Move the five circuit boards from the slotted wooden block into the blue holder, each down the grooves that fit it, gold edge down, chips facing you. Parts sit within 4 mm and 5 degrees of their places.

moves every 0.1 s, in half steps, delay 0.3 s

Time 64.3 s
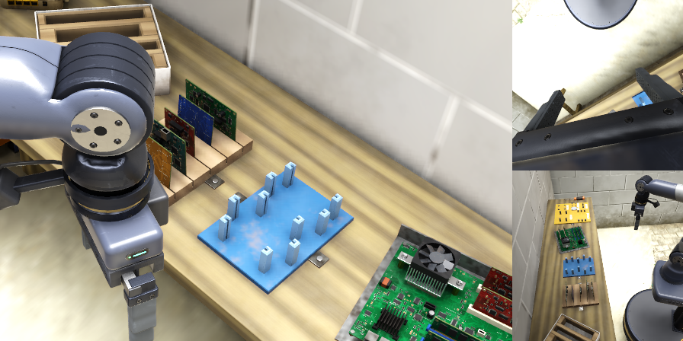C545 R483648353500600500453500588110e399576347

hold
B505501500
B517505500
B532510500
B544514499
B547514499
B541512499
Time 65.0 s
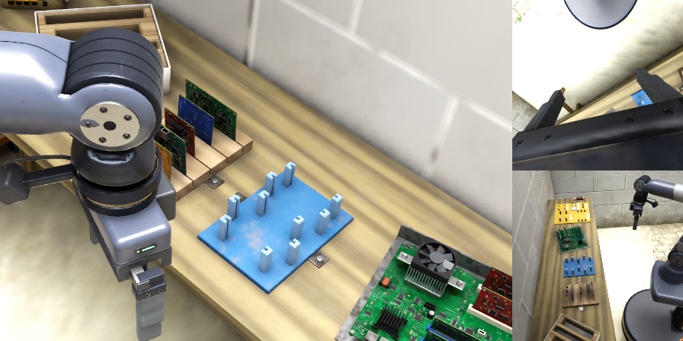C545 R487648358500600500453500588110e404576352

B529509500
B514504500
hold
hold
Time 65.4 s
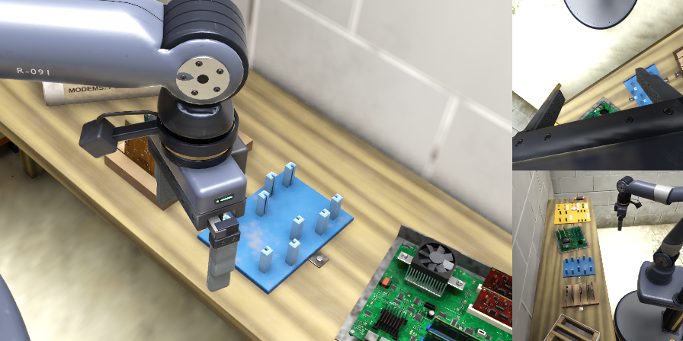C545 R500648371500600500453500588110e415576363

hold
hold
hold
hold
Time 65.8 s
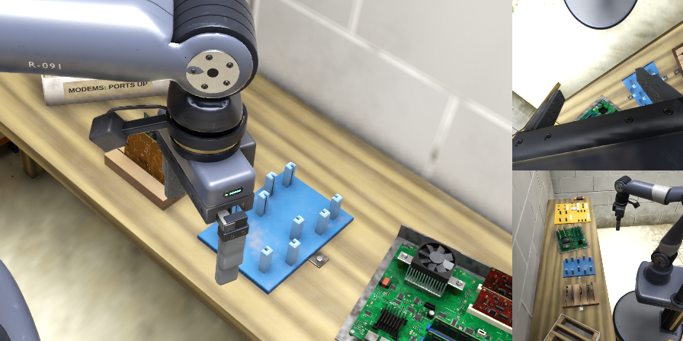C545 R501648371500600500453500588110e417576366

R499500502500500500460
R498500508500502500460
R495500520500506500460
R494500532500510500460
R490500550500516500460
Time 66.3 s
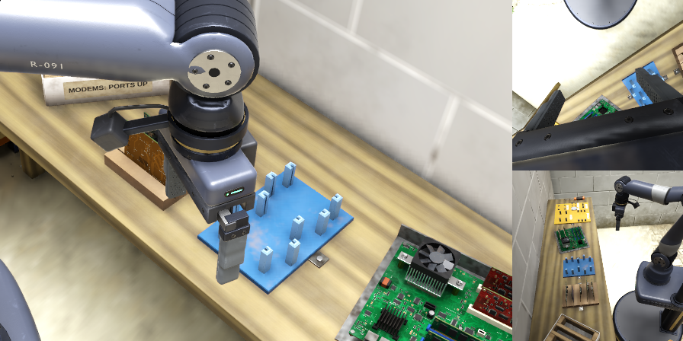C545 R501648372500600500453500588106e417576366

R489500563500522500460
R488498569502528501460
R487498571502530501460
R485500575502530501500
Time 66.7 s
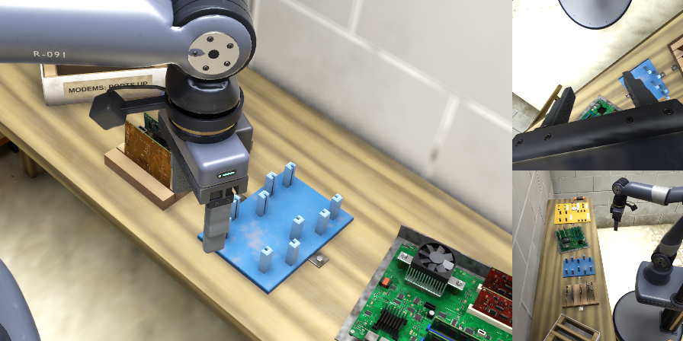C545 R499648381500600499462501593065e417576364

R485500575500532500500
R486500573500532500500
R486500573502532501500
R486500573502532501500
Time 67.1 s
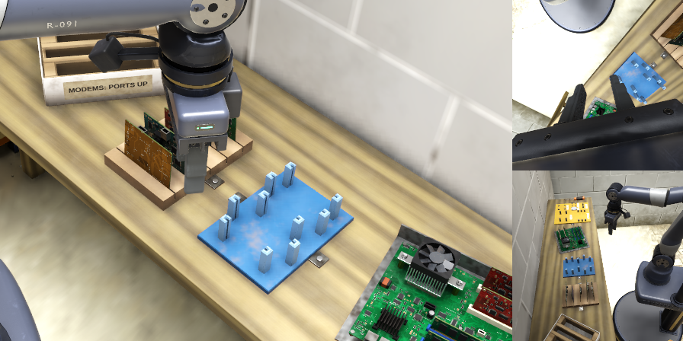C545 R497648395500600499481501598034e419576363

R486500573502532501500
R486504573502532501500
R486512573502532501500
R486528573502530501500
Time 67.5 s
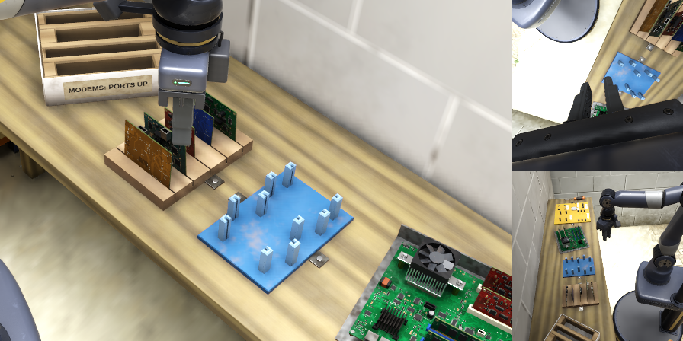C545 R493648413500600499507501600021e425576366

R486544573502530501500
R488558574500532500500
R488568574500532500500
R486574573503532499500
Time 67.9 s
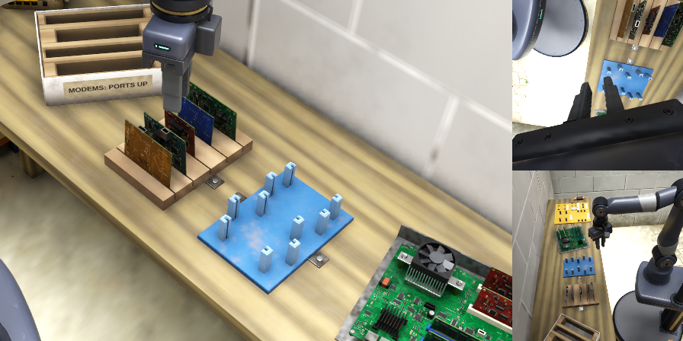C545 R490652427499600500528501596021e430576370

R486574573503530499500
R487572571502528501500
R487568567502524501500
R490556555502520501500
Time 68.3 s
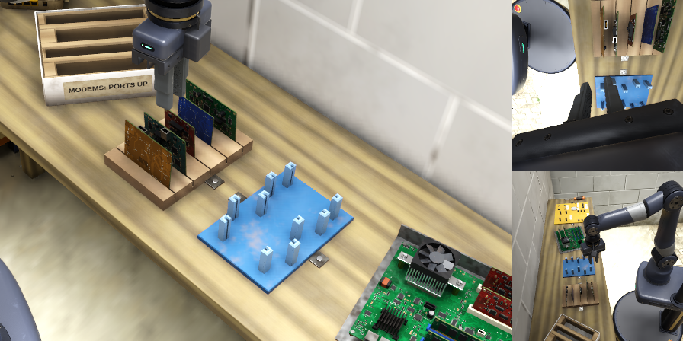C545 R488666443499600500549501587021e438578381

R492542541500514500500
R496524522501508498500
R498510510
R499502502
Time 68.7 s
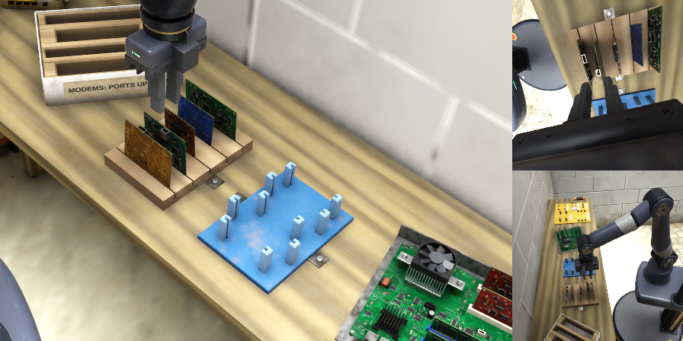C545 R485681458499600500564501576021e444582394

hold
hold
hold
hold
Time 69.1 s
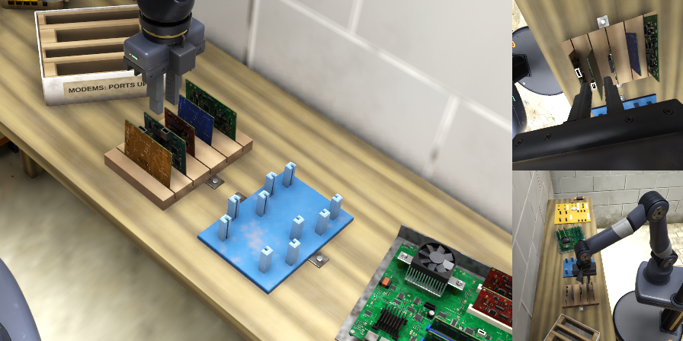C545 R484684461500600500567500574021e446583398

hold
R500498496
hold
R500498496
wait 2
R498506499
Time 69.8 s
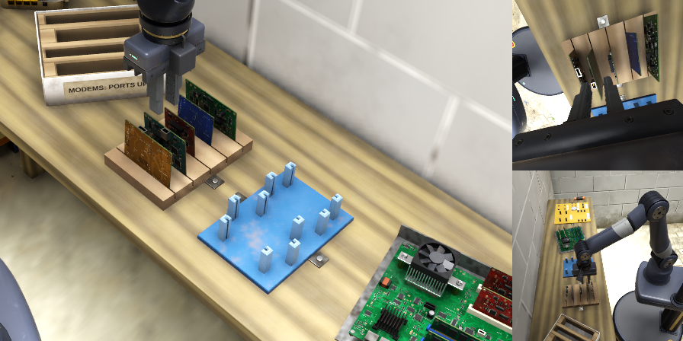C545 R484684461500600500567500574021e445583397

R496516500
R496536500
R496548500
R496542498
R498524499
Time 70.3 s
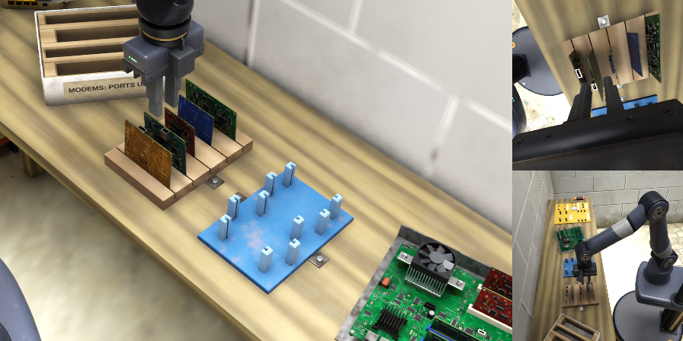C545 R484686461500600500567500574021e446584398

R501510498
hold
hold
R499498497500500500479
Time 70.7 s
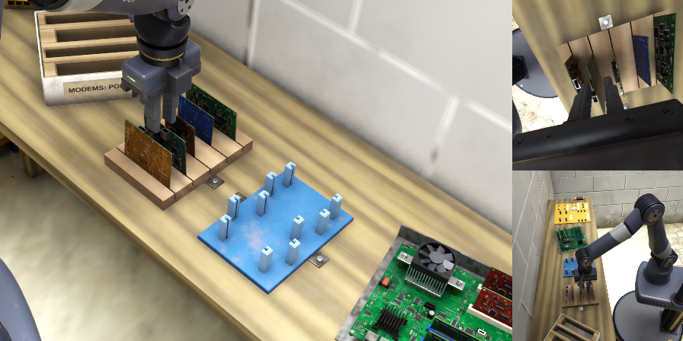C545 R483694461500600500567500574021e447585402

hold
hold
hold
hold
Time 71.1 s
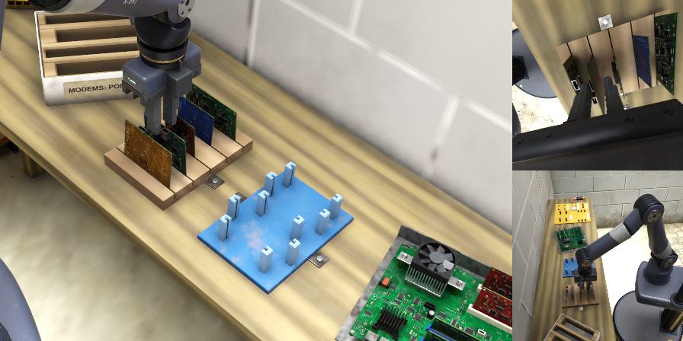C545 R483695461500600500567500574018e448586402

hold
R501492498
R501482498
R499456497
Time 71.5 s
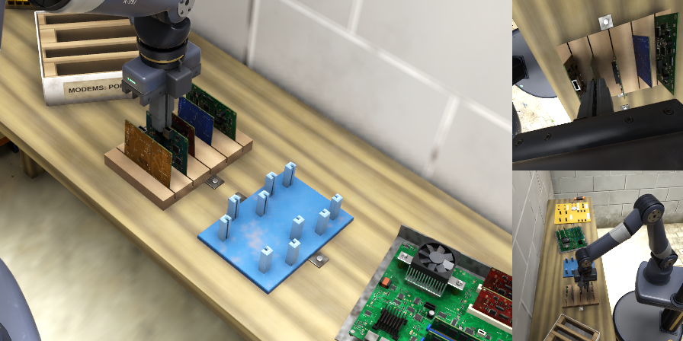C545 R483695461500600500567500574002e448586402

R502430496
R516410494
R534406489
R560422484
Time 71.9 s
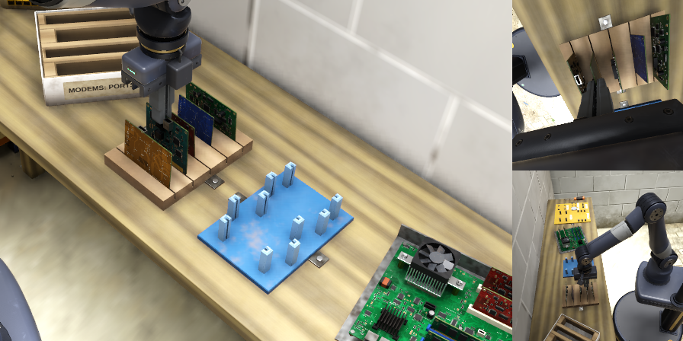C545 R483688461500600500567500574002e447585400

R583444478
R595470475
R599488475
R599498475
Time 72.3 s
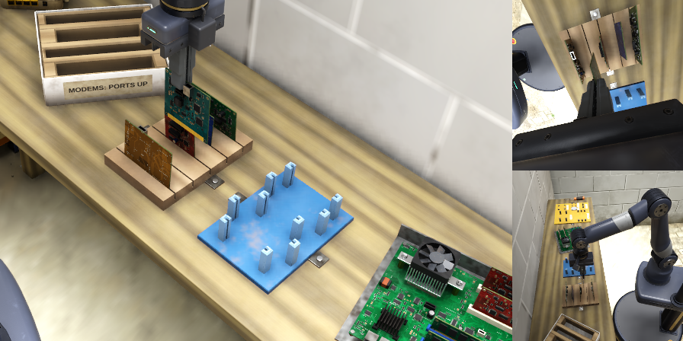C545 R495670459500600500567500574002e447582394

R599500475
R599510475
R597524476
R589542479
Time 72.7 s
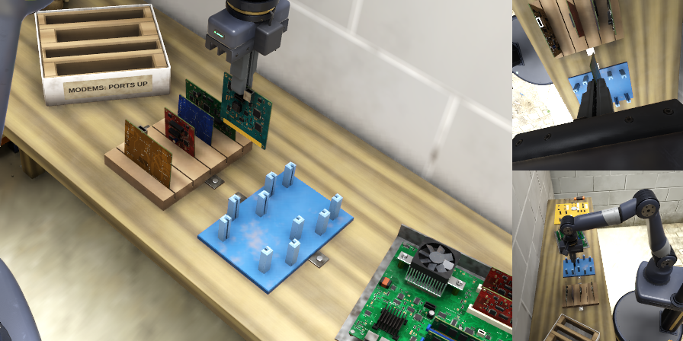C545 R514668454499600500567500574002e455585396

R576554482
R551546486
R526528492
R509508495
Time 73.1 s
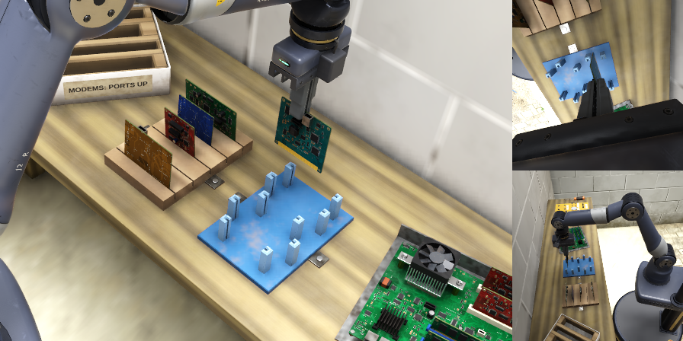C545 R534675450499600500567500574002e468593399

hold
hold
hold
hold
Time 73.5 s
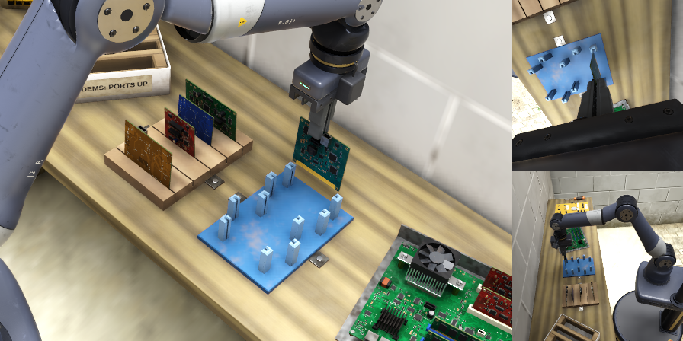C545 R540681448500600500567500574002e474597400

hold
R496498500
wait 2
R499496497
hold
R499498497
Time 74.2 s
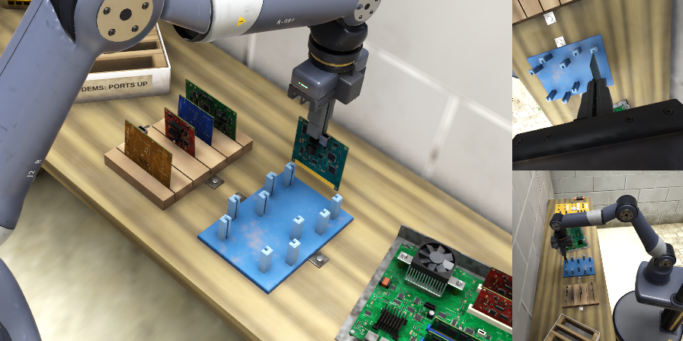C545 R539681449500600500567500574002e474597400

R499502497500502500500
R501504498
R501506498
R501508498
R499508497
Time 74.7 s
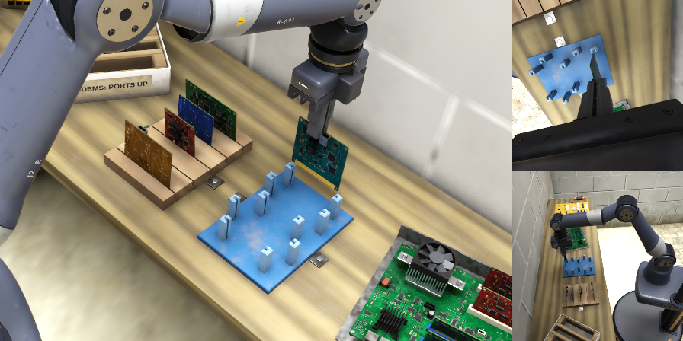C545 R539681449500600500568500574002e474597400

R498508499
R498508499
R498508499
R499508497
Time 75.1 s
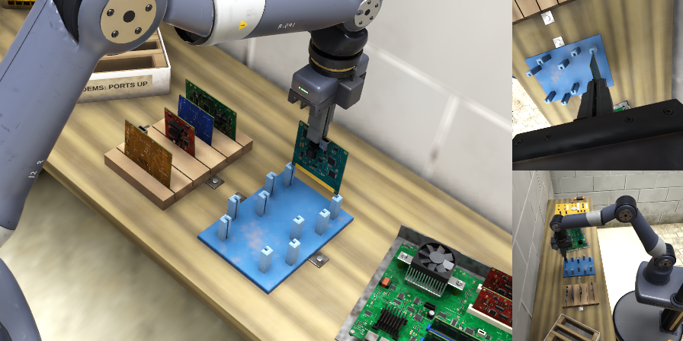C545 R540683449500600500568500574002e474597401

R499510497
R499510497
R499508497
R499508497
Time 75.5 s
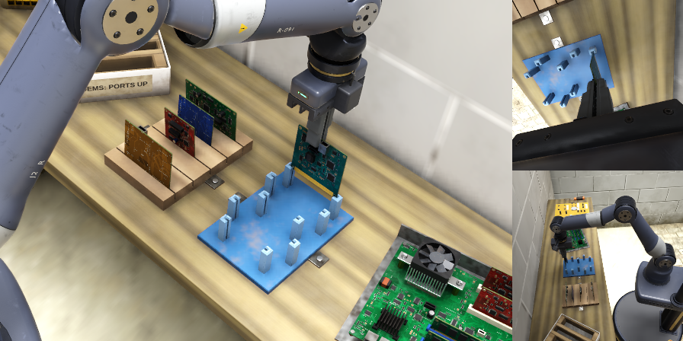C545 R540685449500600500568500574002e475598401

R499508497
R498508499
R498506499
R498508499
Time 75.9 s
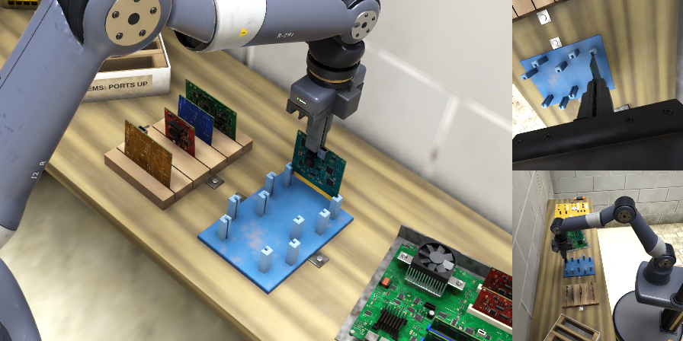C545 R540688449500600500568500574002e475599402

R499508497
R499508497
R499508497
R499508497
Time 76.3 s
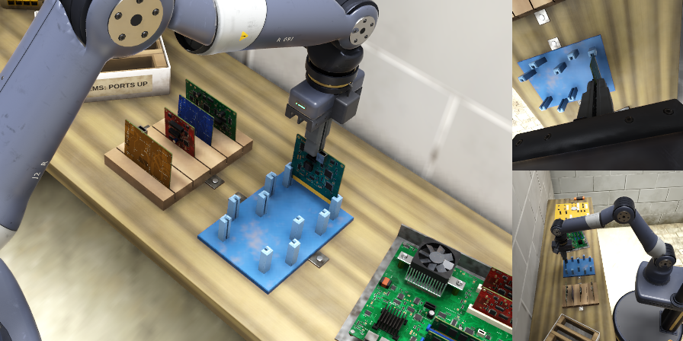C545 R540690449500600500568500574002e476599402

R499508497
R499508497
R498508499
R498506499
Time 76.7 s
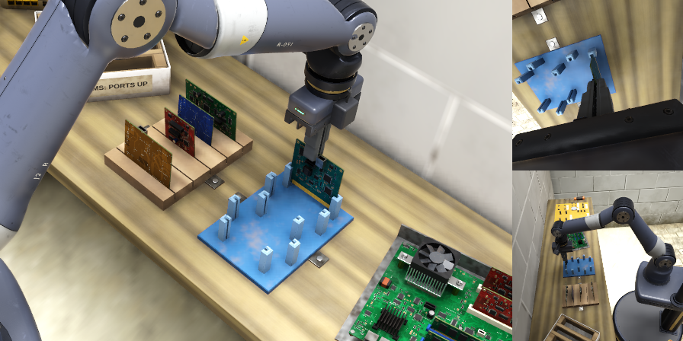C545 R540692449500600500568500574002e476600402

R498504499
hold
R499498497
hold
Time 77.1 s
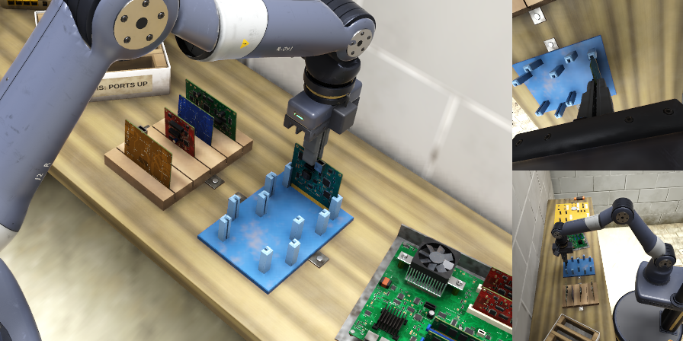C545 R540694449500600500568500574002e477600403

hold
R499498497500500500519
hold
hold
hold
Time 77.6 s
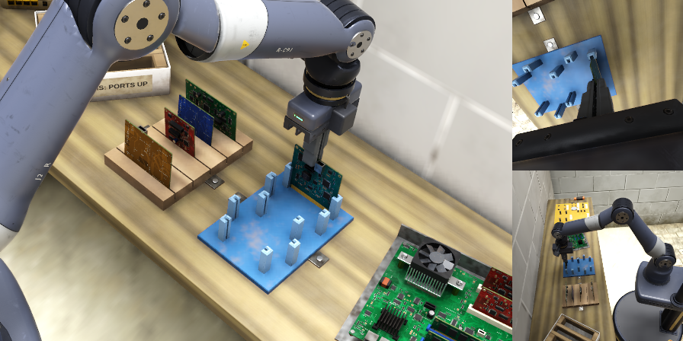C545 R540695449500600500568500574002e477600403

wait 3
R498496499
R498490499
R499480497
R499472497
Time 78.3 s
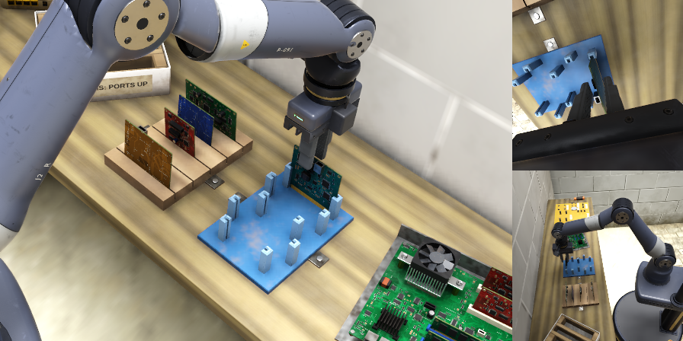C545 R540695449500600500568500574021e477600403

R498466499
R489470506
R476484520
R456496537
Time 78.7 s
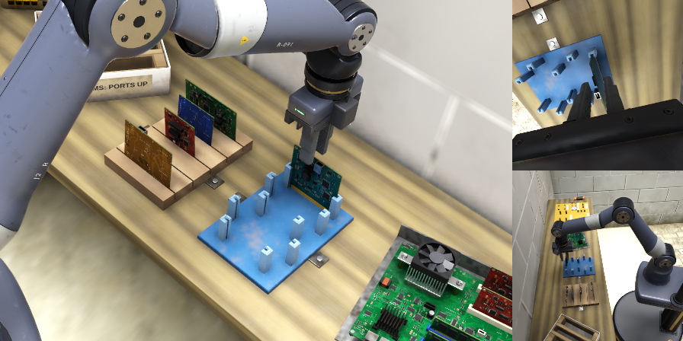C545 R540691449500600500568500574021e476599402

R437500555
R423498566
R419498571501500498500
R419498571
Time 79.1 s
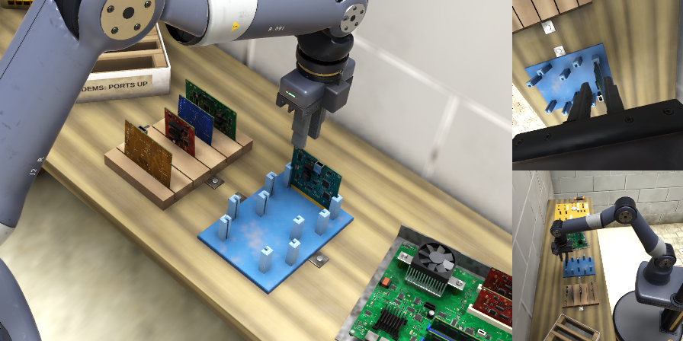C545 R533688455500600500568500574021e471597405

R420498569
R423500566
R430502560
R446506546
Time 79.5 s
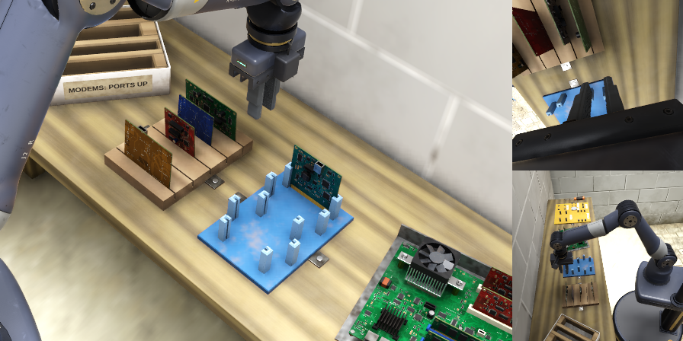C545 R518688468501600500568500574021e465596409

R468512527
R486512511
hold
R498500499
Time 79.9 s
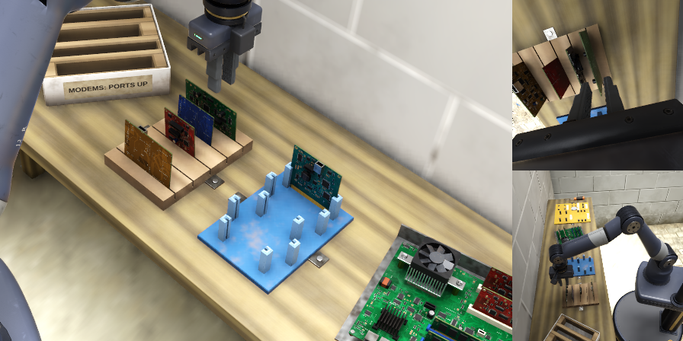C545 R502689482501600500568500574021e459598416

R499498497
hold
hold
hold
R502498496
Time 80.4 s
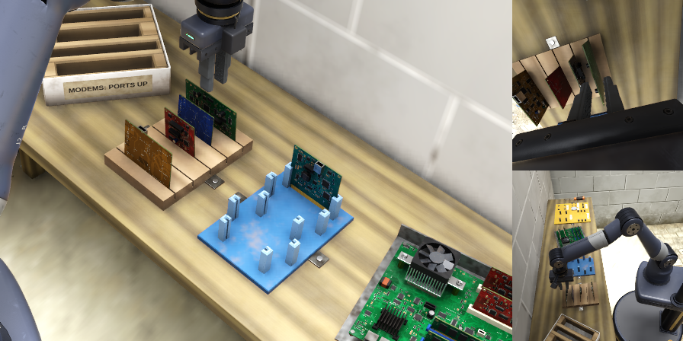C545 R501690483500600500568500574021e459598417

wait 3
R499504497
R499512497502498501500
R499524497
R497532497
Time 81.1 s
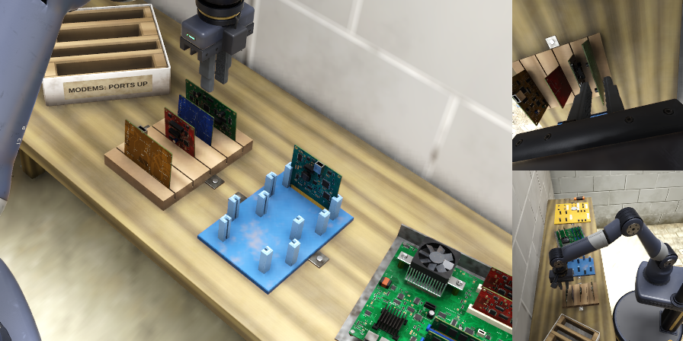C545 R502690483500600500568500574021e459598417

R498528499
R498516499
R499506497
hold
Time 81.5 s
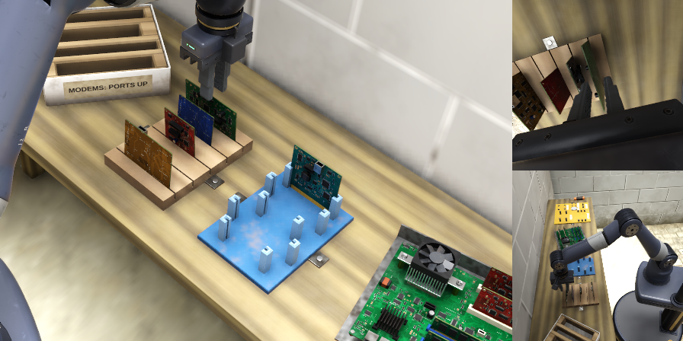C545 R501696483500600501567500574021e460600418

hold
R499498497500500500479
hold
hold
hold
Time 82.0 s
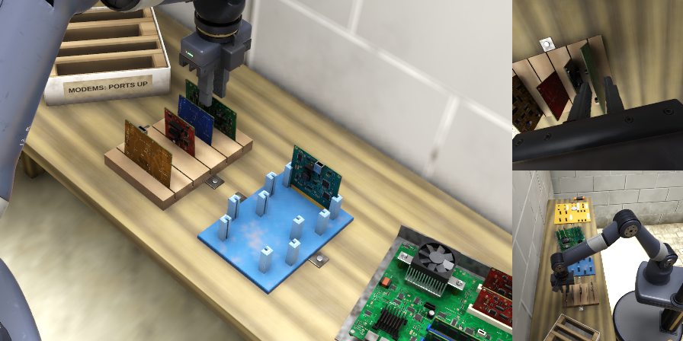C545 R501698483500600501567499574021e460600418

hold
hold
hold
hold
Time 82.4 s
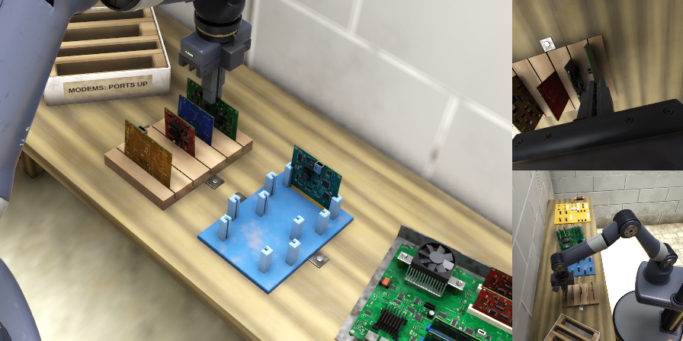C545 R501698483500600501567500574002e460600419

R501490498
R501478498
R501448498
R501422494
R504410482
R509418467
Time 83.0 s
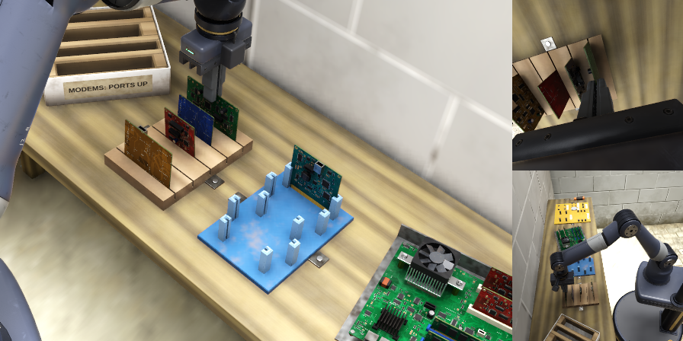C545 R501696483500600500567500574002e460600418

R520442441
R529470417
R533488403
R536496398
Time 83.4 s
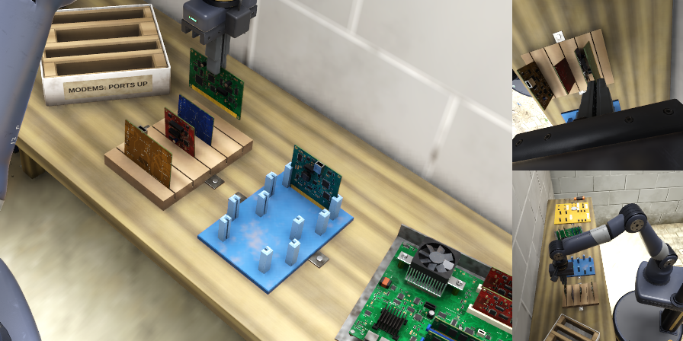C545 R502679480500600501567499574002e457594412

R537498396
R538498394499500497500
R537500396
R536504398
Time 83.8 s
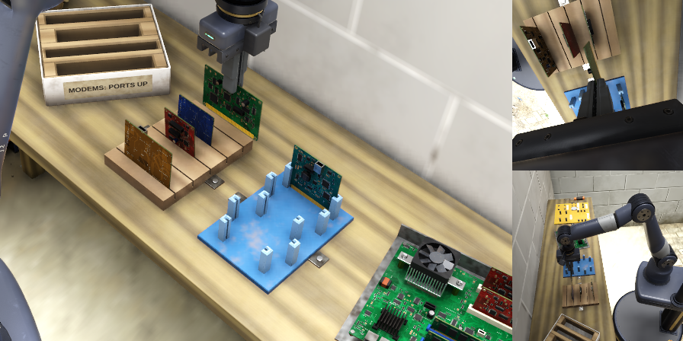C545 R511675458500600501567499574002e456586397

R533522405
R529538417
R520538443
R510528469
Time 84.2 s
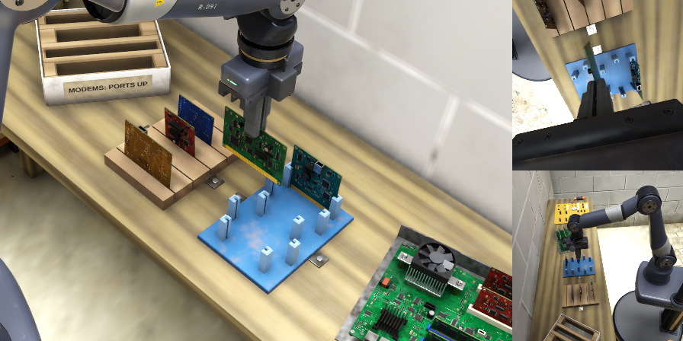C545 R518676439501600501567499574002e456584389

R503514488
hold
hold
hold
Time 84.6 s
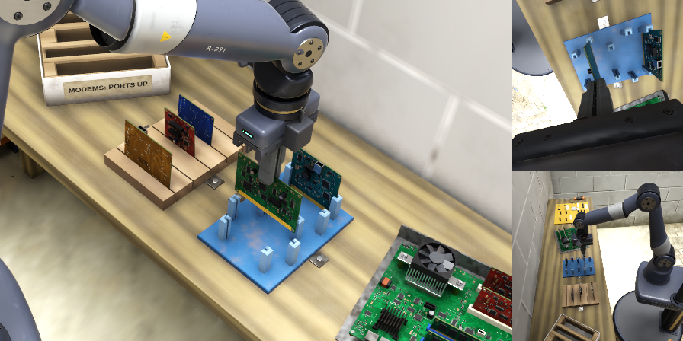C545 R522683426501600501567499574002e458584386

hold
hold
R500500500
hold
R498498499
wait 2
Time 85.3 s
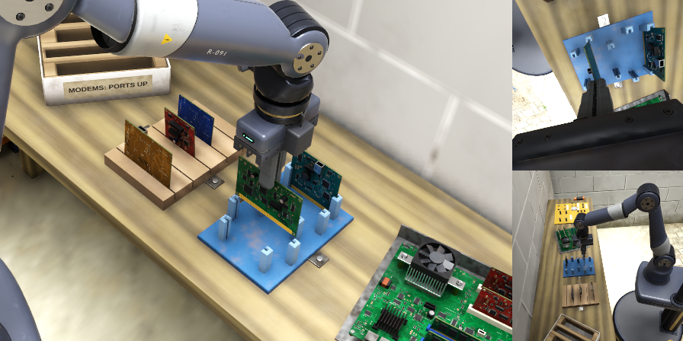C545 R523684426501600501567499574002e459584386

R498500499
R499504497499500502500
R499508497
R501508498
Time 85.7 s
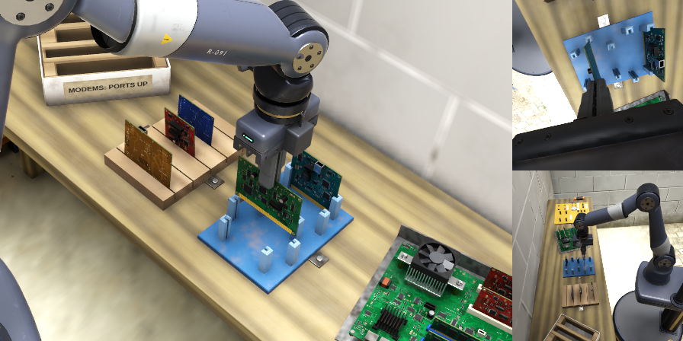C545 R522684426501600501567499574002e458584386

R499508497
R499510497
R500510500
R500510500
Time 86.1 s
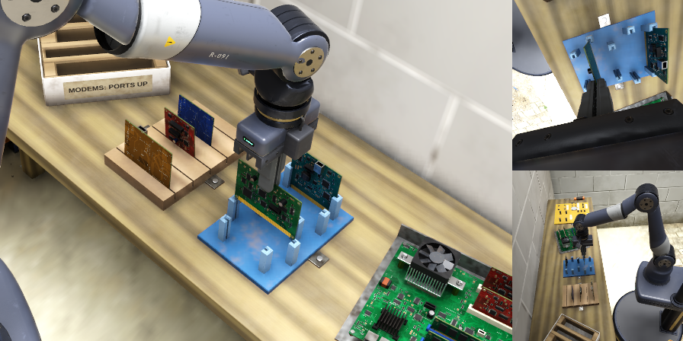C545 R522686426500600500567500574002e459584387

R498510499
R499510497
R499510497
R499508497
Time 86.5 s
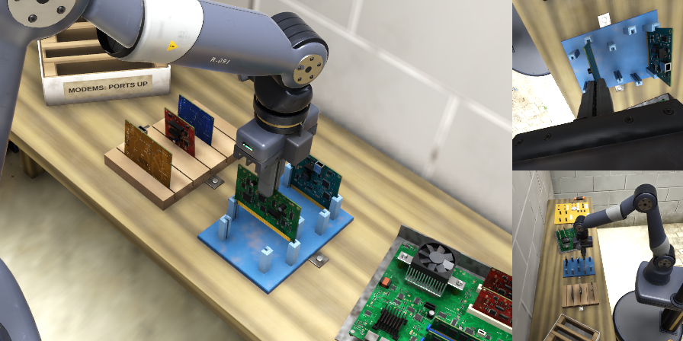C545 R523688426500600500567500574002e461585387

R498508499
R500510500
R500510500
R499510497
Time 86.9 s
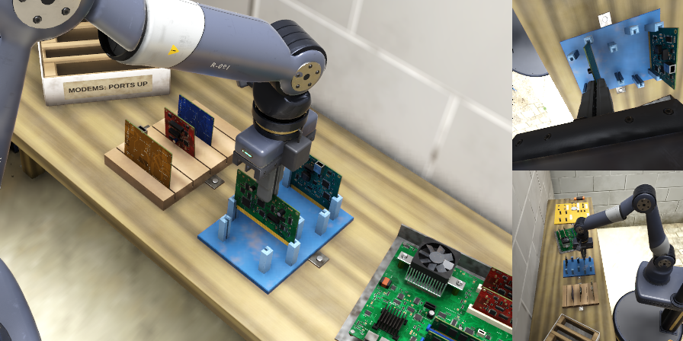C545 R522691426500600500567500574002e461585388

R499508497
R499508497
R498510499
R500510500
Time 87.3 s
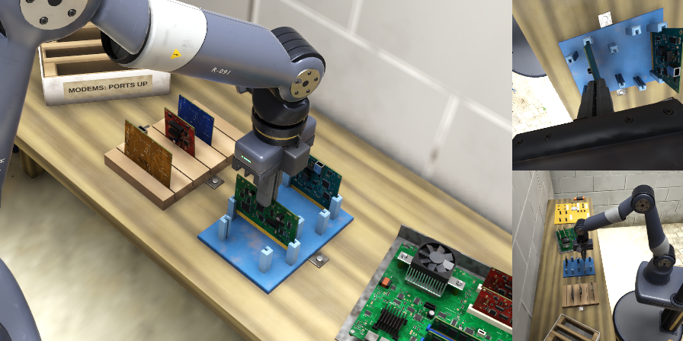C545 R522694426500600500567500574002e463586389

R500510500
R499510497
R499508497
R499506497
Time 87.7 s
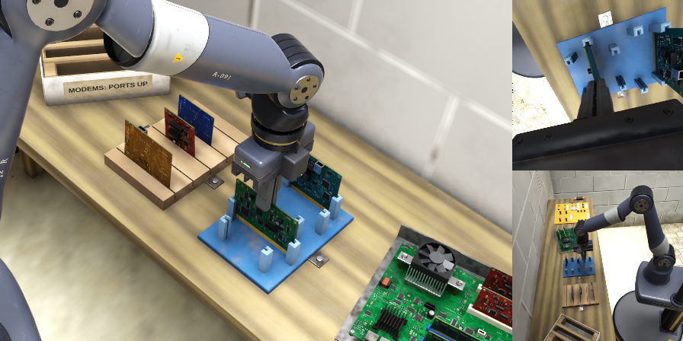C545 R523696426500600500567500574002e464587389

hold
hold
hold
hold
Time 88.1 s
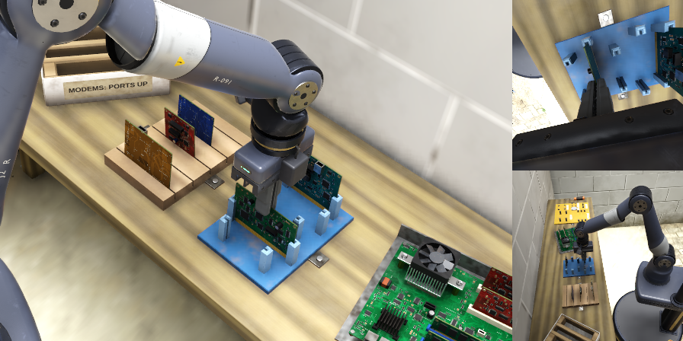C545 R522697426500600500567500574002e464587390

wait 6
R498498499500500500519
R498500499
hold
hold
hold
hold
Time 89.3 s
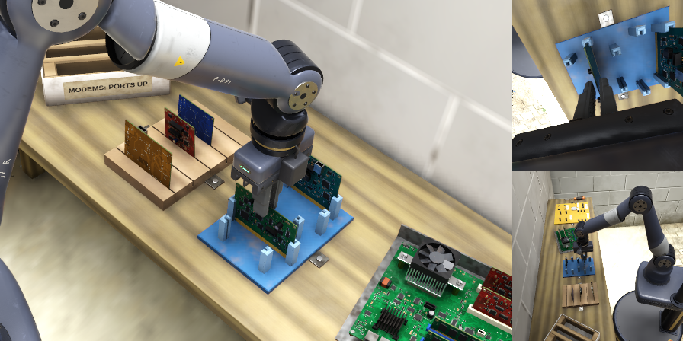C545 R522697426500600500567500574014e464587390

R501498498
R501490498
R498480499
R498468499
R498462499
R489470510
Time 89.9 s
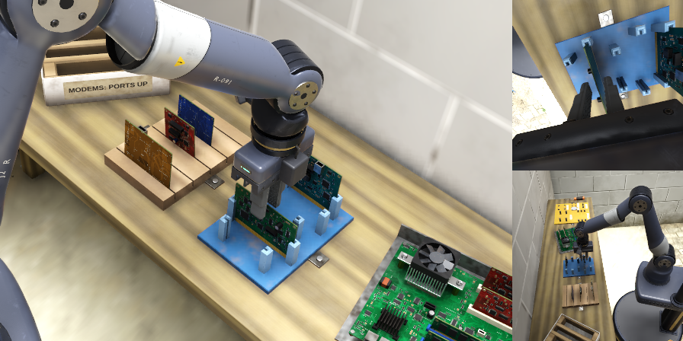C545 R523696426500600500567500574021e464587389

R476484529
R459496551
R446500570
R436500581
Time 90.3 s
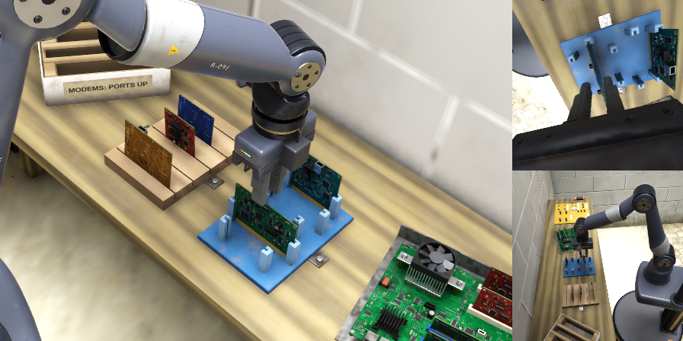C545 R521690428500600500567500574021e460585389

R435498584
R432498585
R432500585
R436500581
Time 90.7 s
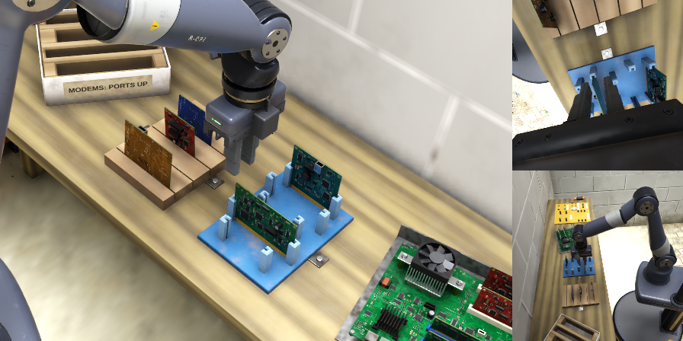C545 R509690443500600500567500574021e456585395

R442498574
R455498554
R474498532
R490498513
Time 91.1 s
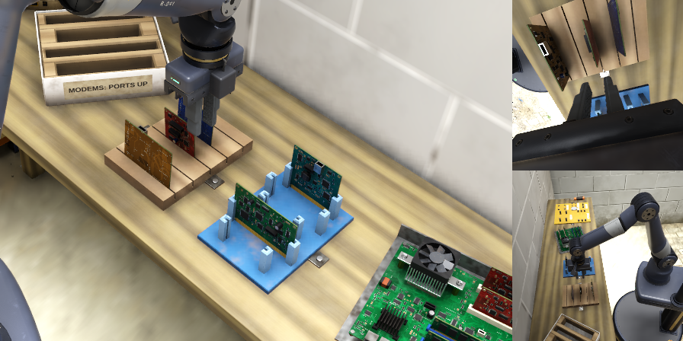C545 R497690460500600500567500574021e453587401

hold
R499500497500502500500
hold
R501498498500500500500
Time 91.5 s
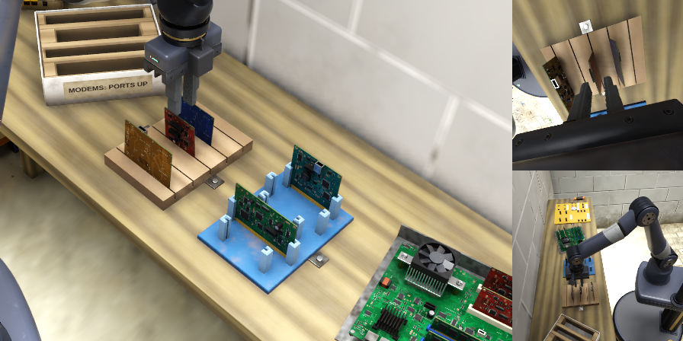C545 R490690468500600500567500574021e451588405

hold
R501502498
R500508496
R500518496
R499530497502498501500
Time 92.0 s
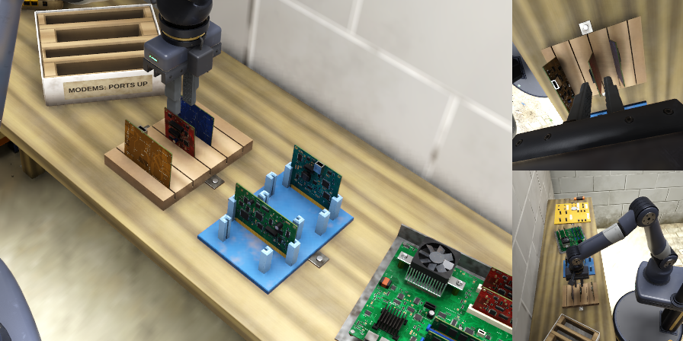C545 R490690468500600500567500574021e451588405

R501532498
R501522498
R501510498
R499502497
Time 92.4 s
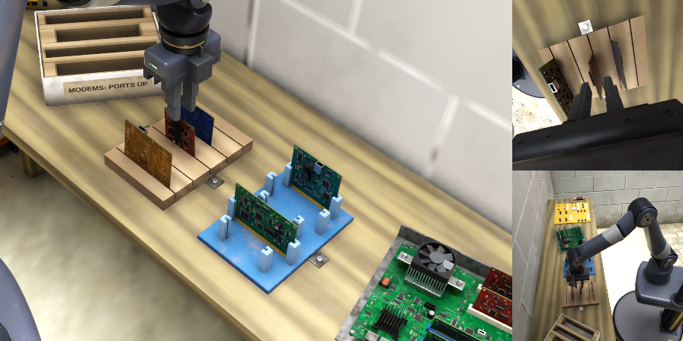C545 R490694468500600500567500574021e452589407

hold
R499498497500500500479
hold
hold
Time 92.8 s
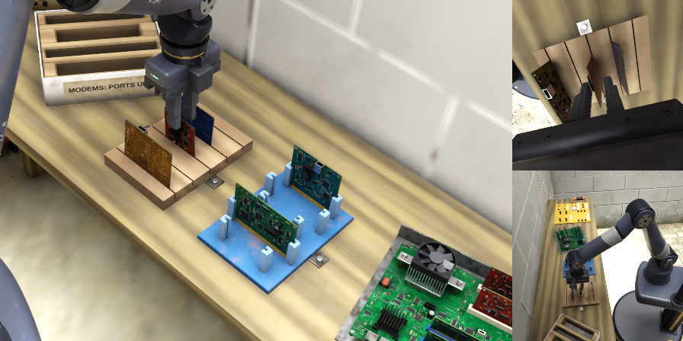C545 R490697468500600500567500574021e453590408

hold
hold
hold
hold
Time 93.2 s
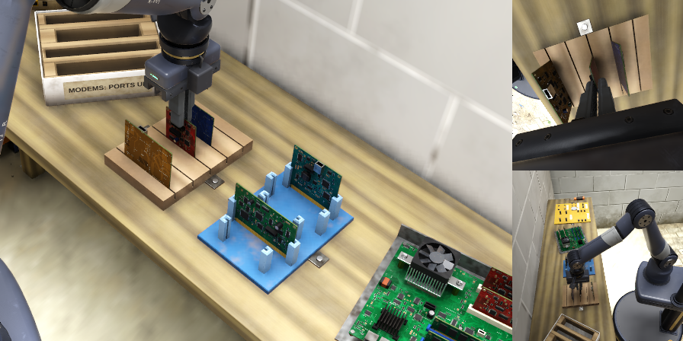C545 R490697468500600500567500574003e453590408

hold
R501490498
R501476498
R502450496
R503428493
R515428481
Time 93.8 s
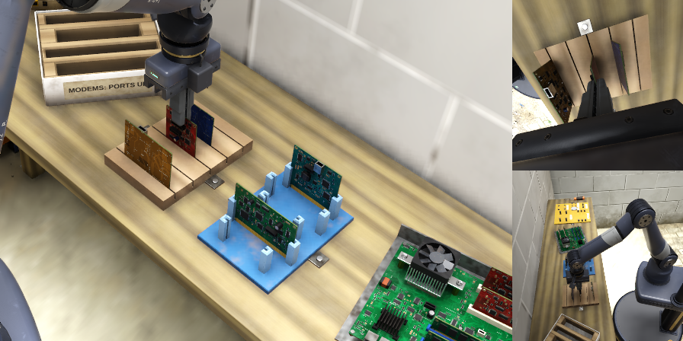C545 R490696468500600500567500574002e453590408

R533442467
R554466450
R569486435
R578498426
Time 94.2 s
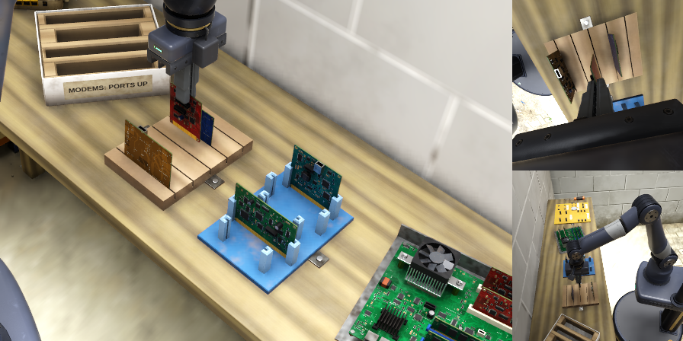C545 R492683466500600500567500574002e450586402

R582498423
R581498425
R580500427499502497500
R573504432
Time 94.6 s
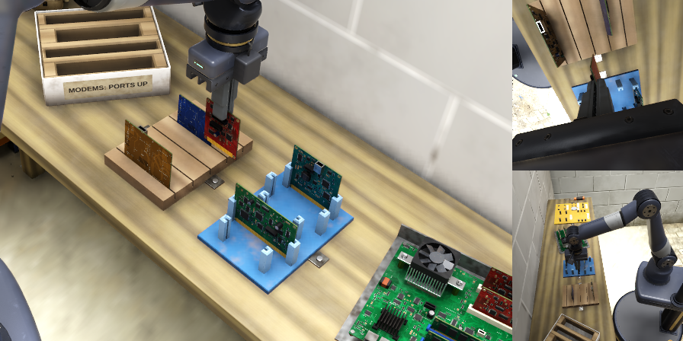C545 R508680452499600501567500574002e454585396

R563508439
R543514458
R523518478
R508514493
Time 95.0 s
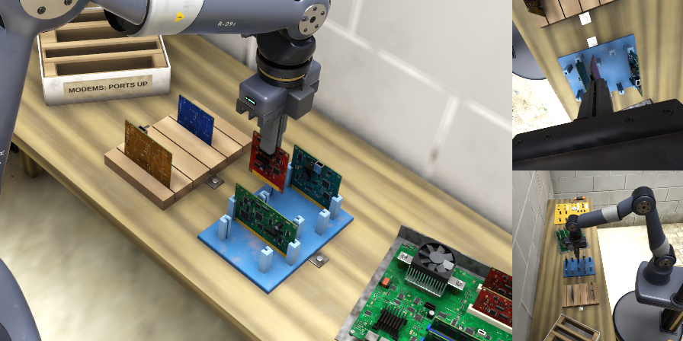C545 R526681435500600500567500574002e462587391

hold
hold
hold
hold
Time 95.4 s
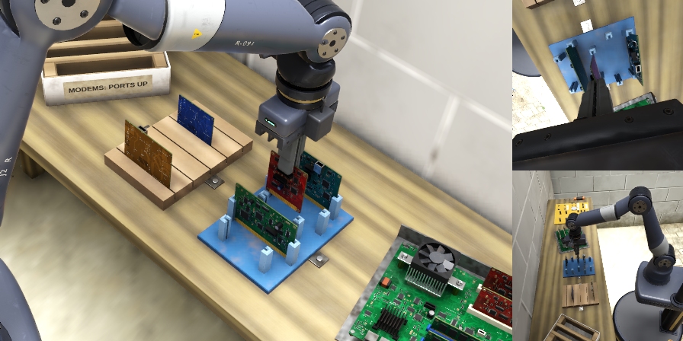C545 R529684433500600500567500574002e464588391

R499502497
R498504499502498501500
R498508499
R498510499500500500500
R499510497
R499510497
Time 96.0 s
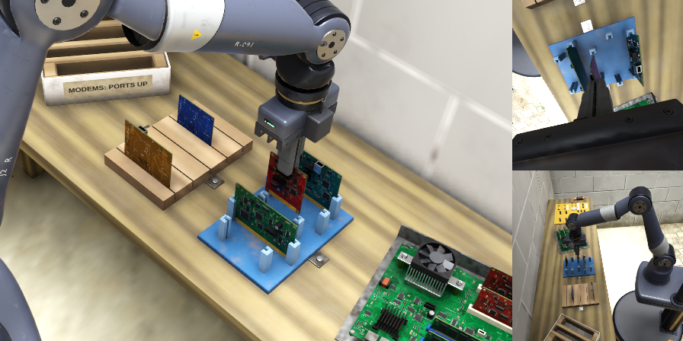C545 R529684433500600501567499574002e465588391

R499510497
R500510500
R500510500
R499510497
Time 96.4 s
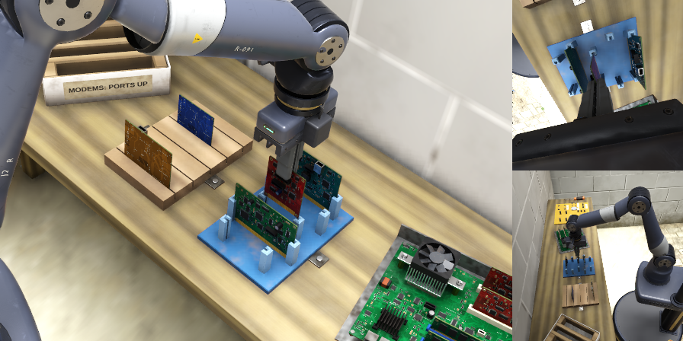C545 R529687433500600500567500574002e465588391

R499510497
R499510497
R498510499
R498510499
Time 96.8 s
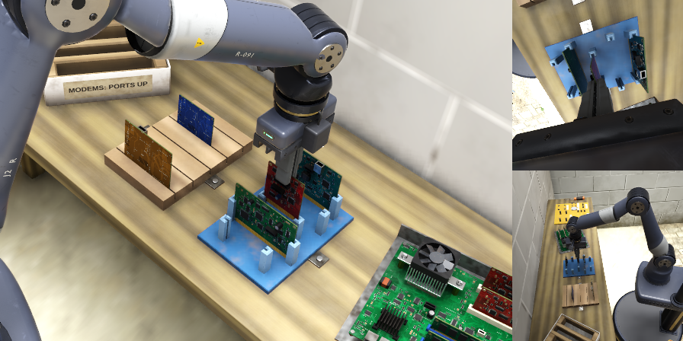C545 R529689433500600500567500574002e466589392

R500510500
R501510498
R499510497
R499510497
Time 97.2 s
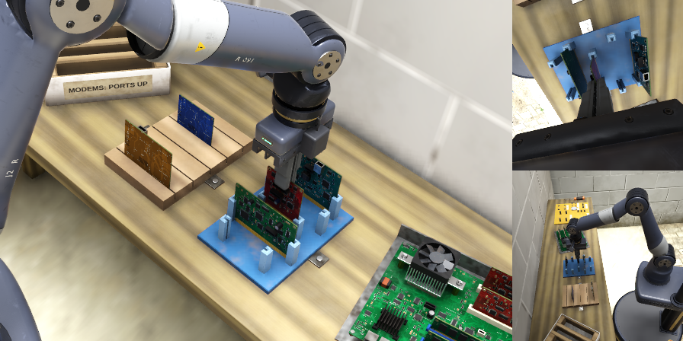C545 R529692433500600500567500574002e467589392

R498510499
R500508500
R500508500
R499510497
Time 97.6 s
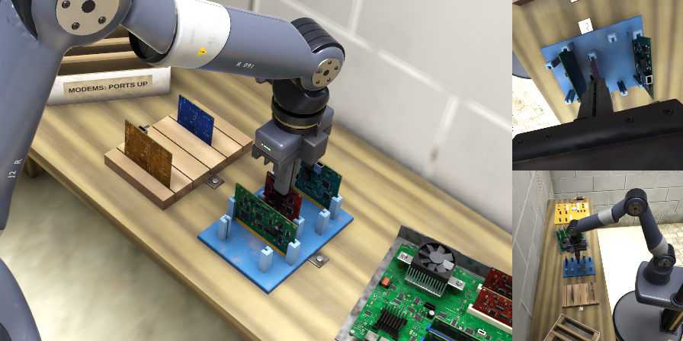C545 R529694433500600500567500574002e468590393

R499508497
R499506497
hold
hold
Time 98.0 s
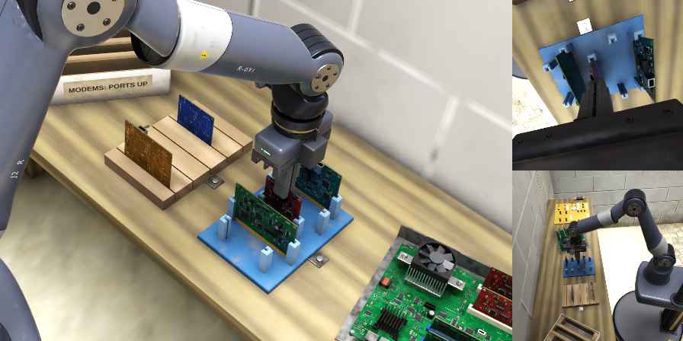C545 R529696433500600500567500574002e469591394

hold
R498498499500500500519
hold
hold
hold
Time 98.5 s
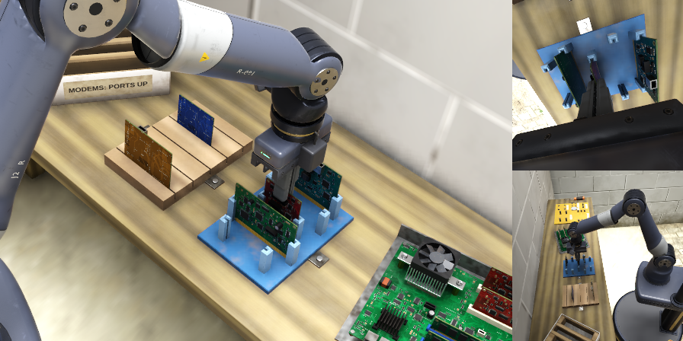C545 R529697433500600501567500574002e469591394

hold
hold
R501498498
hold
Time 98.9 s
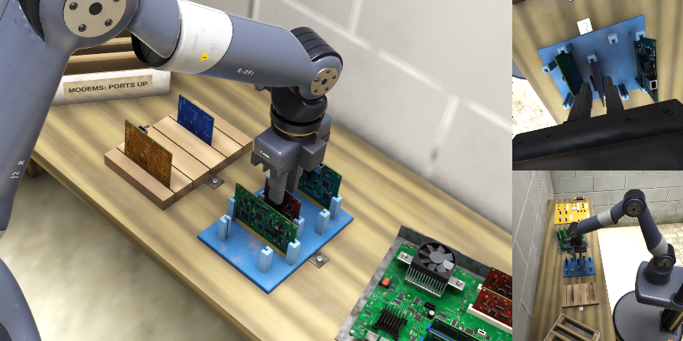C545 R529697433500600500567500574021e469591394

R499492497
R498480499
R498466499
R498454499
R489458510
R476478529
R459494551
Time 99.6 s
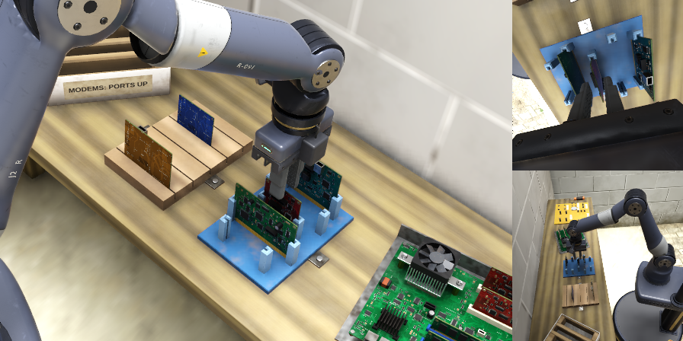C545 R529693433500600500567500574021e468590393

R443498571
R433498584
R431498587
R430500589
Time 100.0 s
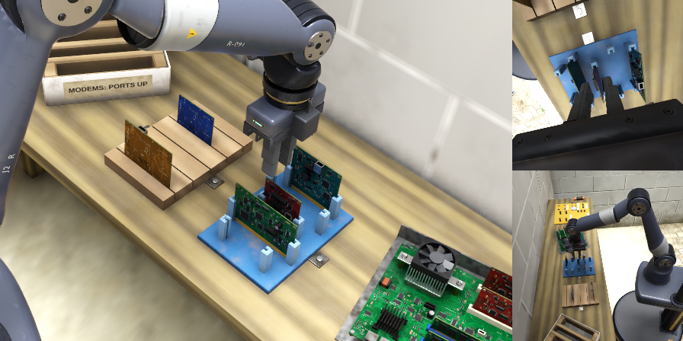C545 R524688439500600500567500574021e464588394

R431498587
R433500584
R438504577
R450510561
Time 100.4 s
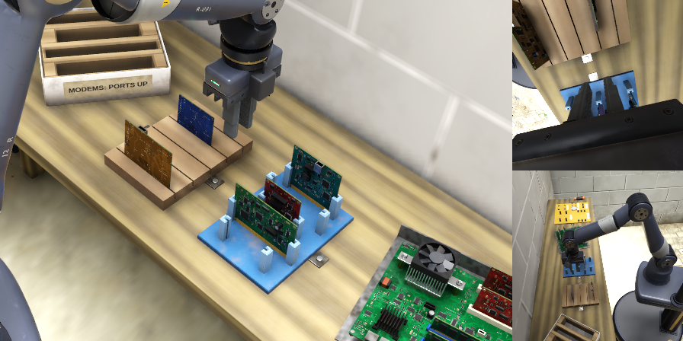C545 R510688458500600500567500574021e459589402

R471518535
R488518517
hold
R499500497
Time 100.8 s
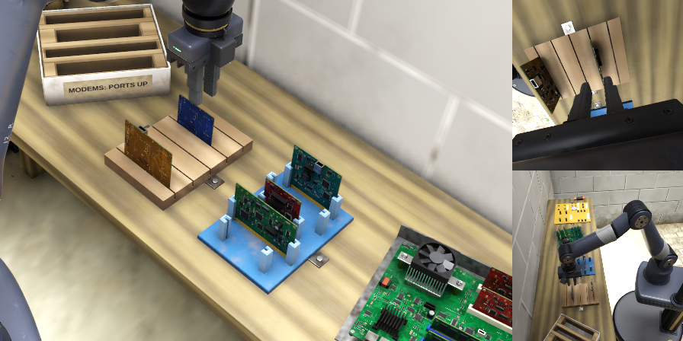C545 R497689474500600500567500574021e455592410

hold
hold
hold
hold
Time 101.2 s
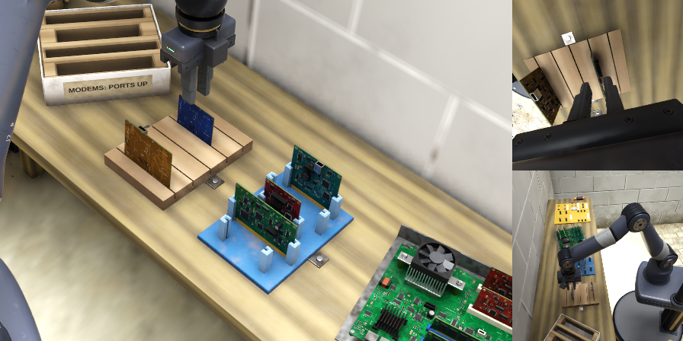C545 R495692477500600500567500574021e455593412

R502498496
hold
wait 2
R499504497
R497512497
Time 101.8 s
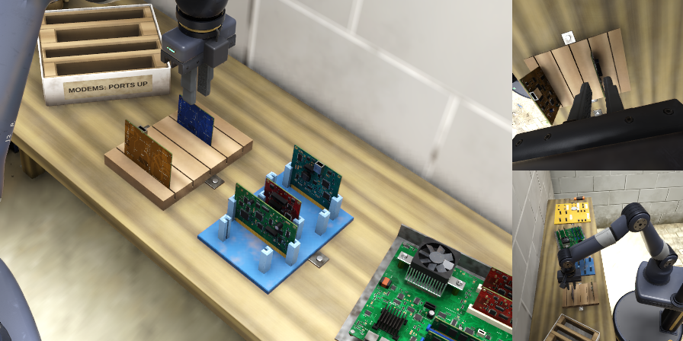C545 R495692477500600500567500574021e455593412

R497526497
R499532497
R499528497
R499518497
hold
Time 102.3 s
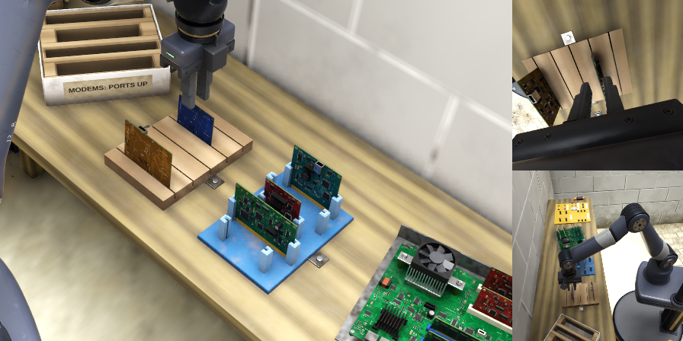C545 R495695476500600500567500574021e455594413

R501500498
R501498498500500500479
hold
hold
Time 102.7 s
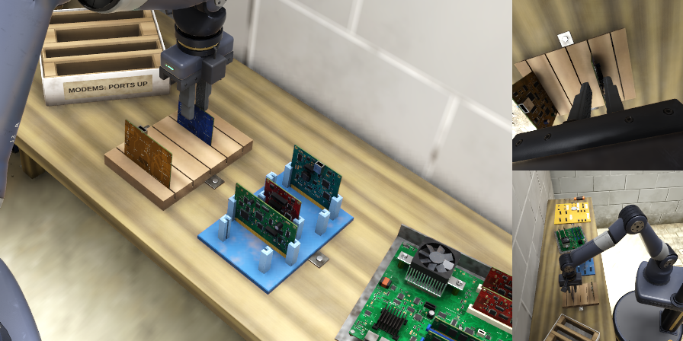C545 R495699476500600500567500574021e456595414

hold
hold
hold
hold
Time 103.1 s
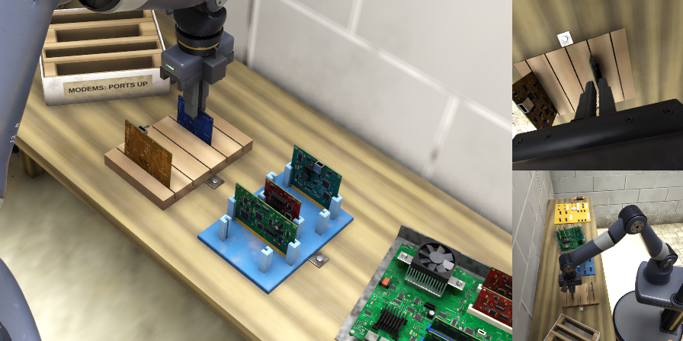C545 R495699476500600500567500574003e456596414

hold
R499490497
R499476497
R500446496
R501420494500496500500
R504404482500484500500
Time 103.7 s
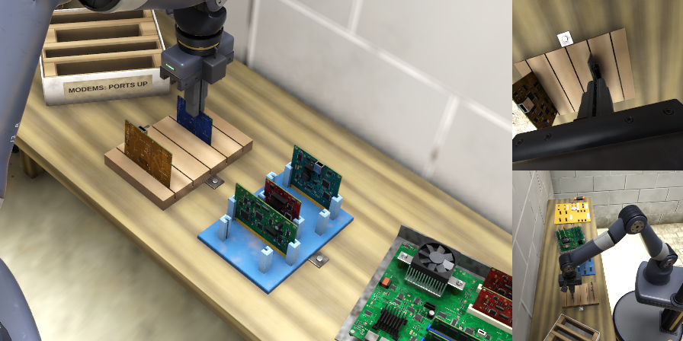C545 R495699476500600500567500574002e456595414

R510406469500466500500
R515426452500440500500
R520456443500418500500
R522480438500406500500
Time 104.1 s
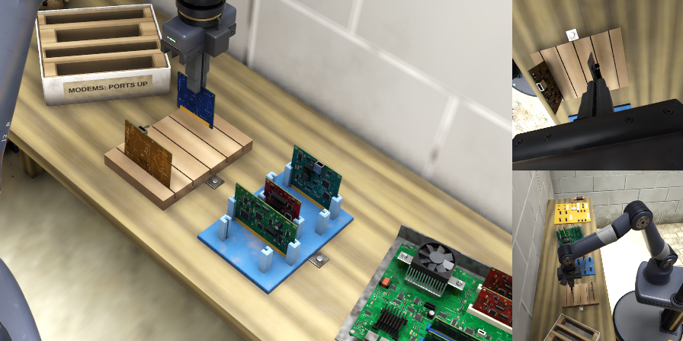C545 R496681474500600500561500580002e452589406

R523494436500398500500
R521498435501396498500
R522498433501394498500
R523498436498394499500
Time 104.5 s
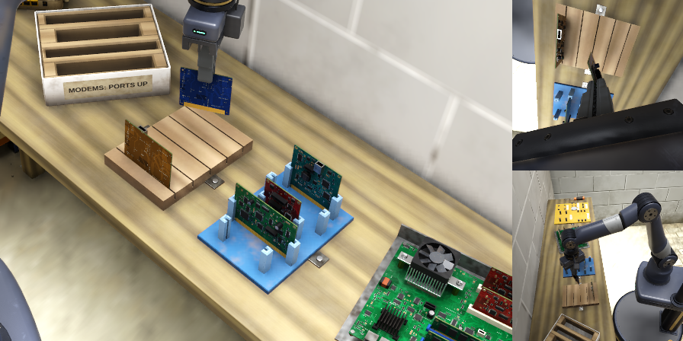C545 R499673464500600501513499599002e451586399

R523500436498394499500
R523500436500394500500
R523498436500394500500
R523498436500394500500
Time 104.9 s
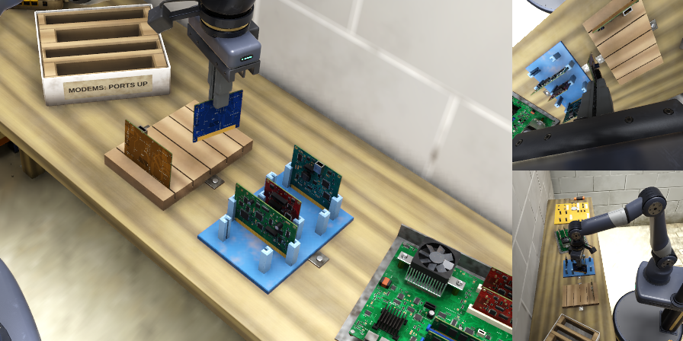C545 R505673449500600500432500573002e450582390

R521500435500394500500
R521506435501396498500
R522516438501398498500
R522538442498410499500
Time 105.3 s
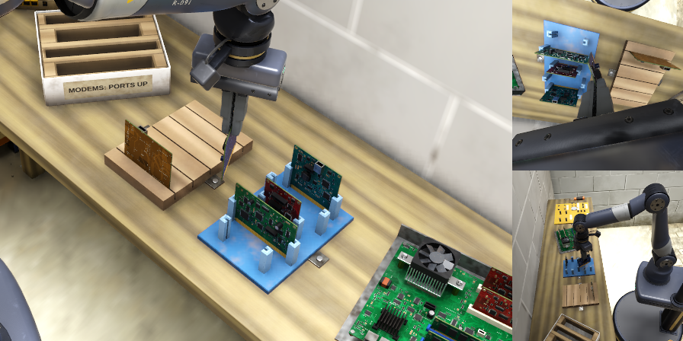C545 R509673437499600500401499513002e450581386

R520558447498426499500
R512552464500452500500
R505532480500476500500
R502514492
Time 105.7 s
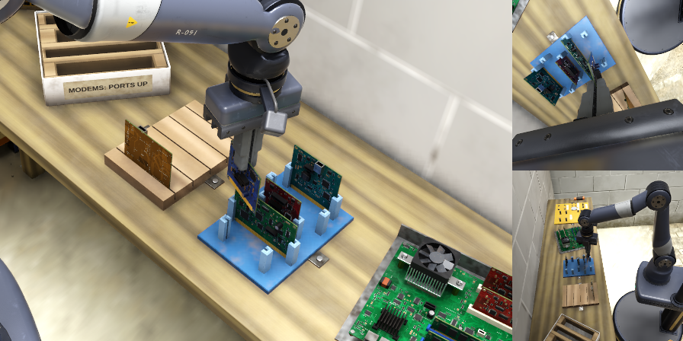C545 R515679422499600499421499438002e452581382

hold
R498498499501500498500
hold
hold
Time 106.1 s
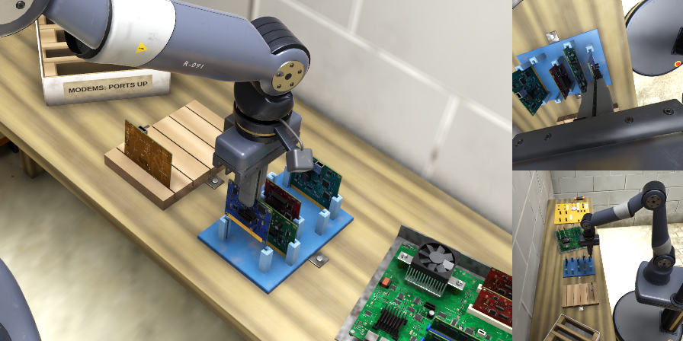C545 R516686418499600499433499426002e454581382

R501498498
hold
R501500498
R502504501
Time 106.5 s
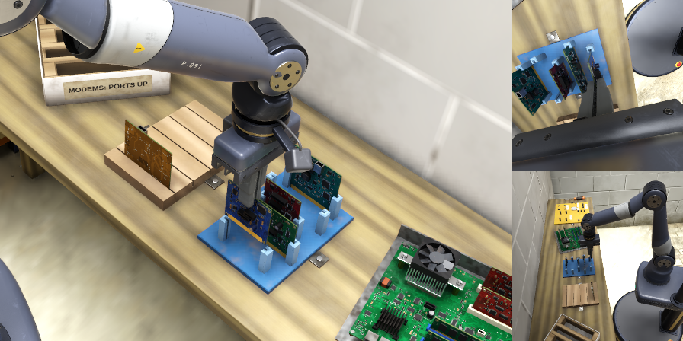C545 R516685418500600500433499426002e454581382

R502508501
R502508501
R501508498
R499510497
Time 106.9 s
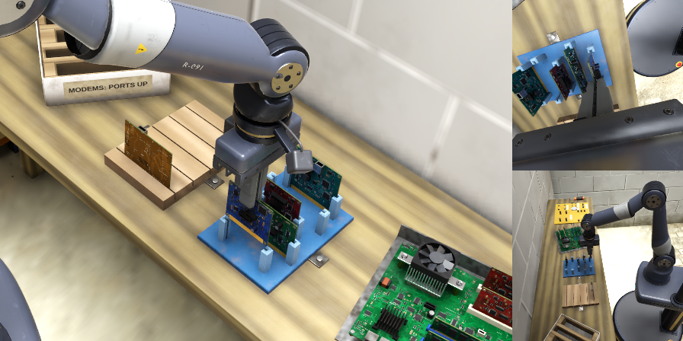C545 R516686419500600500433500426002e454582383

R498510499
R498510499
R498510499
R501508498
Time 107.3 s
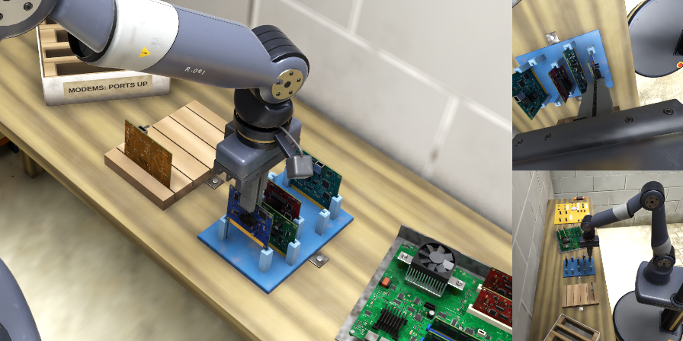C545 R517689419500600500433500426002e456582383

R501508498
R499508497
R498510499
R500510500
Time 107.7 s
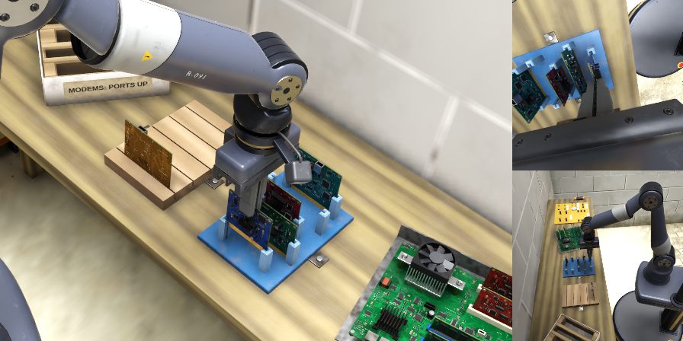C545 R517691419500600500433499426002e456583384

R500510500
R499508497
R499508497
R501508498
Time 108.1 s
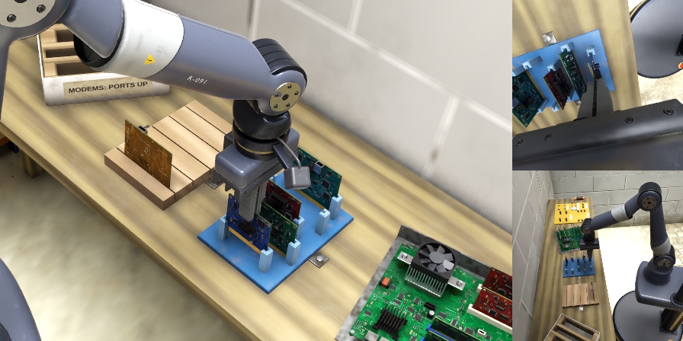C545 R517693419500600500433499426002e458583384

R500510500
R500510500
R498510499
R499510497
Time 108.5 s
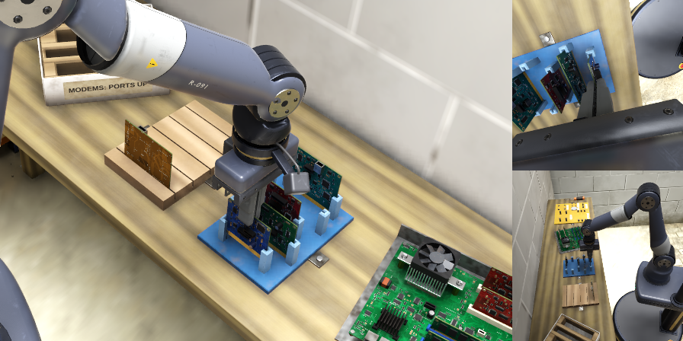C545 R517695419500600500433499426002e459584385

R501510498
R500508500
R500506500
R499506497
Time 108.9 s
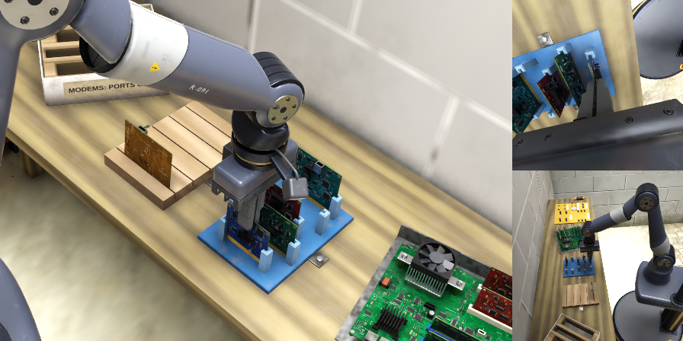C545 R516698419500600500433500426002e460584386

R499504497
hold
hold
R501498498
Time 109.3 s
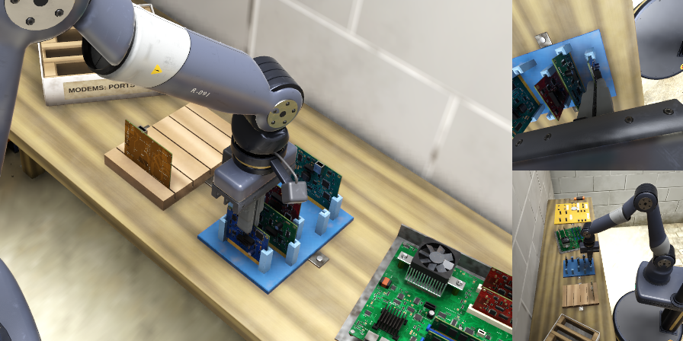C545 R516699419500600500433500426002e461585386

hold
hold
hold
R500500500500500500519
hold
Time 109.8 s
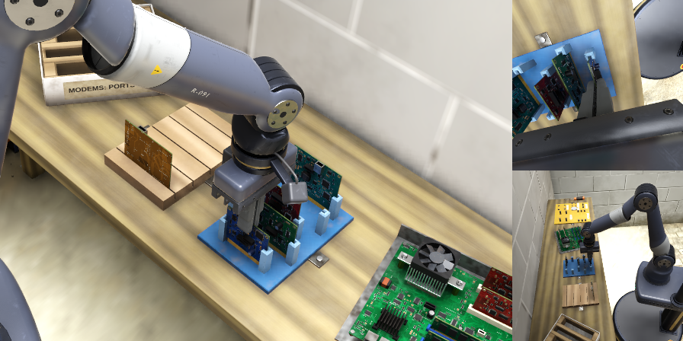C545 R516699419499600500433499426002e461585386

R501502498501500498500
R499502497
hold
hold
hold
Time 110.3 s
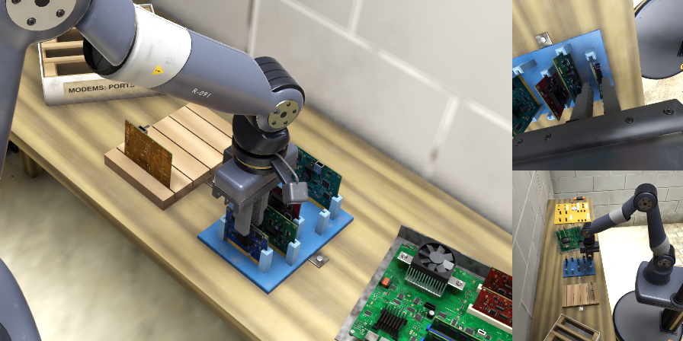C545 R517699419500600500433500426020e461585386

R500498500
R500492500
R498484499
R499472497
R498456499
R491452505
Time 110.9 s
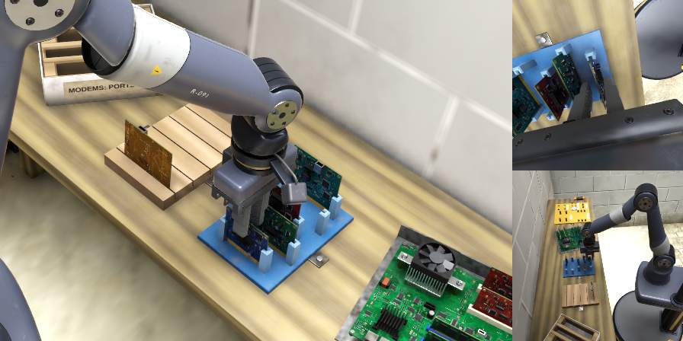C545 R517699419500600500433500426021e460585386

R477468516
R463486533
R444496551
R429498564
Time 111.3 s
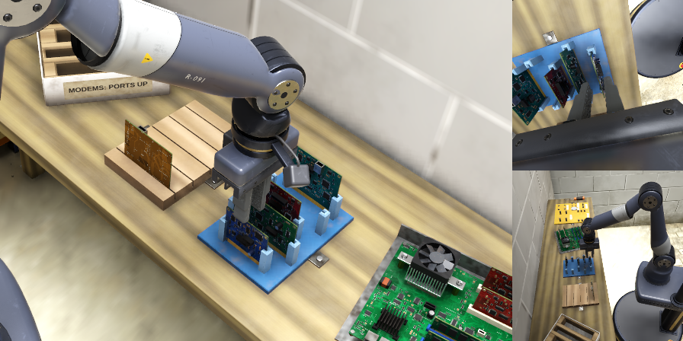C545 R516691419500600500433500426021e456582384

R422498570
R421500572
R419500571
R423500568502498501500
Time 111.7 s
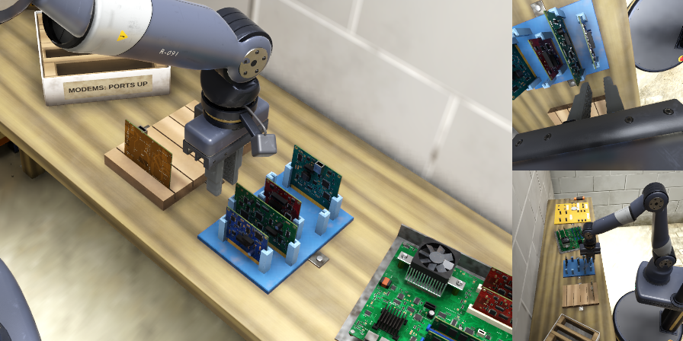C545 R505689430500600500433500426021e450581386

R430500562
R444500551
R464498530
R483498514
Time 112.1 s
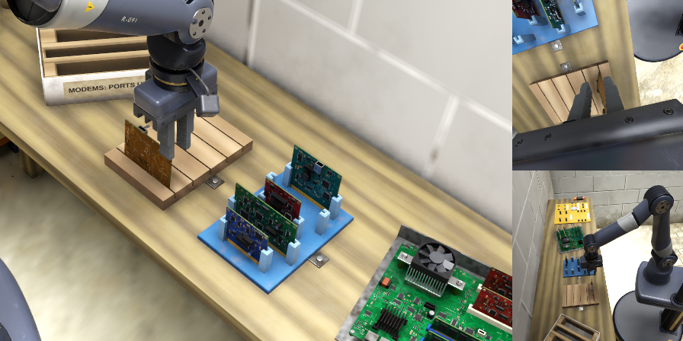C545 R486689447501600500433501426021e444581391

hold
hold
hold
R500504500
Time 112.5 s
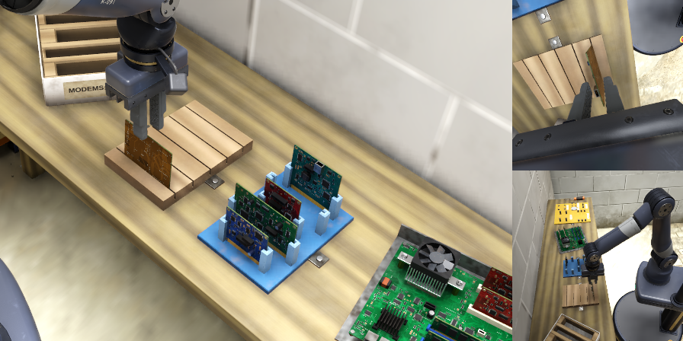C545 R479689453501600500433501426021e442581393

R498512499
R499522497
R499530497499502502500
R501526498
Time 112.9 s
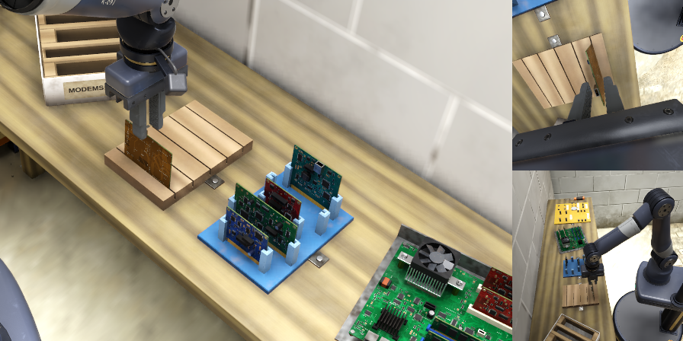C545 R479690453500600500433501426021e443581394

R501518498500500500500
hold
hold
hold
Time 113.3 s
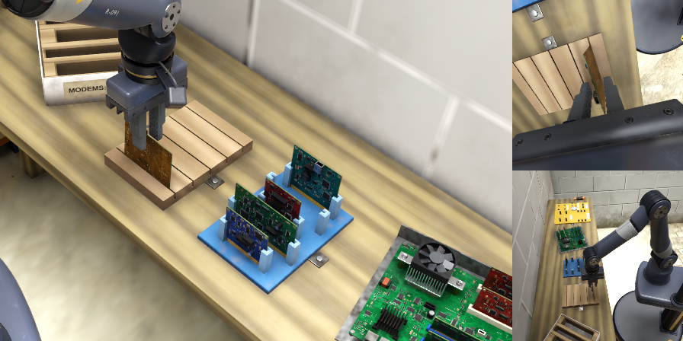C545 R479695453500600500433500426021e445583396

R501498498500500500479
hold
R499500497
hold
hold
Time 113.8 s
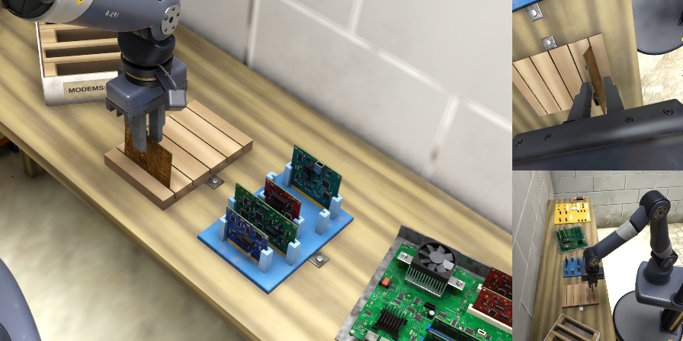C545 R479696453500600500433500426014e445583397

hold
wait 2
R501490498
R501478498
R501448498
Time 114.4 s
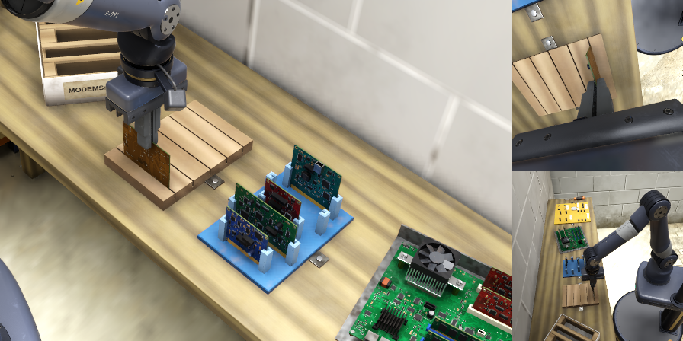C545 R479696453500600500433500426002e445583397

R502422496500504500500
R511414494500516500500
R526424492500534500500
R543450489500560500500
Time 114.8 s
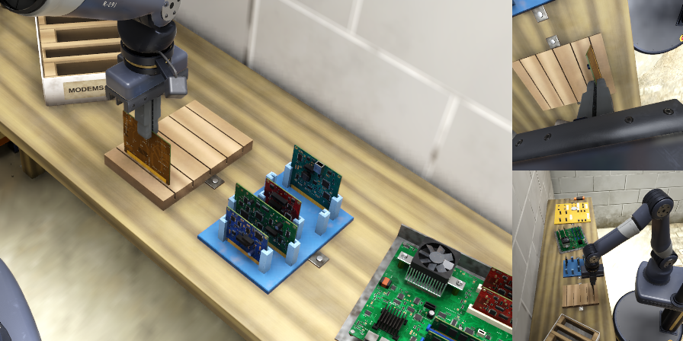C545 R479688453500600500433500426002e443582394

R555476486500582500500
R562492485500596500500
R562498485500602500500
R560500484500604500500
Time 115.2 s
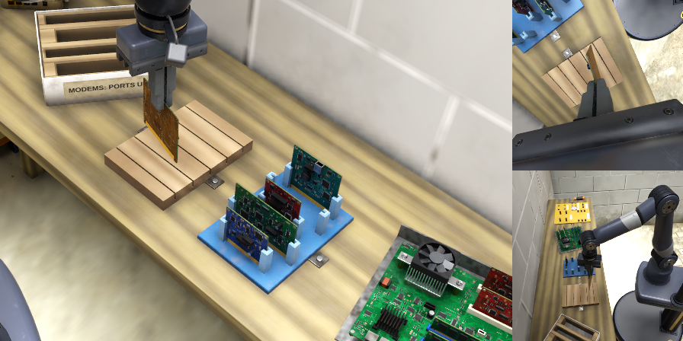C545 R486675452500600500412500453002e441579388

R560498484500604500500
R560498484500604500500
R560500484500604500500
R562500485500606500500
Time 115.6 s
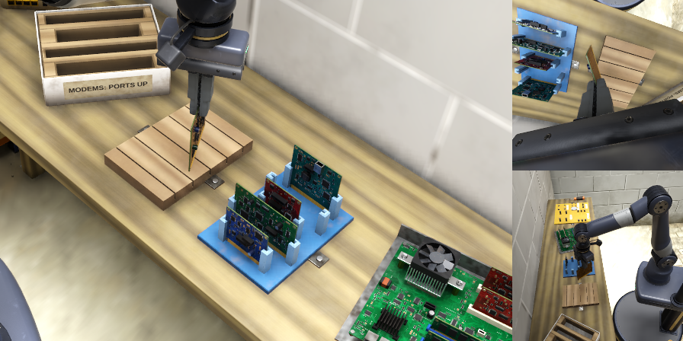C545 R499675448500600500404500527002e447581390

R559498486500604500500
R559498486500604500500
R560498484500604500500
R562498485500606500500
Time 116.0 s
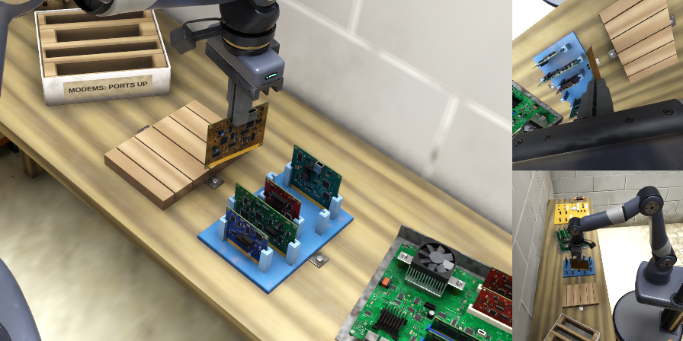C545 R514675445499600500459500591002e455584392

R558500485498600499500
R555516486498588499500
R548530487500572500500
R533532491501546498500
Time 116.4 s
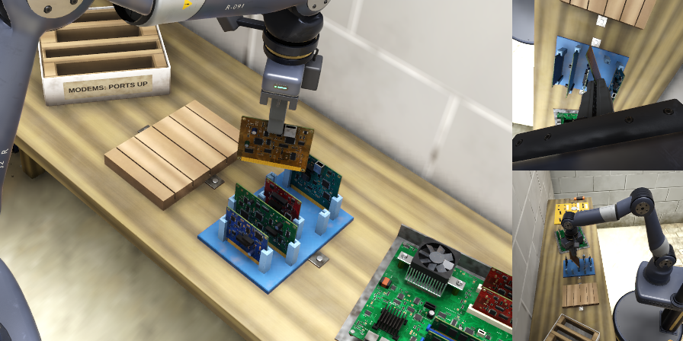C545 R527675442499600500534500594002e463588394

R518526495501522498500
R506514496
R501504498500502500500
hold
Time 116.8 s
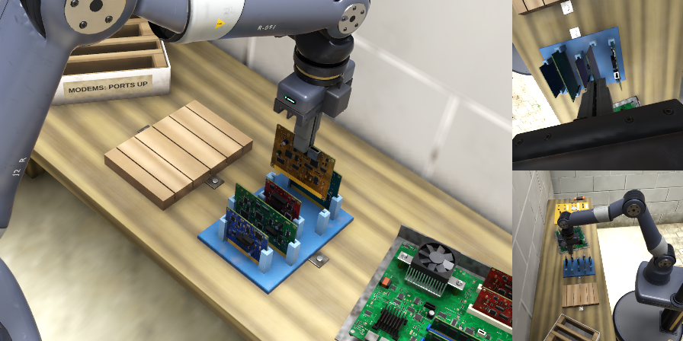C545 R535681440500600500565500576002e468591395

hold
hold
hold
hold
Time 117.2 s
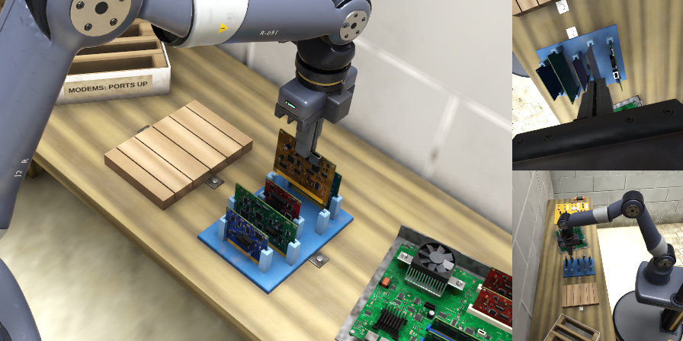C545 R535682440500600500567500574002e470592396

R496496498
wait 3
R499500497
R501504498
R501508498500502500500
R499508497
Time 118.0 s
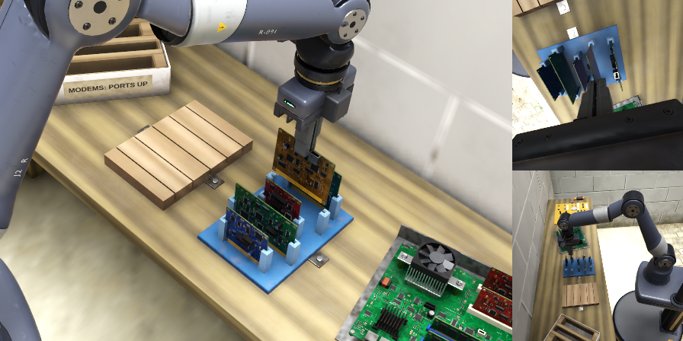C545 R535682440500600500567500574002e469592395

R499508497
R499508497
R499510497
R498508499
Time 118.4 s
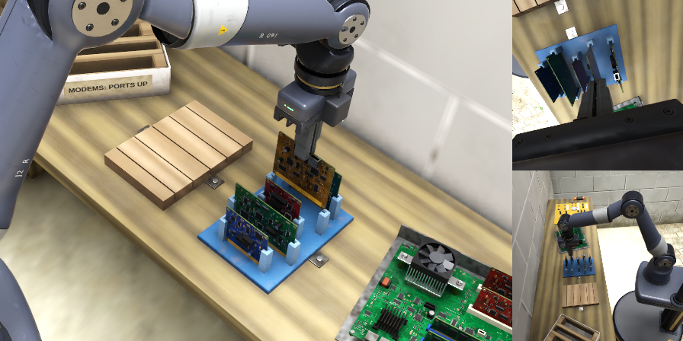C545 R535684440500600500567500574002e470592396

R498508499
R498508499
R499510497
R499508497
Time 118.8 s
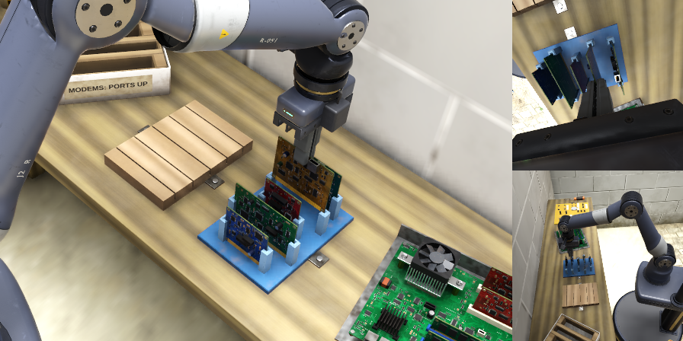C545 R535686440500600500568500574002e471593396

R499508497
R498508499
R498508499
R499508497
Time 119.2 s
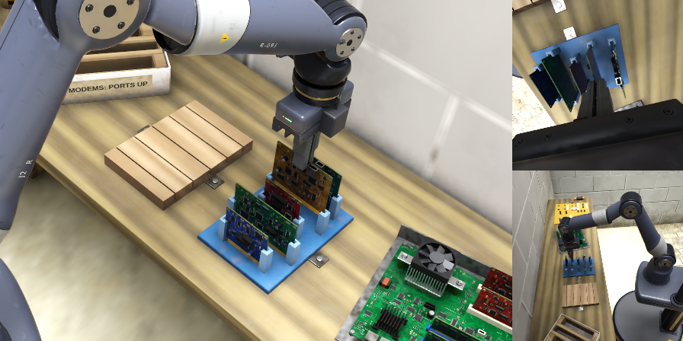C545 R535689440500600500567500574002e471593397

R499508497
R499508497
R498508499
R498510499
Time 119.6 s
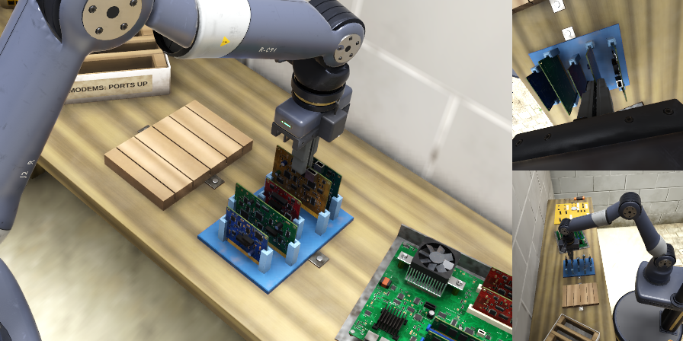C545 R535691440500600500567500574002e472594397

R501510498
R501508498
R499508497
R498508499
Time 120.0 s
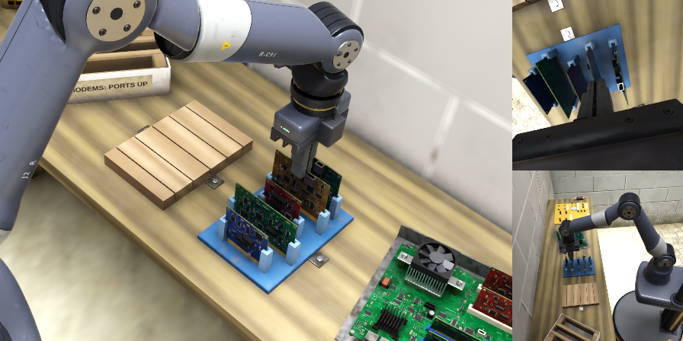C545 R535693440500600500567500574002e472595398

R498506499
R498504499
R499502497
hold
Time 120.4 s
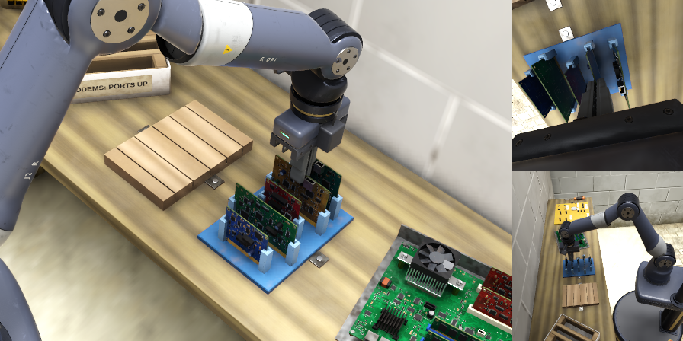C545 R535696440500600500567500574002e473595398

hold
R499500497501500498519
hold
R498500499500500500500
hold
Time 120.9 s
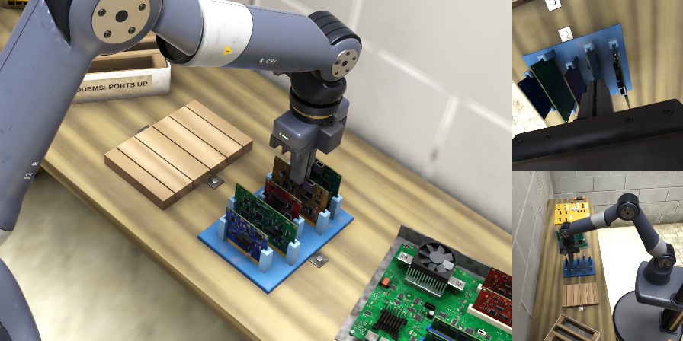C545 R535696440500600500567500574002e473596398

hold
hold
R499494497
R499488497
R499470497
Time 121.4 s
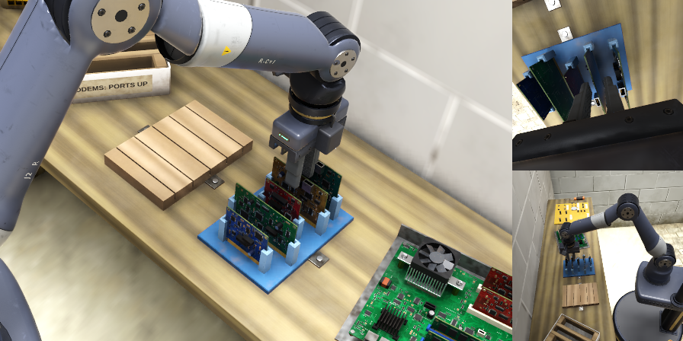C545 R535696440500600500567500574021e473596398

R499444497
R499422497
R499412497
R498412499500500500540
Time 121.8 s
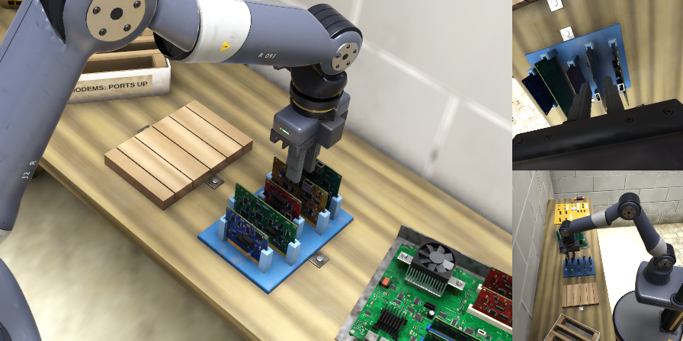C545 R535692440500600500567500574021e472595398

R498416499500500500540
R499436497500500500540
R499460497500500500536
R499482497
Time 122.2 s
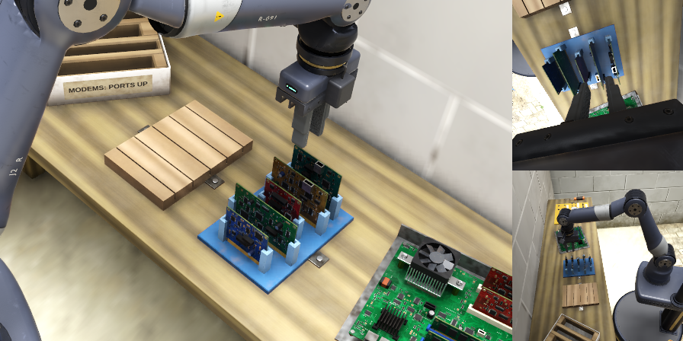C545 R535672440500600500567500574034e467590394

hold
hold
hold
hold
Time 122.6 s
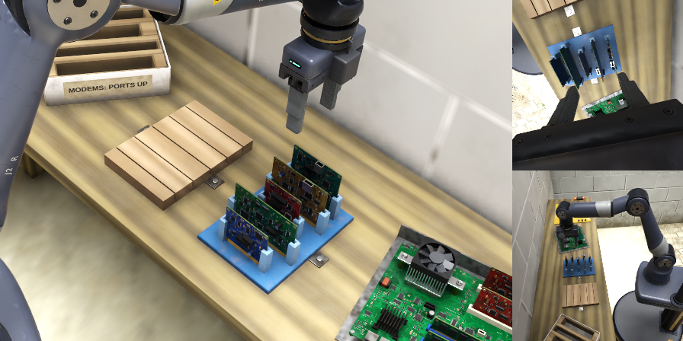C545 R535666440500600500567500574070e466589393

hold
hold
hold
hold
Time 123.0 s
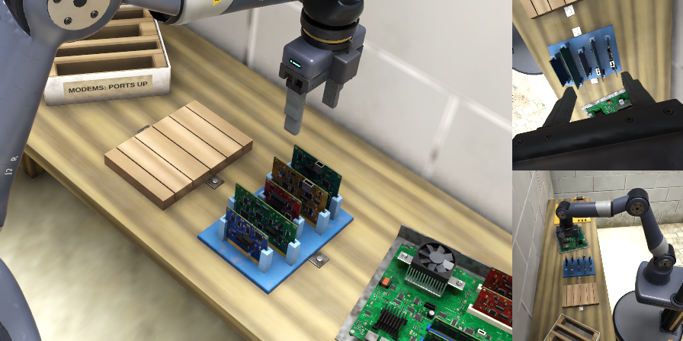C545 R535666440500600500568500574070e466589393

hold
hold
hold
hold
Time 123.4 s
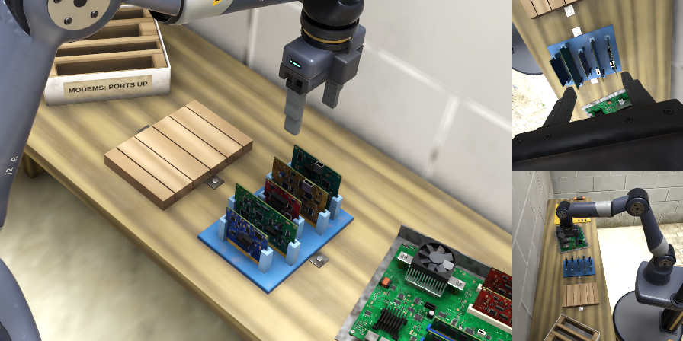C545 R535666440500600500568500574070e466589393

done
